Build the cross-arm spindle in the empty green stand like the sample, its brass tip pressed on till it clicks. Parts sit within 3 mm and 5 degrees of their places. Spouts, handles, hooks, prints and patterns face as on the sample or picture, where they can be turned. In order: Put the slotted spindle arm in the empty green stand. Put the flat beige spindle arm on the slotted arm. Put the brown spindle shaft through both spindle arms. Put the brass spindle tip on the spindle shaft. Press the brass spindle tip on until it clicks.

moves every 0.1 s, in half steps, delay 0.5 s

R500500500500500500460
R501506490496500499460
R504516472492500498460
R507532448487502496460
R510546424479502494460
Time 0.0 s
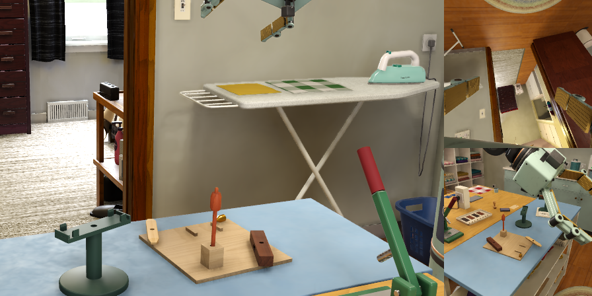C515 R511552725445556562417467456176e609400653

R511556407474500490460
R514560396470500489460
R513562391468502488460
R514562389466502488460
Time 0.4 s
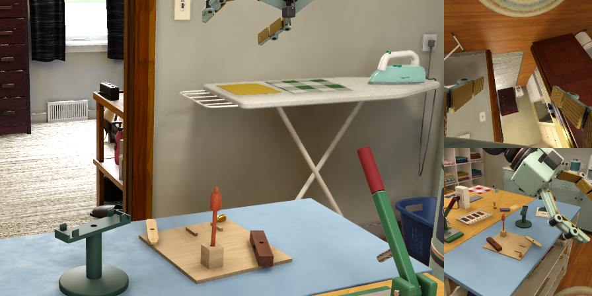C515 R512554721445558560416466457155e609400653

R514562389464502487460
R516562390464500487470
R515562388464500487500
R516560388465500485500
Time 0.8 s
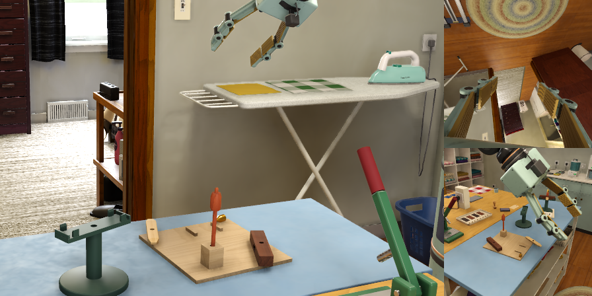C515 R514566701450571550413464465097e607400648

R514560389467496486500
R514562389467492484500
R516562390468488482500
R514560389470486483500
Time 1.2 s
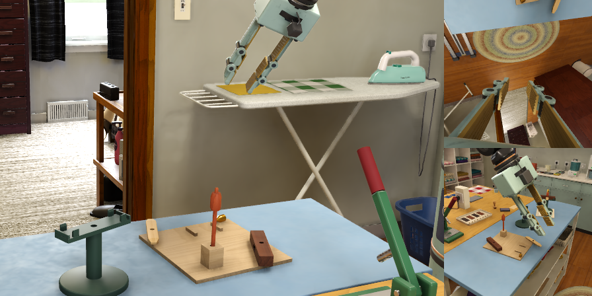C515 R517579678457584534410464476046e604401643

R514560389470486481500
R513560391470486481500
R513562391470488481500
R513562393471492479500
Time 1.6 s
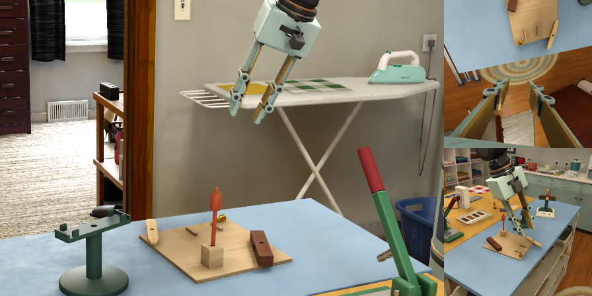C515 R521592654466593515407469481046e596404639

R511564393471496479500
R514568398469502478500
R509572405469508478500
R507572419471512479500
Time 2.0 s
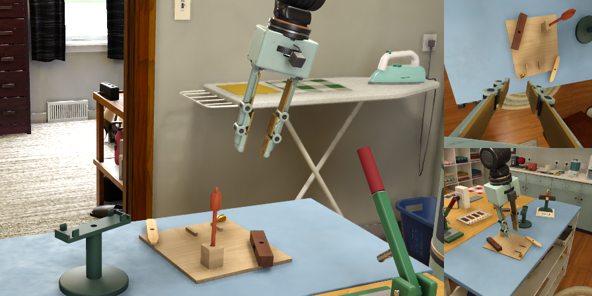C515 R524605631478598496405478478046e582410635

R506564437474514482500
R504550457481512486500
R502530480488508492500
R500512492
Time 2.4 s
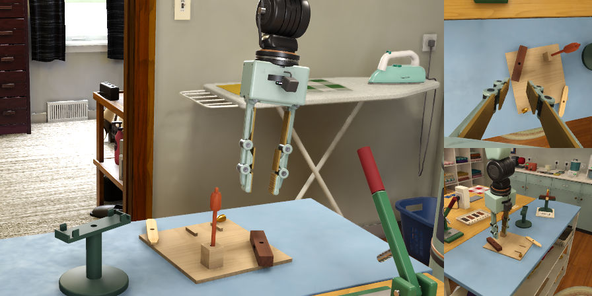C515 R527620609493597479403489481046e564421630

hold
hold
R498502499498500499500
R496512499
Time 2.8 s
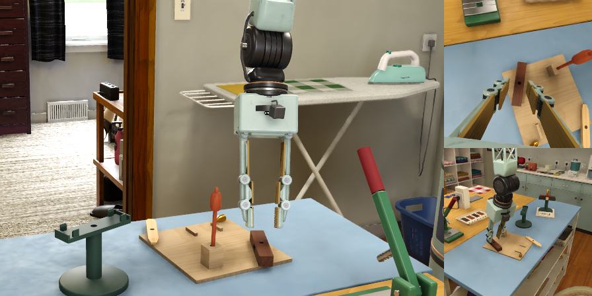C515 R528632597503594466400500490046e547435627

R495526496
R496536493
R498538493
R499532496
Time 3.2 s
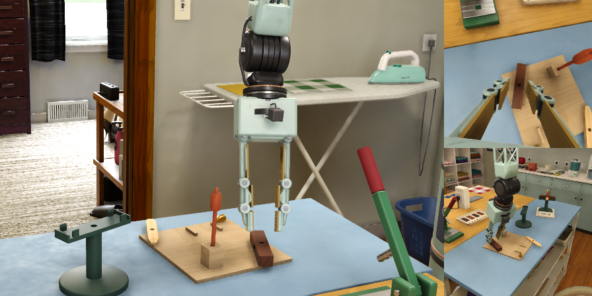C515 R528633597503593464400500491046e545437628

R499520498
hold
hold
hold
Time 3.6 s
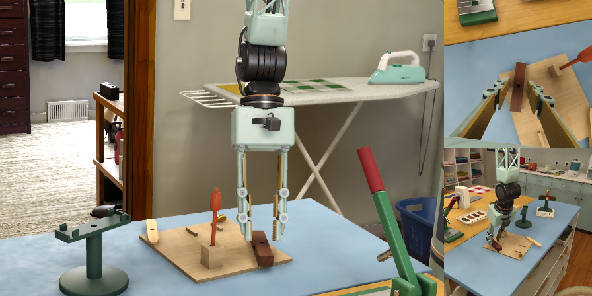C515 R528639596504593463400500491046e540442627

R500500500500500500460
R500502500500500500460
R500500500500500500460
hold
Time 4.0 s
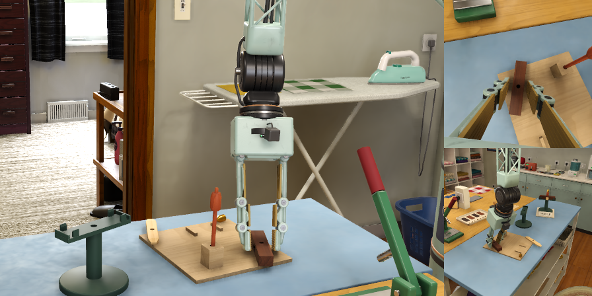C515 R528643595504593463400500491046e536446627

R500500500500500500465
hold
hold
hold
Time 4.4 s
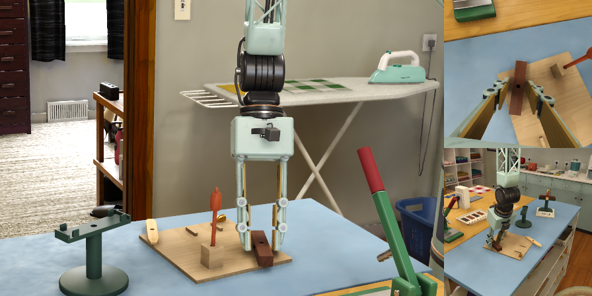C515 R528643595503593463400500491042e536446627

R501488498
R501470498499500502500
R504444501499500504500
R502422501500500508500
R495402494499498512500
R485392487498498514500
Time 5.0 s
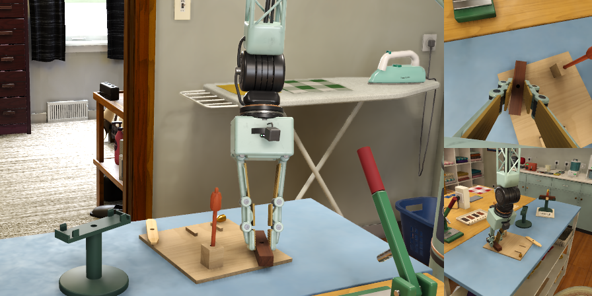C515 R528643595503593463400500491027e536446627

R466394480497500516500
R446404470497504516500
R425420459495514509500
R412436453495522503500
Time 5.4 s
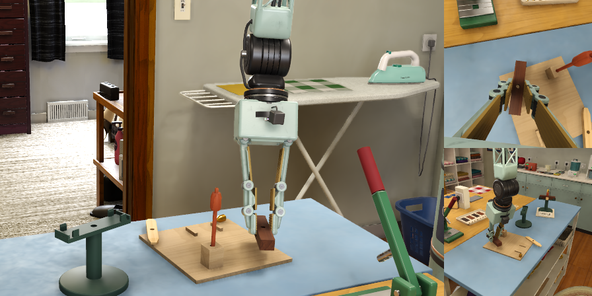C515 R528634595501593463400497491027e546436627

R405454453494528498500
R407466454495534496500
R409478454495536494500
R409486454495536494500
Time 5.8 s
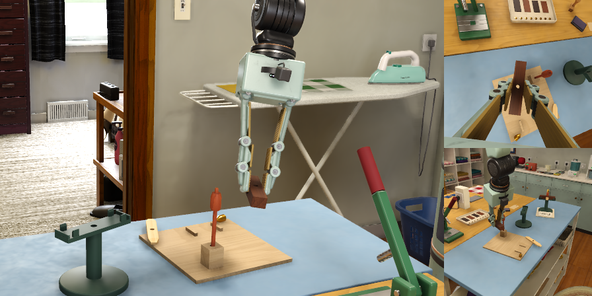C515 R521609591489592463402485492027e567419626

R407494454495536494500
R409502454495538494500
R409508454495538494500
R405516453497540495500
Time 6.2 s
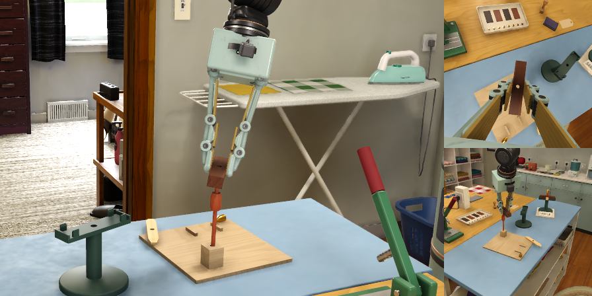C515 R503599582484592464402487512027e571417621

R402524452497540495500
R402536452496534499500
R409546454496526501500
R425546463497516503500
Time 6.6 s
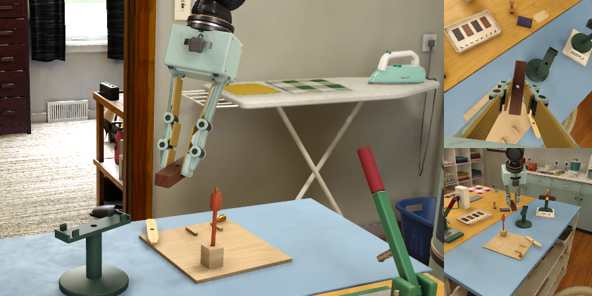C515 R486598573481592467406493534027e565422614

R447540474
R469526485
R488512492
hold
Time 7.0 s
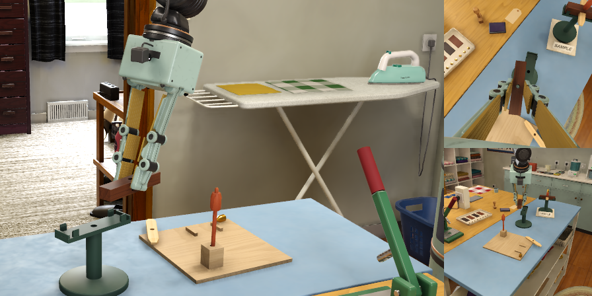C515 R464603563479594472421500561027e554432606

hold
R501506502503500497500
R499510504507500492500
R497514503509500492500
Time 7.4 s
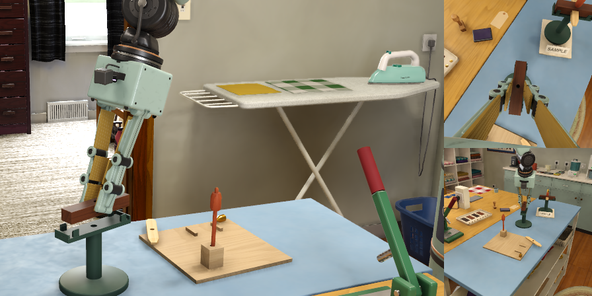C515 R452611557477593473425500566027e545442602

R498516501
R499514498
R499512498496502505500
R501510498491500508500
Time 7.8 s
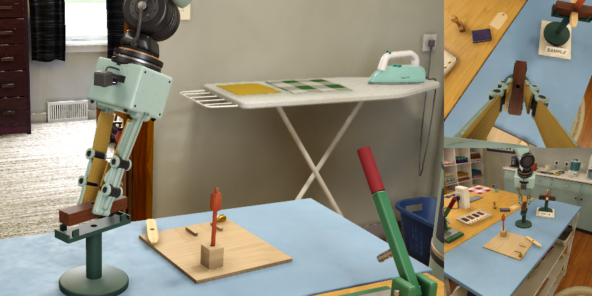C515 R451611557476593473425500566027e545442601

R501510502491500508500
R501506504494500505500
R499502502498500501500
hold
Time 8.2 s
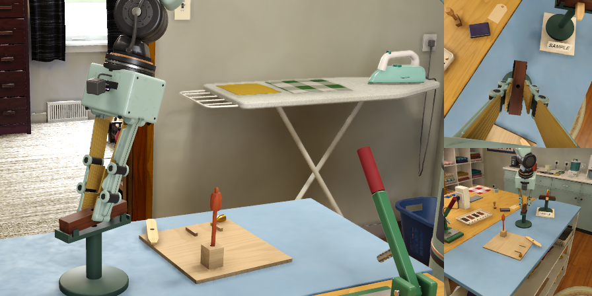C515 R451615557480595477425500566027e543445599

hold
R500502500498500499514
hold
hold
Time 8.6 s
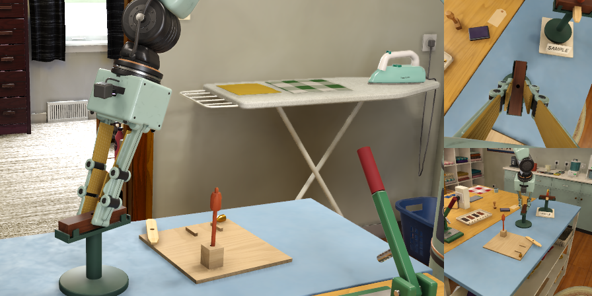C515 R451616557475593472425500567027e542445601

hold
hold
hold
R502488501
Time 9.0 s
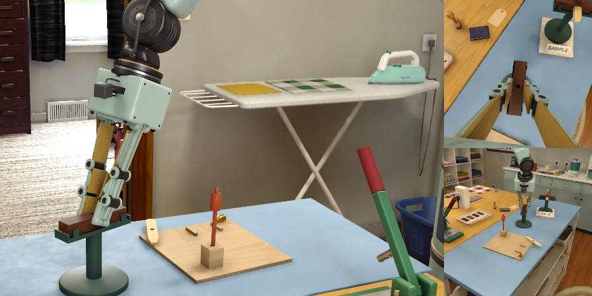C515 R451616557475593472425500567027e542445601

R503476503500502500500
R506462508498506501500
R509454513496514501497
R513454520492528500497
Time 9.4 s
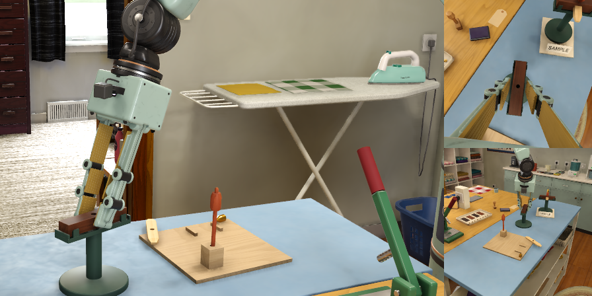C515 R451616557475593471425501567042e542445601

R517464528488542499500
R521482542488554499500
R529494557492560500500
R532506560501550504500
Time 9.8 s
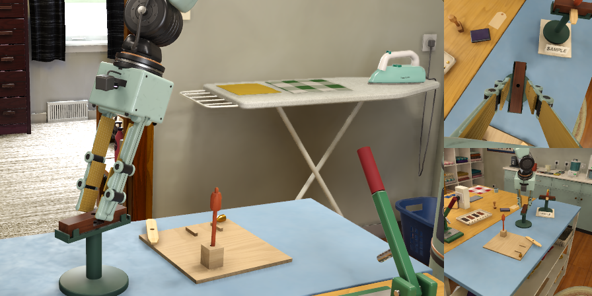C515 R452612558474592471427501568042e545442602

R531516557509540505500
R533524558513534504500
R535532565515540506500
R540542570515550506500
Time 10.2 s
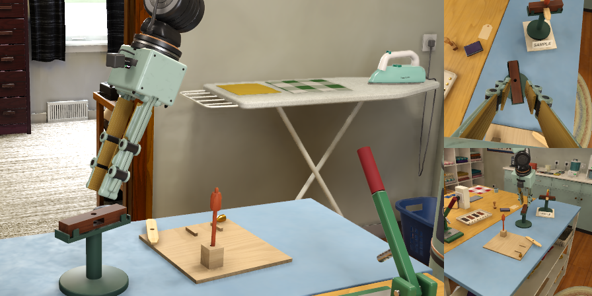C515 R455604564466590473449507586039e552434606

R535546565511560505500
R530546559508568502500
R526544547506570502500
R520542539504572501500
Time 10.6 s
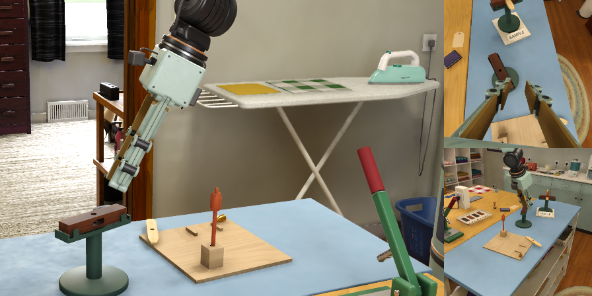C515 R461605576457589487479504598039e557430605

R516542532502572501500
R512542529500572500500
R510544524500572500500
R507546519499572498500
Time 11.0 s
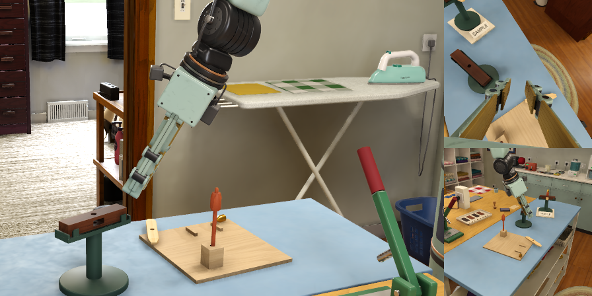C515 R467613590453588511521499598039e556433598

R506544514497570497500
R505542512496564499500
R503534509496552499500
R501524504496538499500
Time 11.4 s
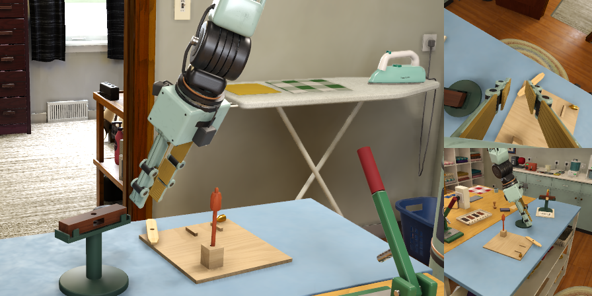C515 R471622598464588532567500574039e549441590

R499512502496522499500
hold
R499502502
hold
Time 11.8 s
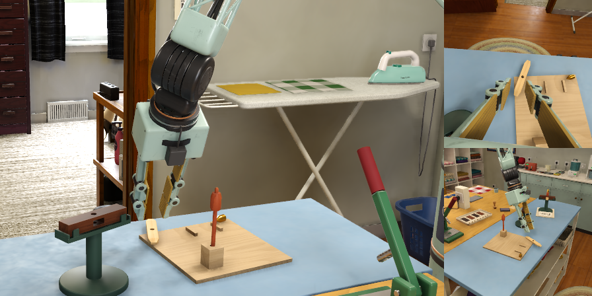C515 R473631601485589543595500532039e540453587

hold
hold
R499510502
R499522504
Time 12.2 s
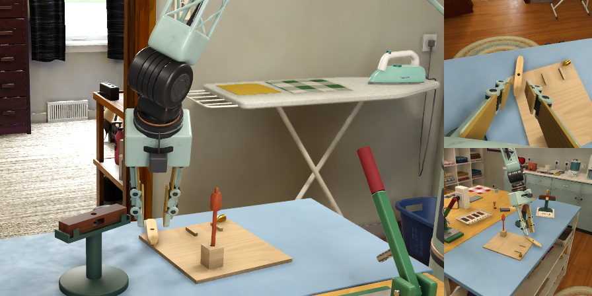C515 R473634602495590543599500513039e536458588

R498534506
R500534506
R500526506
R499516504
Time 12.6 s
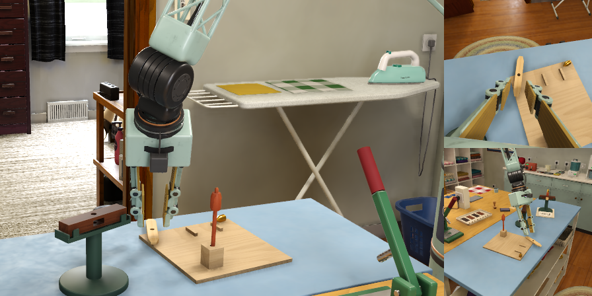C515 R473634602494590543599500514039e536458588

R500506500
hold
R500500500
R500500500500498500461
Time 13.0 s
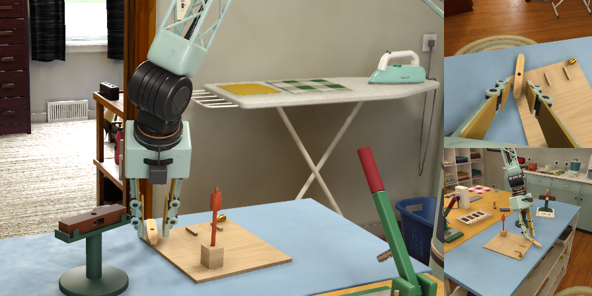C515 R473641603494590543599500513039e533462588

hold
hold
hold
hold
hold
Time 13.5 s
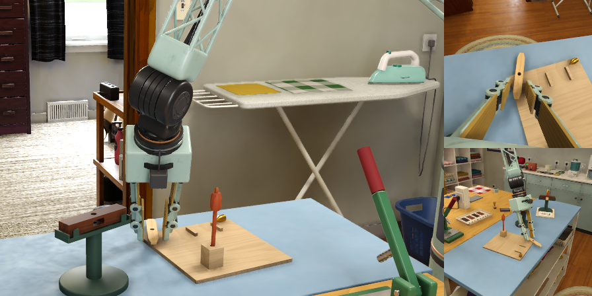C515 R473642604494590543599500514039e532463587

hold
hold
R500488500
R499470498
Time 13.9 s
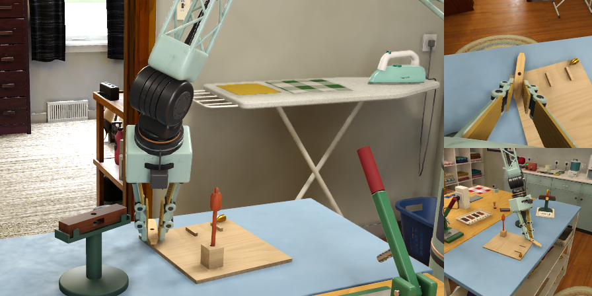C515 R473642604494590543599500514022e532463587

R500444492499496502500
R503426482499490502500
R506410464499484502500
R508404446499480502500
R510414424499476502500
R511428407499472502500
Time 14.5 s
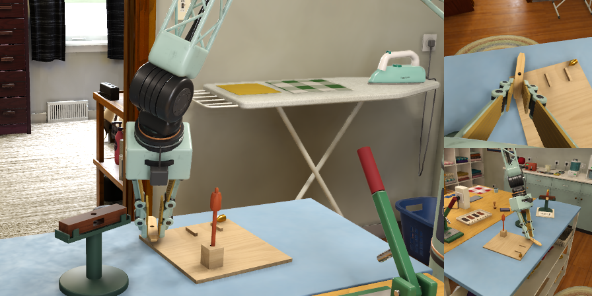C515 R473639604493590543599500515021e533461588

R510446395500470500500
R511458386501470498500
R511472380501468498500
R511482378500468500500
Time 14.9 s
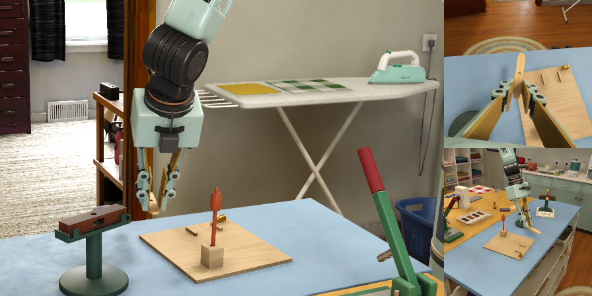C515 R474622596486590541597503526021e545447587

R507496379500468500500
R502508382500470500500
R494524394501474498500
R489536411499478498500
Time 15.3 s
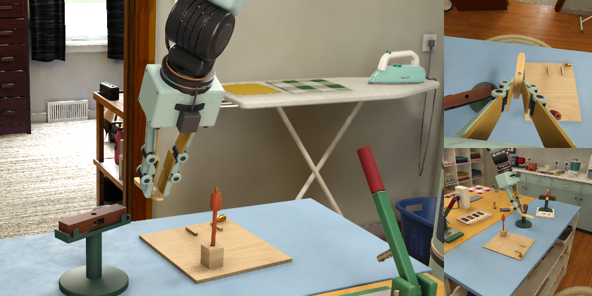C515 R476610578478590538590504543021e558439578

R482540440499482498500
R485532466498488499500
R489518486
hold
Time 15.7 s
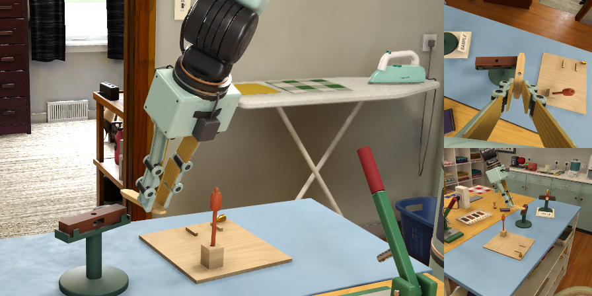C515 R478607549470589533576502565021e564441566

R499502502
hold
hold
R497500503
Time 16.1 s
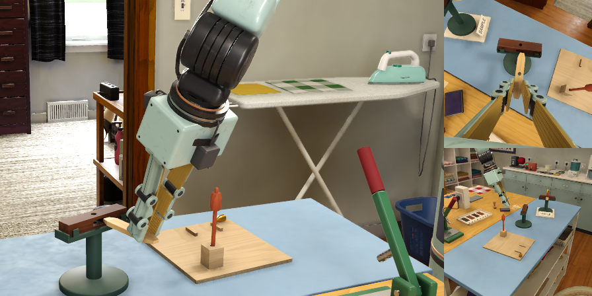C515 R475614535468590531567499574021e562448557

R494500507501498498500
R491502510
R486502512
R483500516
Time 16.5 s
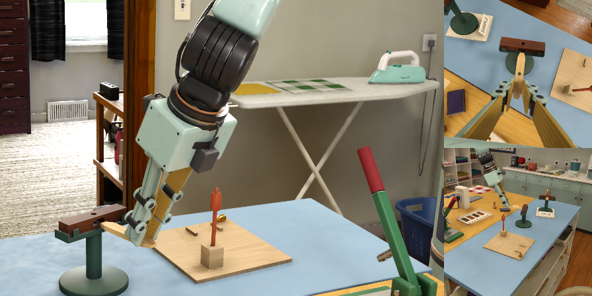C515 R474615534467590529567500574021e562448557

R480498517
R480500519
R477500520
R472500523
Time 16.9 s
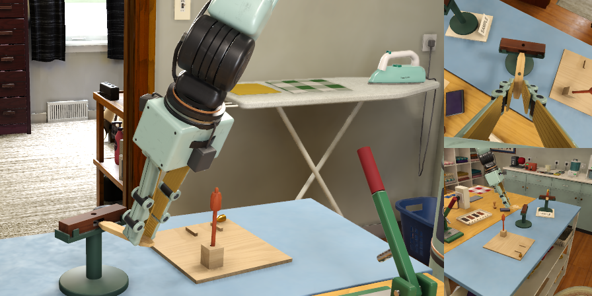C515 R473615536468590529566499575021e561449558

R469500526
R468500530
R469500528
R472498525
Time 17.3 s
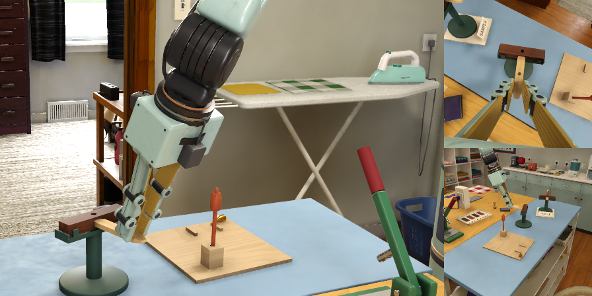C515 R470615539468590529566499575021e558449561

R477500520
R483500514
R489500507
hold
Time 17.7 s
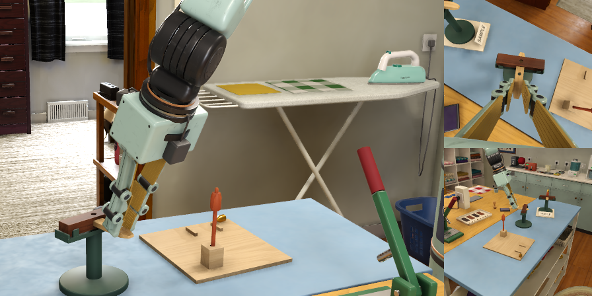C515 R463615545468590529566499575021e555450564

R499500502
hold
hold
R500498500500500500514
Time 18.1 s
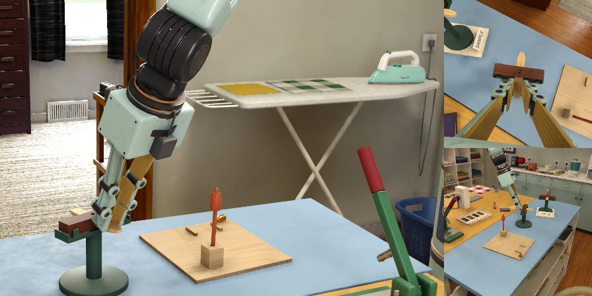C515 R458615549468590529566500575021e552451567

hold
R500500500
hold
hold
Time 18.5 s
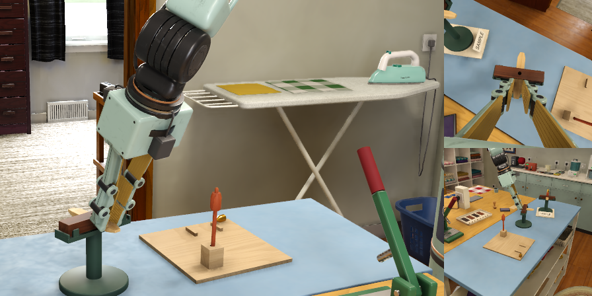C515 R458615550468590529566500575021e552451567

hold
hold
hold
R502488499
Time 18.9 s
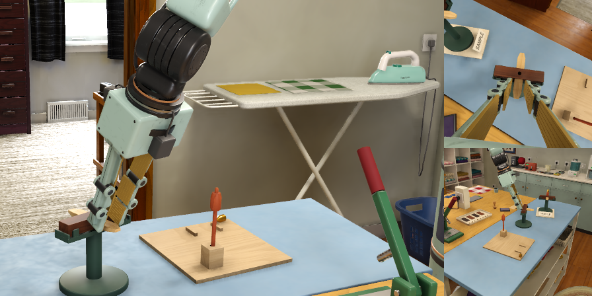C515 R458615550468590529566500575035e552451567

R507474498500500500504
R520456502499498502500
R535448508501496502500
R560446522501494502500
R578452533501494504500
R594464549499492502500
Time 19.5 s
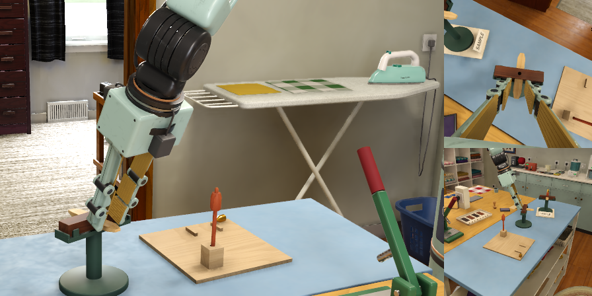C515 R458613550468590529566500575035e552450568

R602474555500492500500
R607486563501494498500
R607494563499494496500
R597506560500496492500
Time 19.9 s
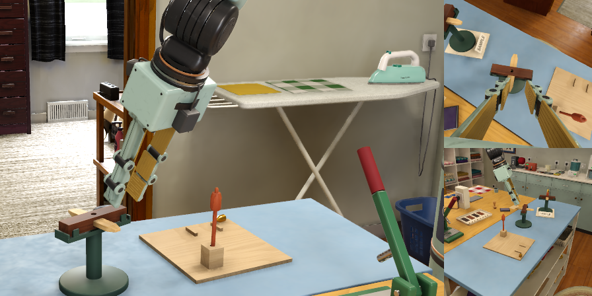C515 R467603552464589528563501577039e561440571

R585516557501498490500
R564522544501498490500
R543520531500500492500
R520514516
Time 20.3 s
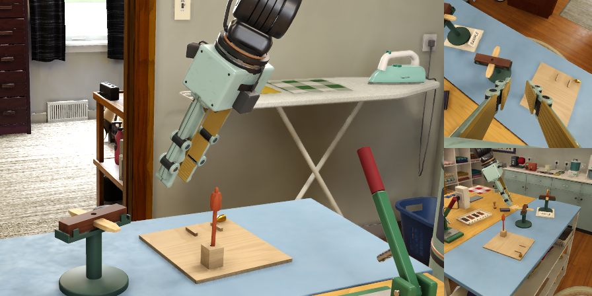C515 R489598564460588524558504581039e575426579

R507508504
hold
hold
R498512501501500498500
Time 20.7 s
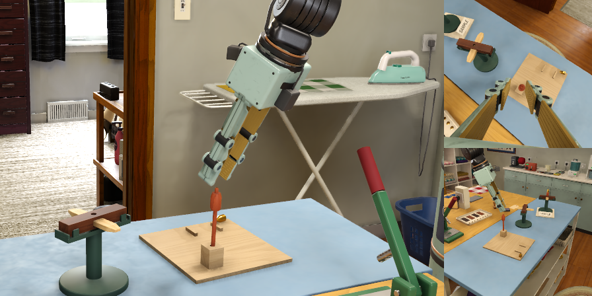C515 R505600574462590521555504583039e582419585

R498522501
R495534503501500498500
R495542503
R493542502
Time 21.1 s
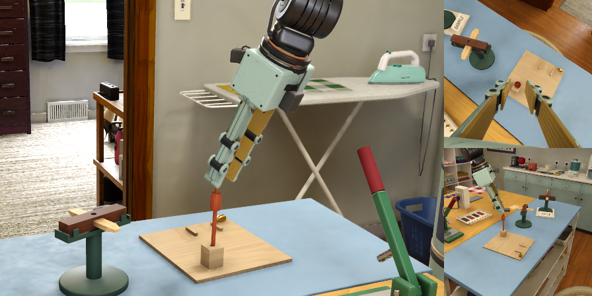C515 R507601575464591522556502583039e582419585

R495536503
R499524504
R498514501
hold
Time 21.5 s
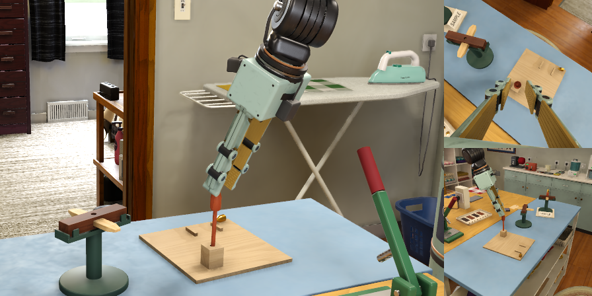C515 R506607576465591522556501583039e578422584

hold
R500500500500500500461
hold
hold
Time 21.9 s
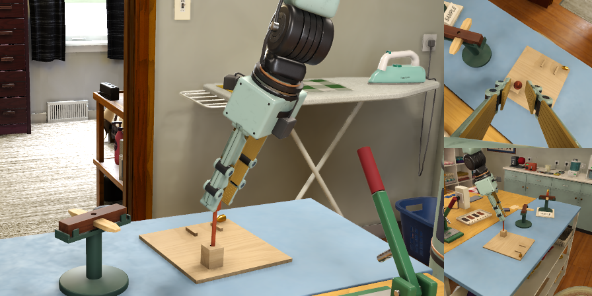C515 R506613576465591523556501583039e572427581

hold
hold
hold
hold
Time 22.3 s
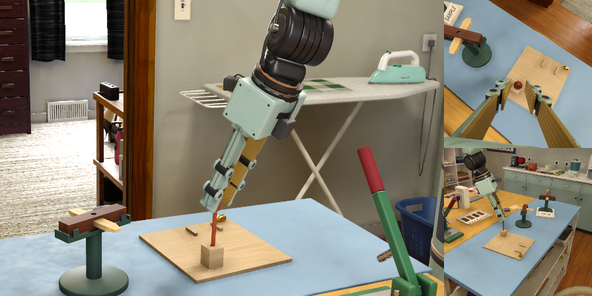C515 R505614576465591522556501583033e572427580

hold
R500490500
R500478500
R502460501
R500448500
R498438499
R490434497500498500500
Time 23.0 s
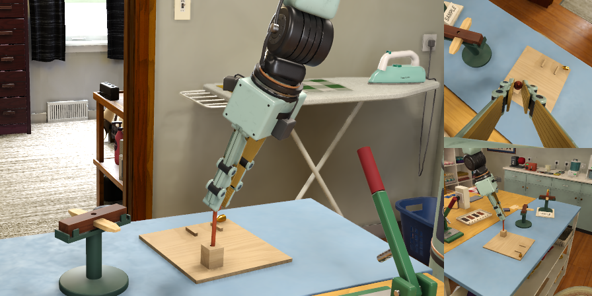C515 R505614576465591522556501583020e572427580

R476434491500494500500
R455434483500490500500
R429440473502486501500
R410446467501482502500
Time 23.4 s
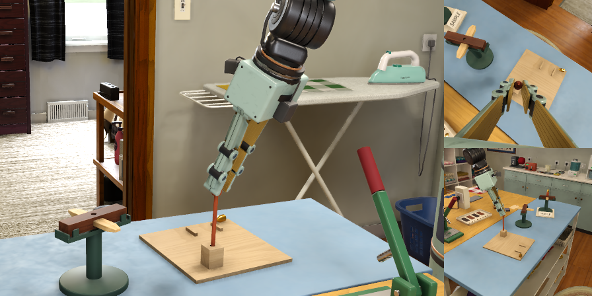C515 R505604576465591522556501583020e577422584

R399454462501480504500
R393460460499478504500
R389468461499478504500
R390474461499478504500
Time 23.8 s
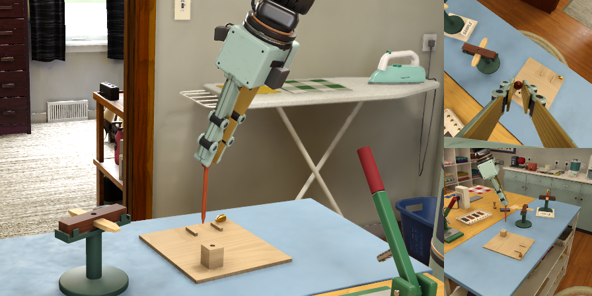C515 R499590574464591520551501586020e585415590

R396486463499478504500
R404496465501478504500
R424506473499482504500
R451508483499486504500
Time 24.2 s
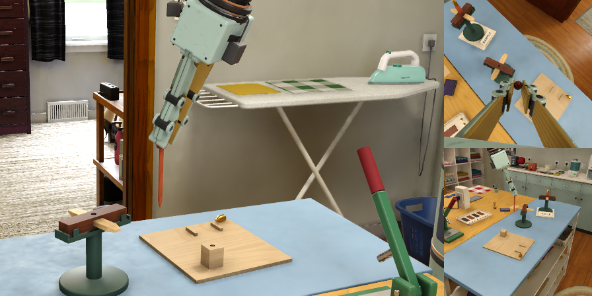C515 R480582566463591516540500591020e581417592

R475506495
hold
hold
hold
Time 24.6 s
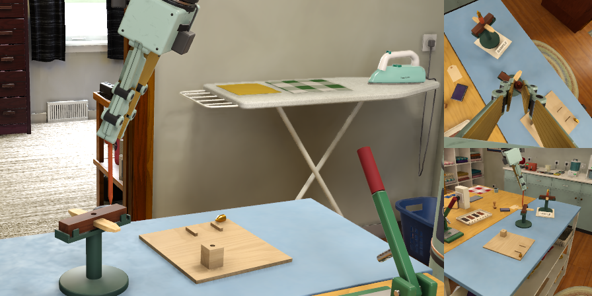C515 R457578558462592510524499597020e571424590

R502504499
R502510501
R500514500502500501500
R500520500
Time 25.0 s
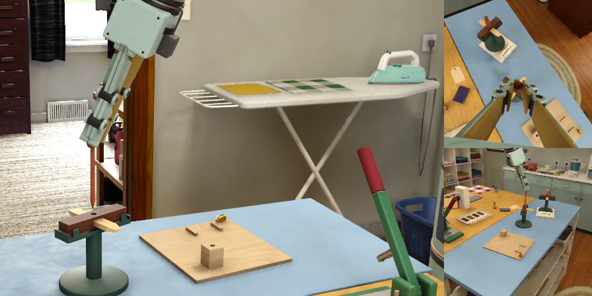C515 R452580556460591508520500598020e567427590

R500524500
R502526501
R500528500
R499536502
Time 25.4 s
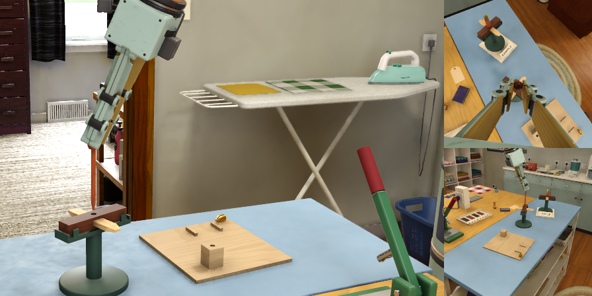C515 R452581556460591508520500598020e567427589

R499548502
R499556502
R500560500
R500562500
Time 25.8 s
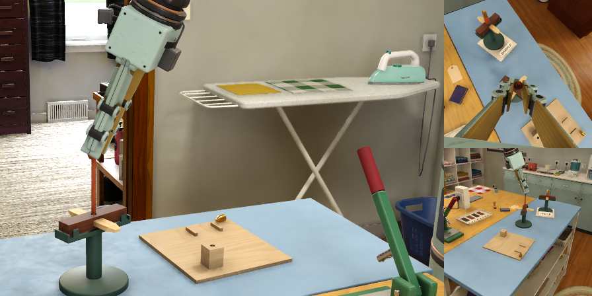C515 R452585556460591509520500598020e565429588

R499562502
R499562502
R499550502
R499540502
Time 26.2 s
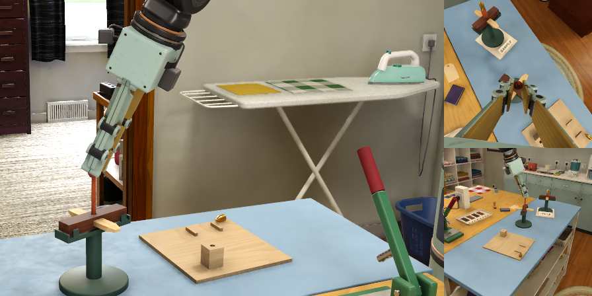C515 R452594556460591508520500598020e561433586

R499528502
R499520502
hold
hold
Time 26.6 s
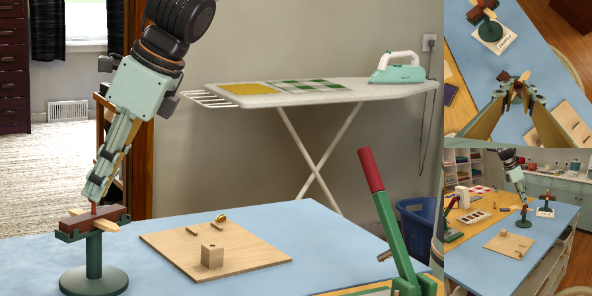C515 R452606556460591509520500598020e556438583

hold
R499506502501500498515
hold
hold
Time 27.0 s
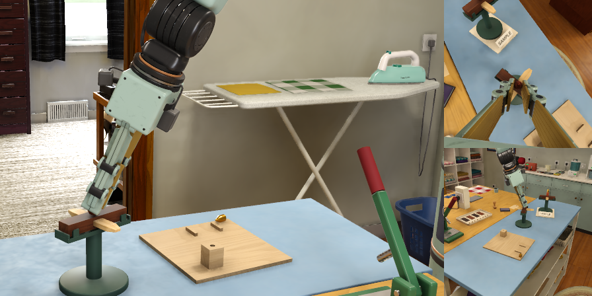C515 R452610556460591509520500598020e553441582

hold
hold
hold
hold
hold
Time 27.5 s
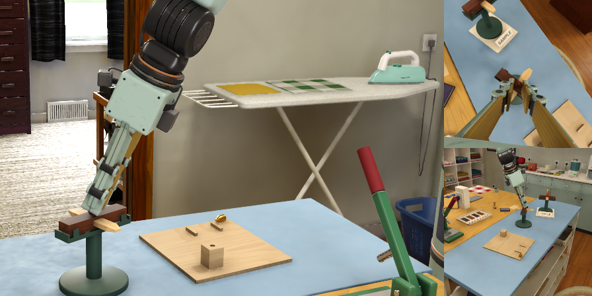C515 R452610556460591509520499598025e553442582

R502488499
R506474500
R512456501
R517450507502498499500
R528452525508492494500
R541464545514488489500
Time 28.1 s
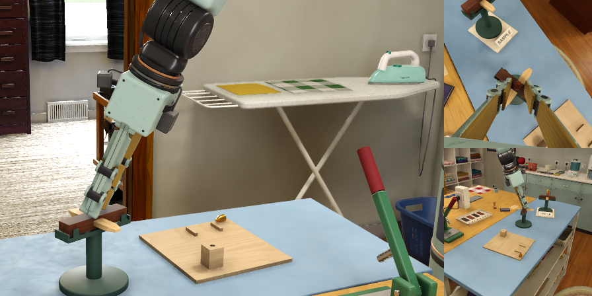C515 R452611556460591509520499598035e553442582

R552486570518484482500
R562506587521480477500
R567522599523478473500
R567530603522478469500
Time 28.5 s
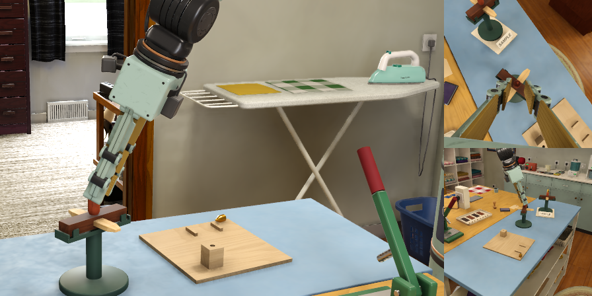C515 R454603557460591509519499598035e558437584

R565536603520478466500
R564540602517478463500
R565544603515478463500
R564546602513480462500
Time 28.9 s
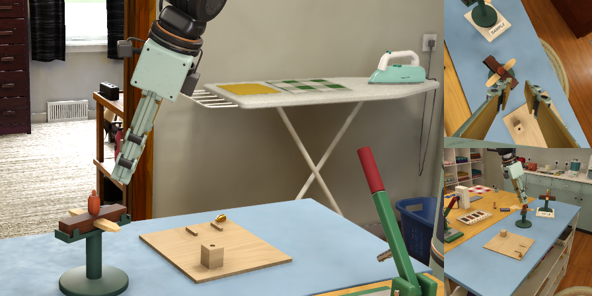C515 R463598567466593514509488599035e562430590

R563548598509482461500
R563550596506482458500
R563556596502482457500
R559562590498482458500
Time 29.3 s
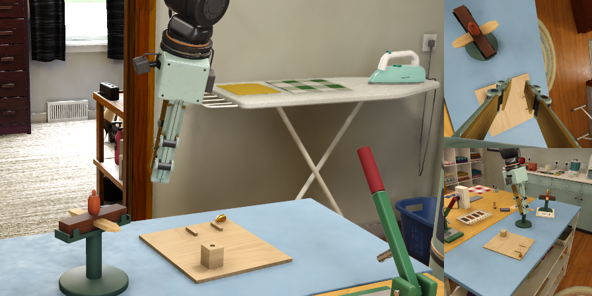C515 R479605591485596523485475596035e559431597

R555566583495484459500
R546566570492486464500
R533556550493490473500
R522542532496492480500
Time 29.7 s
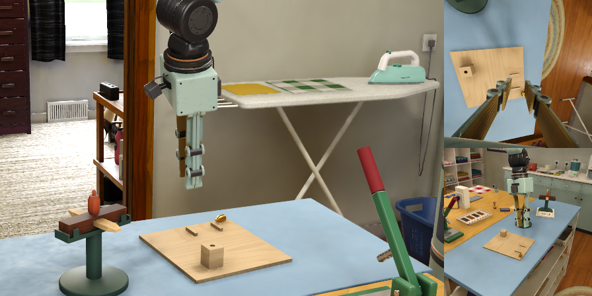C515 R492615612507596528464476590035e550436606

R512524514
hold
R502498501500500500500
hold
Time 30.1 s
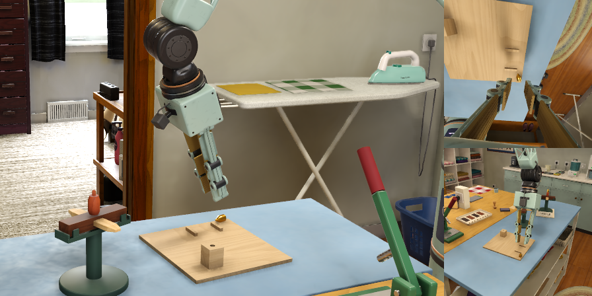C515 R503628629530592526448493585035e536448616

hold
R499504498503492497492
R499510498506482493500
R499518496509472490500
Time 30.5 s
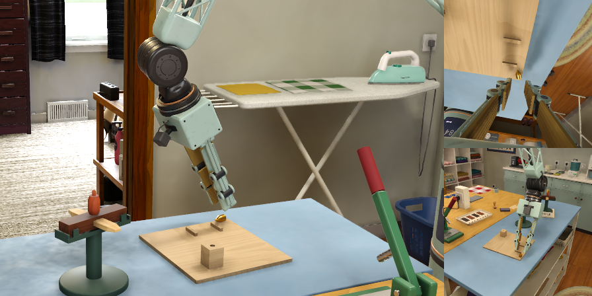C515 R507634634538589525445500584035e530455619

R501522496512468489500
R501528496511472491500
R501530498508480494500
R501524502
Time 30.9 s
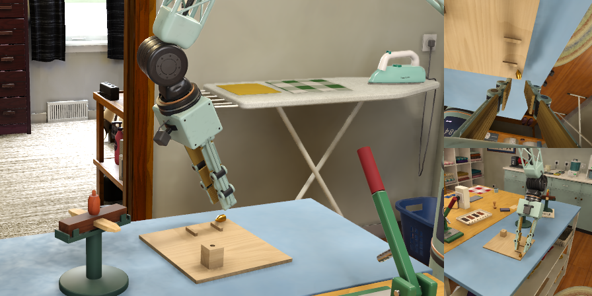C515 R507634634538589526443500582035e530455619

R501518502502498501473
hold
hold
hold
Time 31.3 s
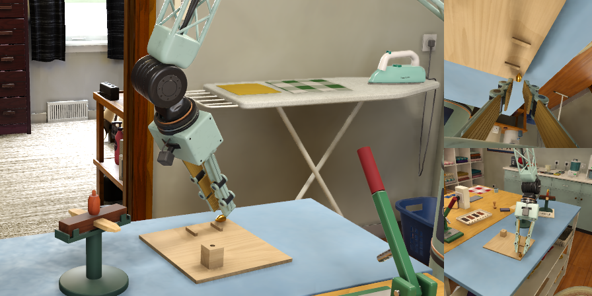C515 R506639633538584539428500569027e526462610

hold
hold
hold
hold
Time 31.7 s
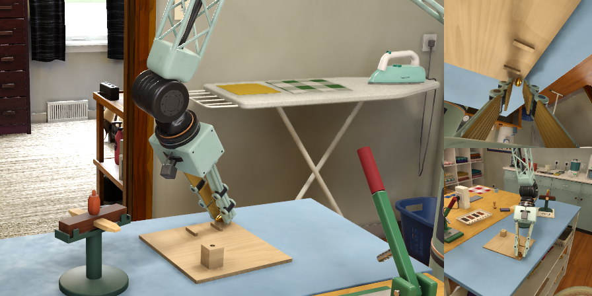C515 R507643633537583542425500567024e524466607

R499488498501500502500
R495472494505500506500
R489450482512504516500
R480436469521508527500
R471430452527510537500
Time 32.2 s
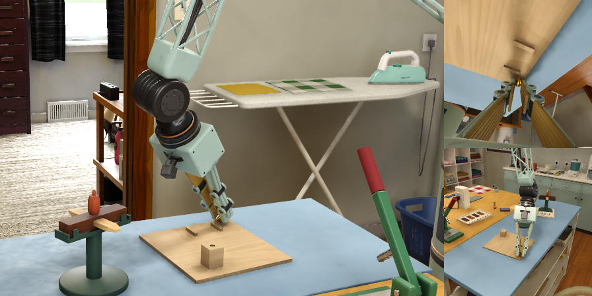C515 R507642633537583542425500567015e525465607

R459434440528512546500
R454442430524514551500
R453450428520512554500
R449454424515512556500
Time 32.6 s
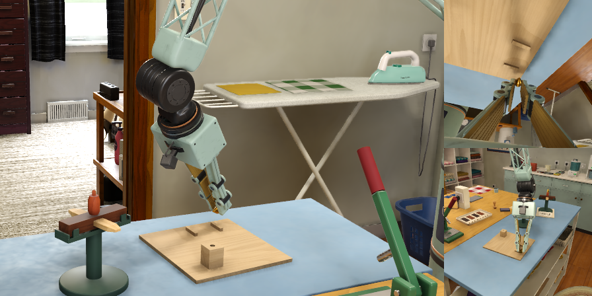C515 R505635631531583546427490568015e528460605

R448458422508512559500
R449462420503514561500
R449464420497514560500
R447466420491512560500
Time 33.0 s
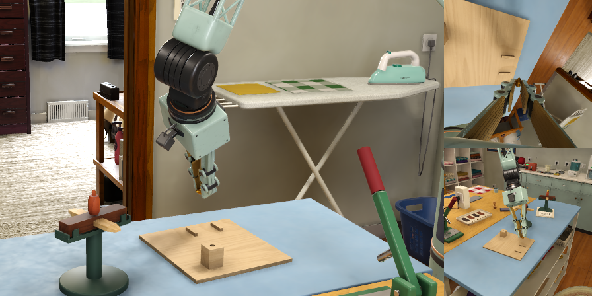C515 R496622618508581559444455570015e541450591

R447468420485512558500
R447470418479512558500
R445472417475512557500
R445474417471512556500
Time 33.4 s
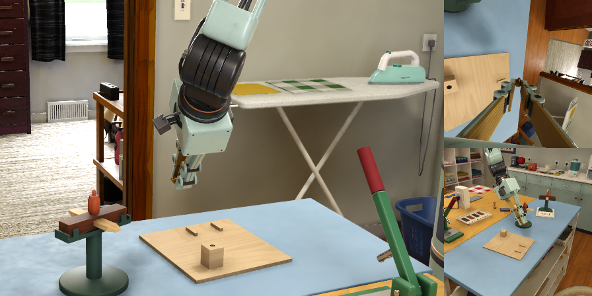C515 R487614603484576563472435571015e551446577

R445478417466512552500
R443482416462512551500
R443488416459510548500
R448494422460508542500
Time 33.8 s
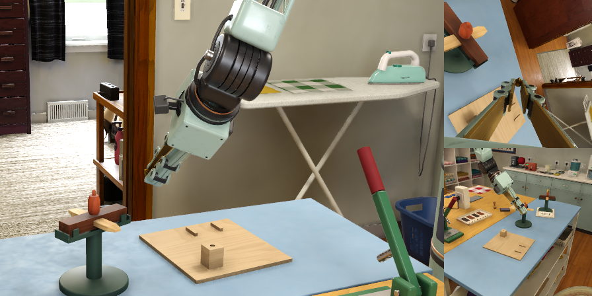C515 R474606584457569558512441580015e558445568

R461500441468506532500
R474504461475502522500
R487506481486500511500
hold
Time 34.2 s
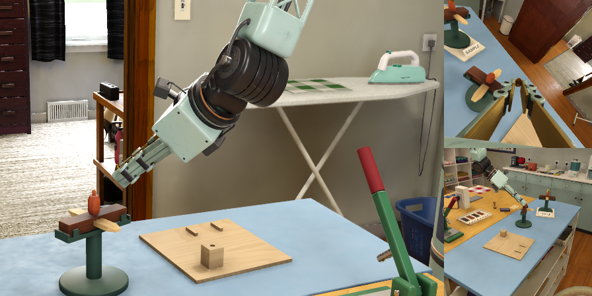C515 R464601568440563549536466587015e561445562

hold
hold
R499500502500500500500
hold
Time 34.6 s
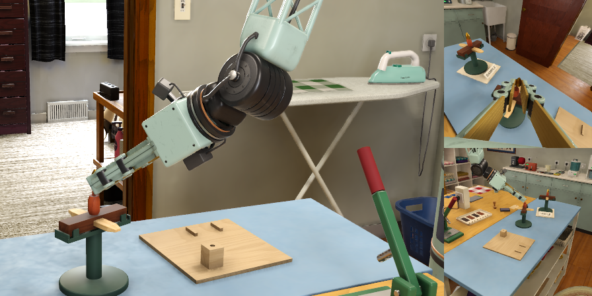C515 R455601554428558538546499589015e561449557

R500502500
R500506500499500498500
R500510500
R499514502499500498500
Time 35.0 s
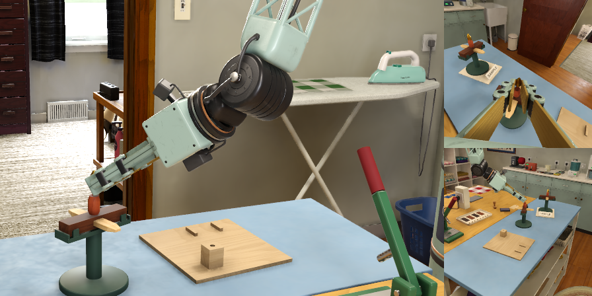C515 R455601554427558537546500589015e561449558

R500516500499500498500
R500516500
R502514501499500498500
R502518501
R499522502497500495500
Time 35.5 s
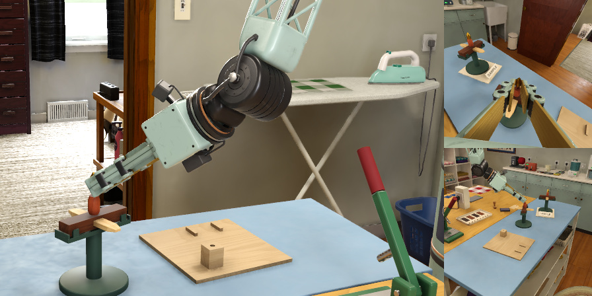C515 R455602554428559537546500589015e560449558

R500528500498500493500
R499530502
R499530502498498491500
R499532502
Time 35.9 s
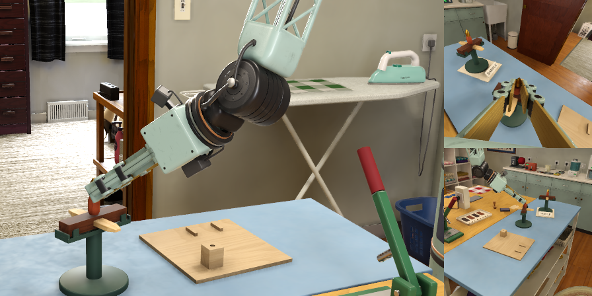C515 R455605554428559537546500589015e559451557

hold
R499528502496500493500
hold
hold
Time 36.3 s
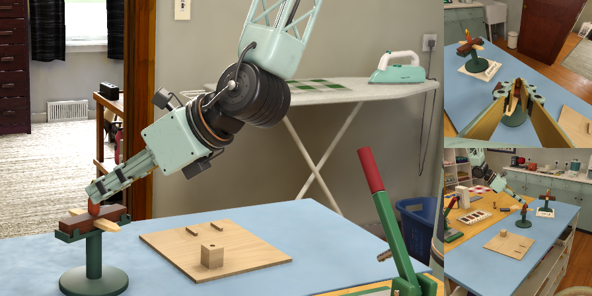C515 R455605554428559537546500589015e559451557

R499520502
R499514502
R499508502
R499502502499500496515
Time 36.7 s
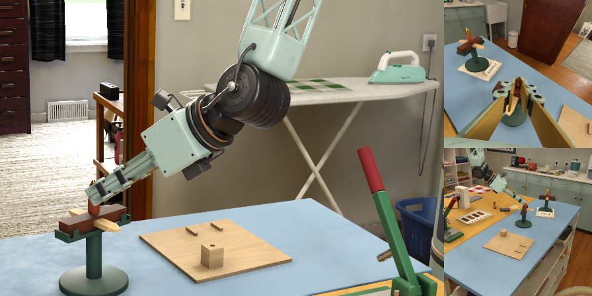C515 R455606554428559537545500589015e559452557

hold
R502502501499500498500
hold
R499500502
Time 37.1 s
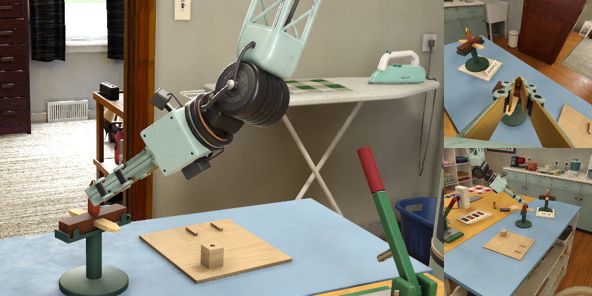C515 R455606554429560536545500589014e559451557

hold
hold
hold
R503492497
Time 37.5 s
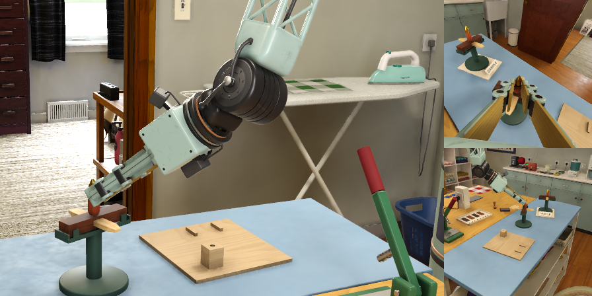C515 R455606554430562536545500589024e559450558

R507484496
R512472495501502498500
R512466495503502497470
R508466494505504489500
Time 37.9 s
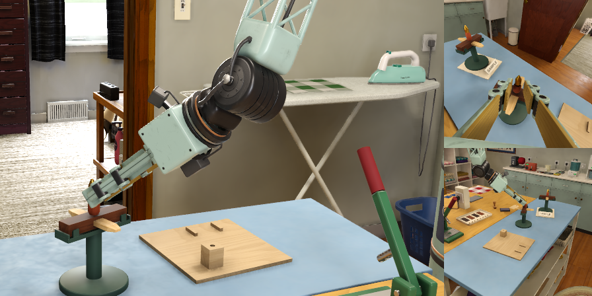C515 R455606554430562536545500589030e559450558

R505470497508508481500
R496478501506510473500
R491486503504510466500
R488488507497508462500
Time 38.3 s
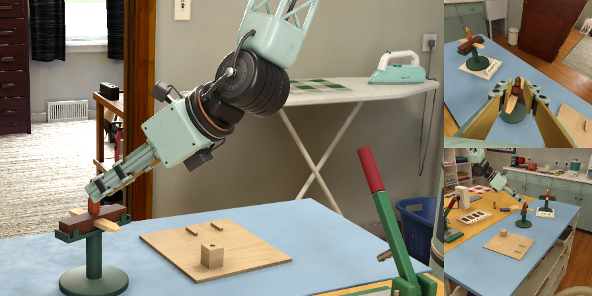C515 R456603553430562536546500589030e561448559

R485492508491504460500
R485492508485502460500
R485494508476498460500
R483494508472494462500
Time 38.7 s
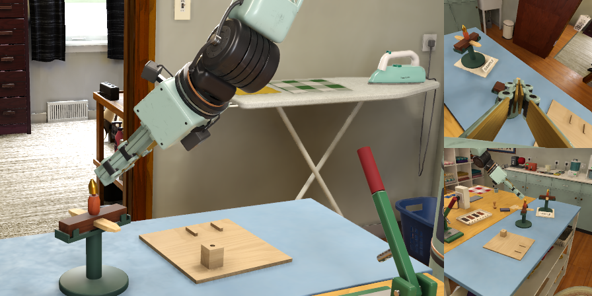C515 R457596553440568542549490587000e564444561

R483494509465490464500
R483500508462488468500
R485504508462488474500
R490508505468490480500
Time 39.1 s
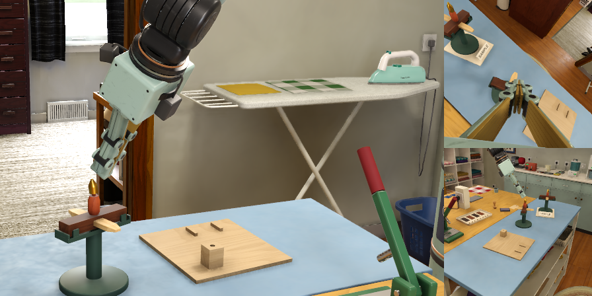C515 R455594554464584540548479585000e558444569

R493512504478494489500
R497516503487498494500
R501518502
R499518502
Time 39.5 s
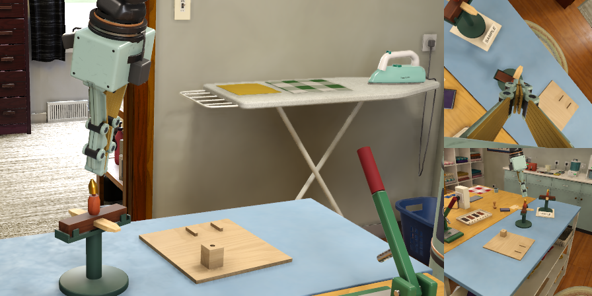C515 R452593555486597519538488592000e551444582

R499516502
R501518502
R502524501
R502528501
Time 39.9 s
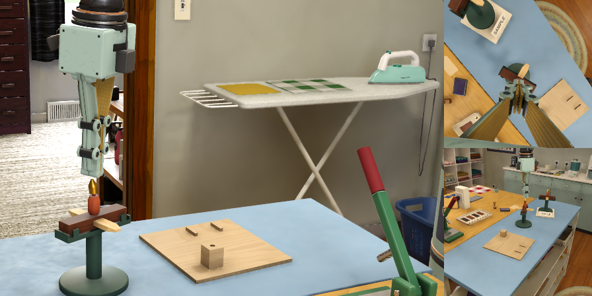C515 R450595556495600502532499595000e546445590

R504532501
R506532502
hold
R504534501
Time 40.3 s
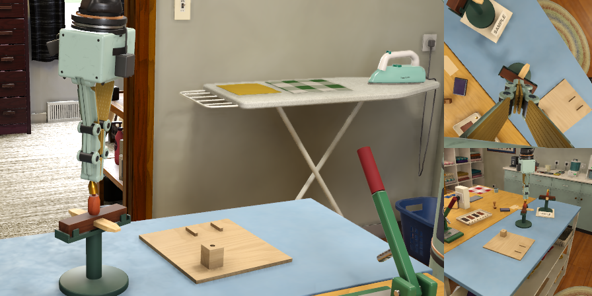C515 R450597556495600501532500595000e545446590

hold
hold
hold
R508534502
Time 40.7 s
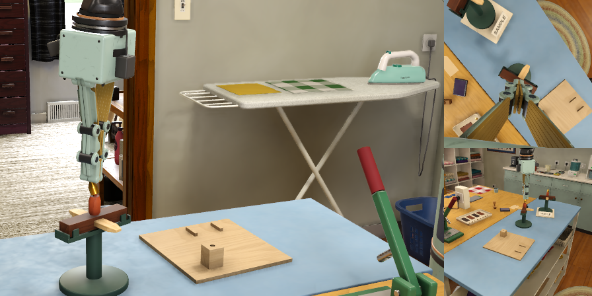C515 R450597556494600501532501595000e545446590

hold
R508534502
hold
hold
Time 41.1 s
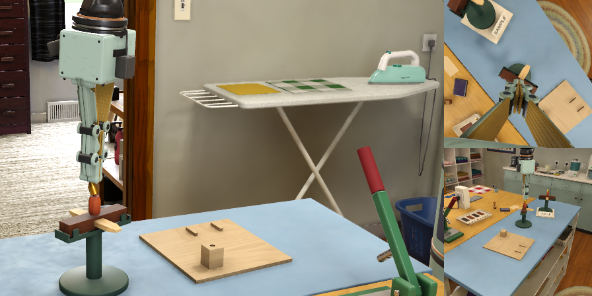C515 R449597556494600501532501595000e545446590

R506530502
R506526502
R506520502
R506514502
R506510502
R503506503
hold
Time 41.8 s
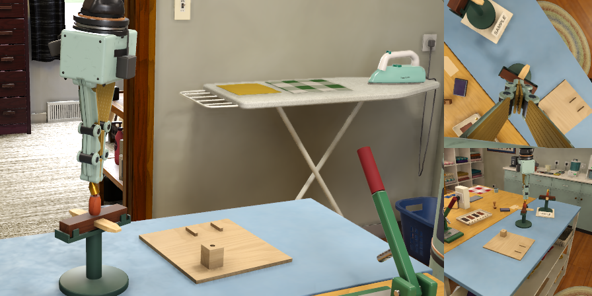C515 R450597556494600501532501595000e545446590

hold
R502504501
R502502501
R500498500
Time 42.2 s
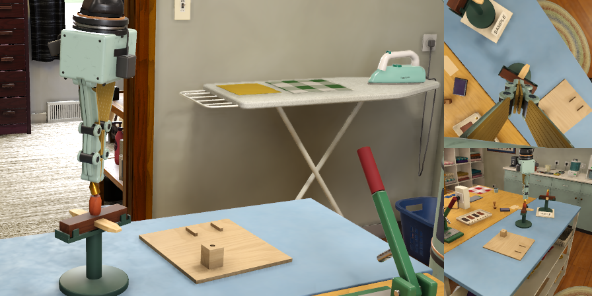C515 R450597556494600501532501595000e545446590

R500496500500500500528
hold
hold
hold
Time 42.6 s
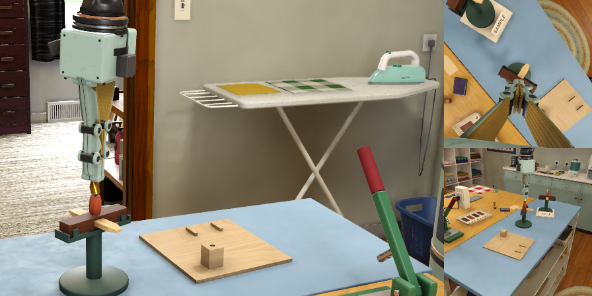C515 R450597556495600501532500595000e545446590

hold
hold
hold
hold
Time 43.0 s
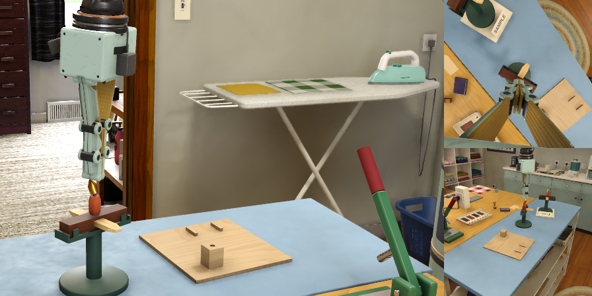C515 R450596556495600501532500595000e545445591

R498502501498500491500
R493504502496498480500
R489510503491498468500
R491510503487496461500
R489510503485496458500
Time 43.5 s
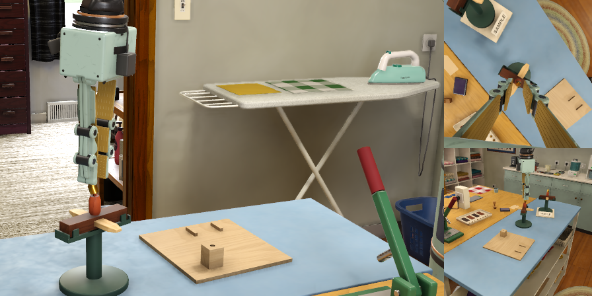C515 R450596556495600501532500595028e545445591

R489510503485496458500
R491508502486498462500
R495506503490498472472
R499502502492498483500
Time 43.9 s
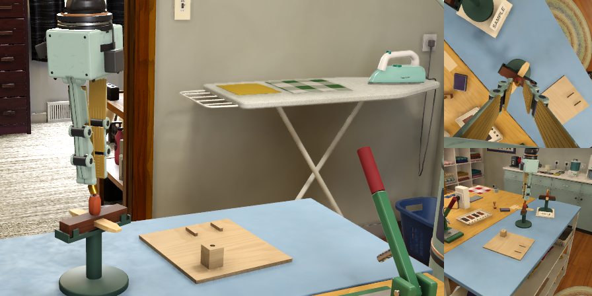C515 R449597557507600499532499595028e539452592

hold
hold
R500500500
hold
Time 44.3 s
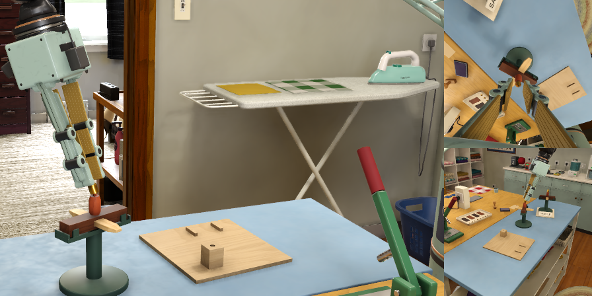C515 R447598557535593491529499596028e522474595

hold
hold
R502500499503500509500
R505498497505502518500
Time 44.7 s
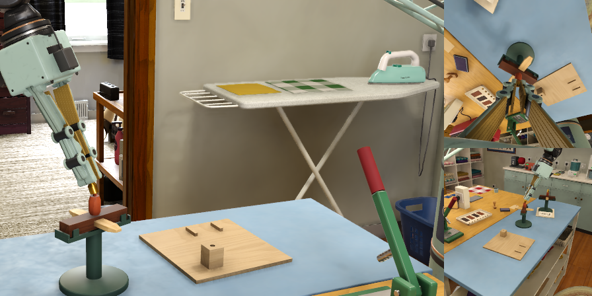C515 R447599558542590488528500596007e518480597

R511496497509502528500
R511498497513500535500
R514498496513498539500
R512498495513498539500
R511500497512500531500
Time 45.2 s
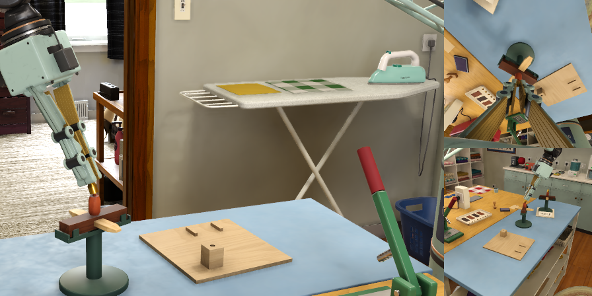C515 R447599558540591488528500596006e519479596

R509500497508500521500
hold
R502504499501500502500
hold
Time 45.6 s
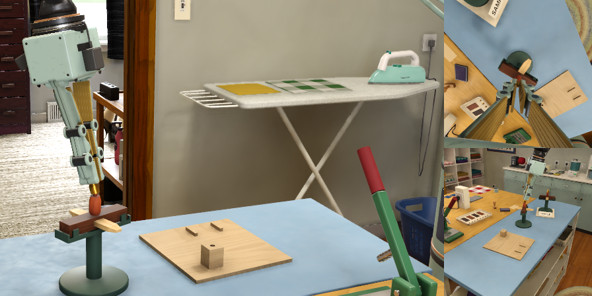C515 R449598557517598494529500596006e533459594

hold
R500510500
R500514500
R500518500
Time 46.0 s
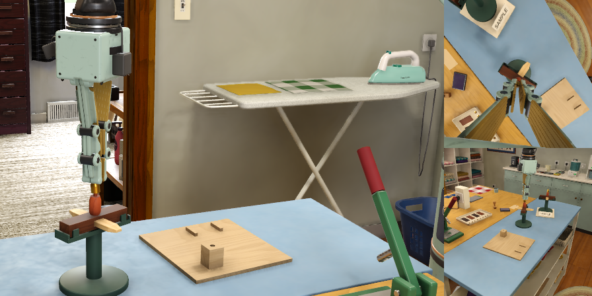C515 R451597556500600500528500596006e543448591

R500522500
R500526500
R502530501
hold
hold
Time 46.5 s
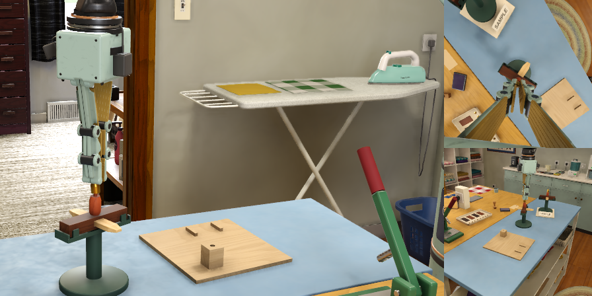C515 R451598556500600500529500596006e543448591

hold
R502532501
R502536501
R502540499
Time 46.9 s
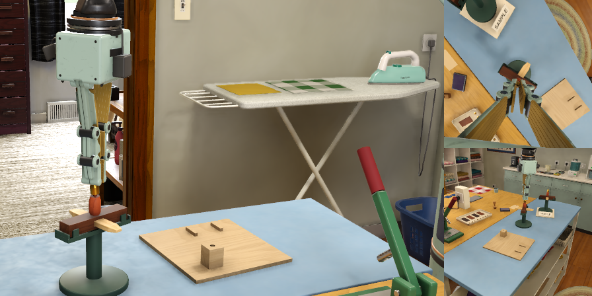C515 R450598556499600500529500596006e543448591

R502542499
R502544499
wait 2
R502524501
R500510500
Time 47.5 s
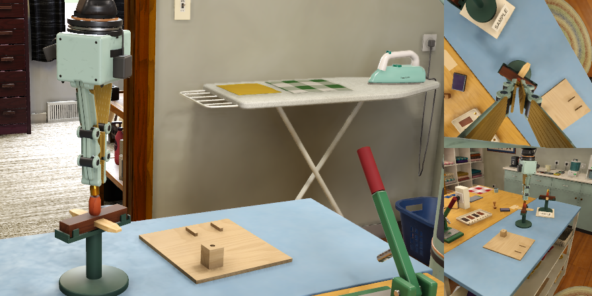C515 R451599556499600500529500596006e542448591

R500500500
R500492500
R500490500
hold
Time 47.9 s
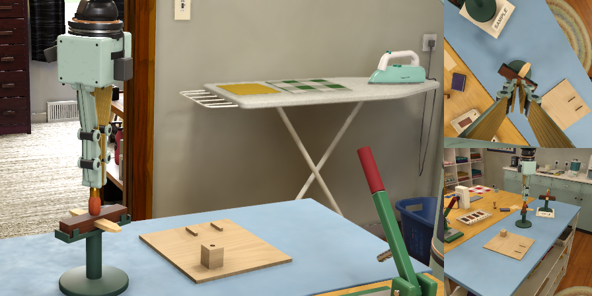C515 R451599556499600500529500596006e542449591

hold
R500500500
hold
hold
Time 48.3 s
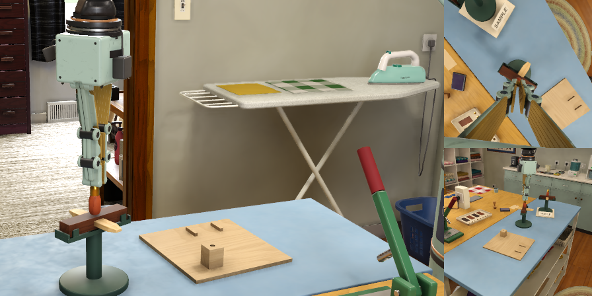C515 R451598556500600500529500596006e543448591

hold
R500502500
R500506500
R500508500
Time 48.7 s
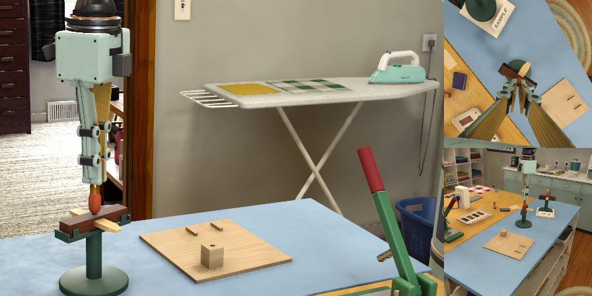C515 R451598556500600500529500596006e543448591

R500508500500500500524
hold
hold
hold
hold
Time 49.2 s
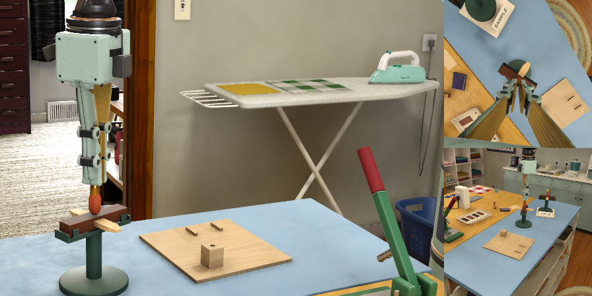C515 R451598556500600500529500596006e543448591

hold
hold
hold
R500492500
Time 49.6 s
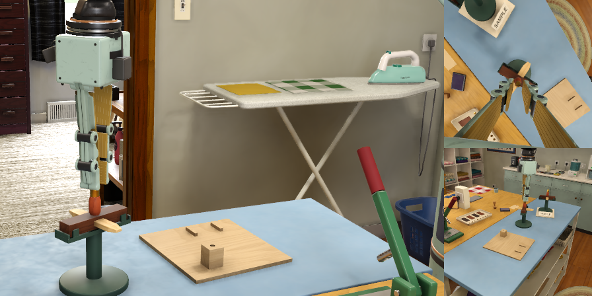C515 R451599556500600500529500596029e542449591

R502482501
R506466502499500504500
R509456505497500510500
R517442507492500519500
R526438510490500526500
R531434514489500530500
R530438511489500530500
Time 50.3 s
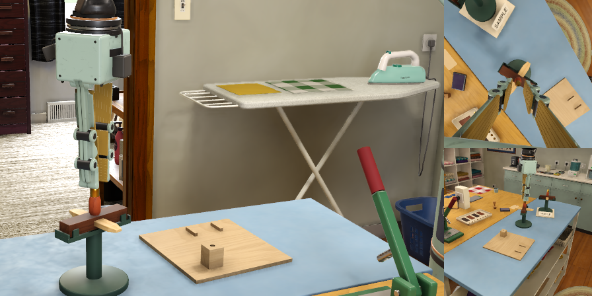C515 R451598556500600500529500596030e543448591

R522452509491500524500
R517466507493500517500
R507484504
hold
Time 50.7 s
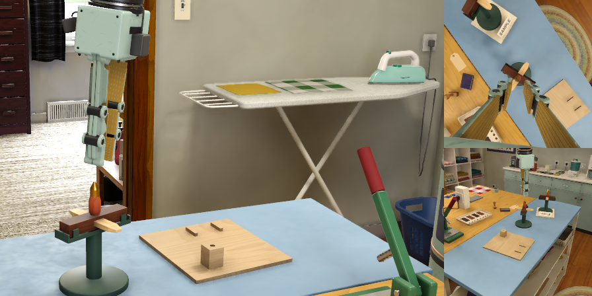C515 R454587558487599495528508596030e555434596

R499502498501500498500
hold
hold
hold
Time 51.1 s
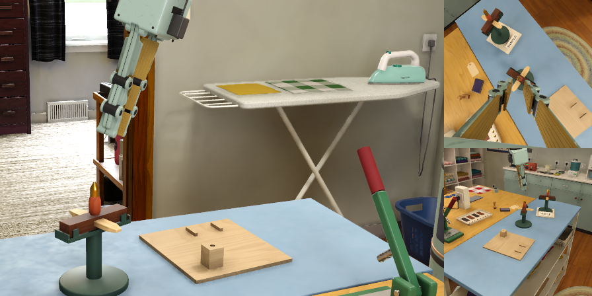C515 R459576559469594488525520595030e571421602

hold
hold
hold
hold
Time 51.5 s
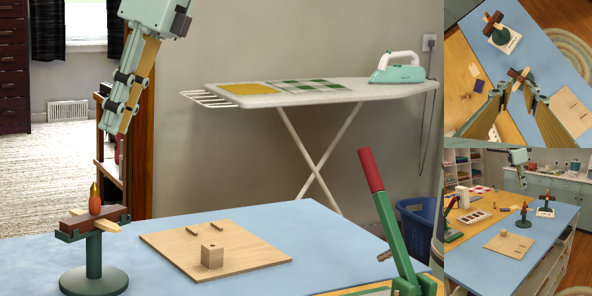C515 R460575560468594488525521595030e571420602

hold
hold
hold
hold
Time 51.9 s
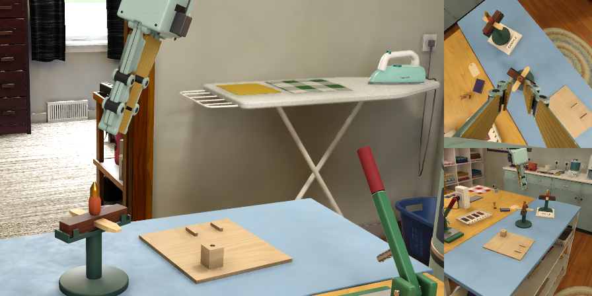C515 R460575559468594488525520595030e571420602

hold
hold
hold
hold
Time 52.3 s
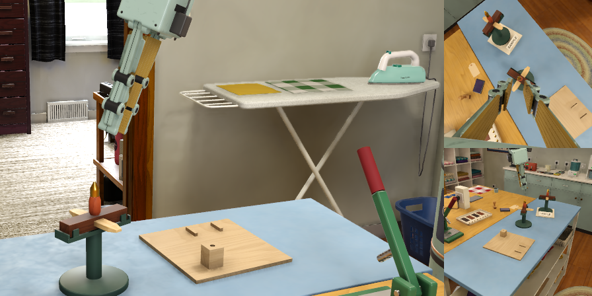C515 R460575559469594488525520595030e571420602

done
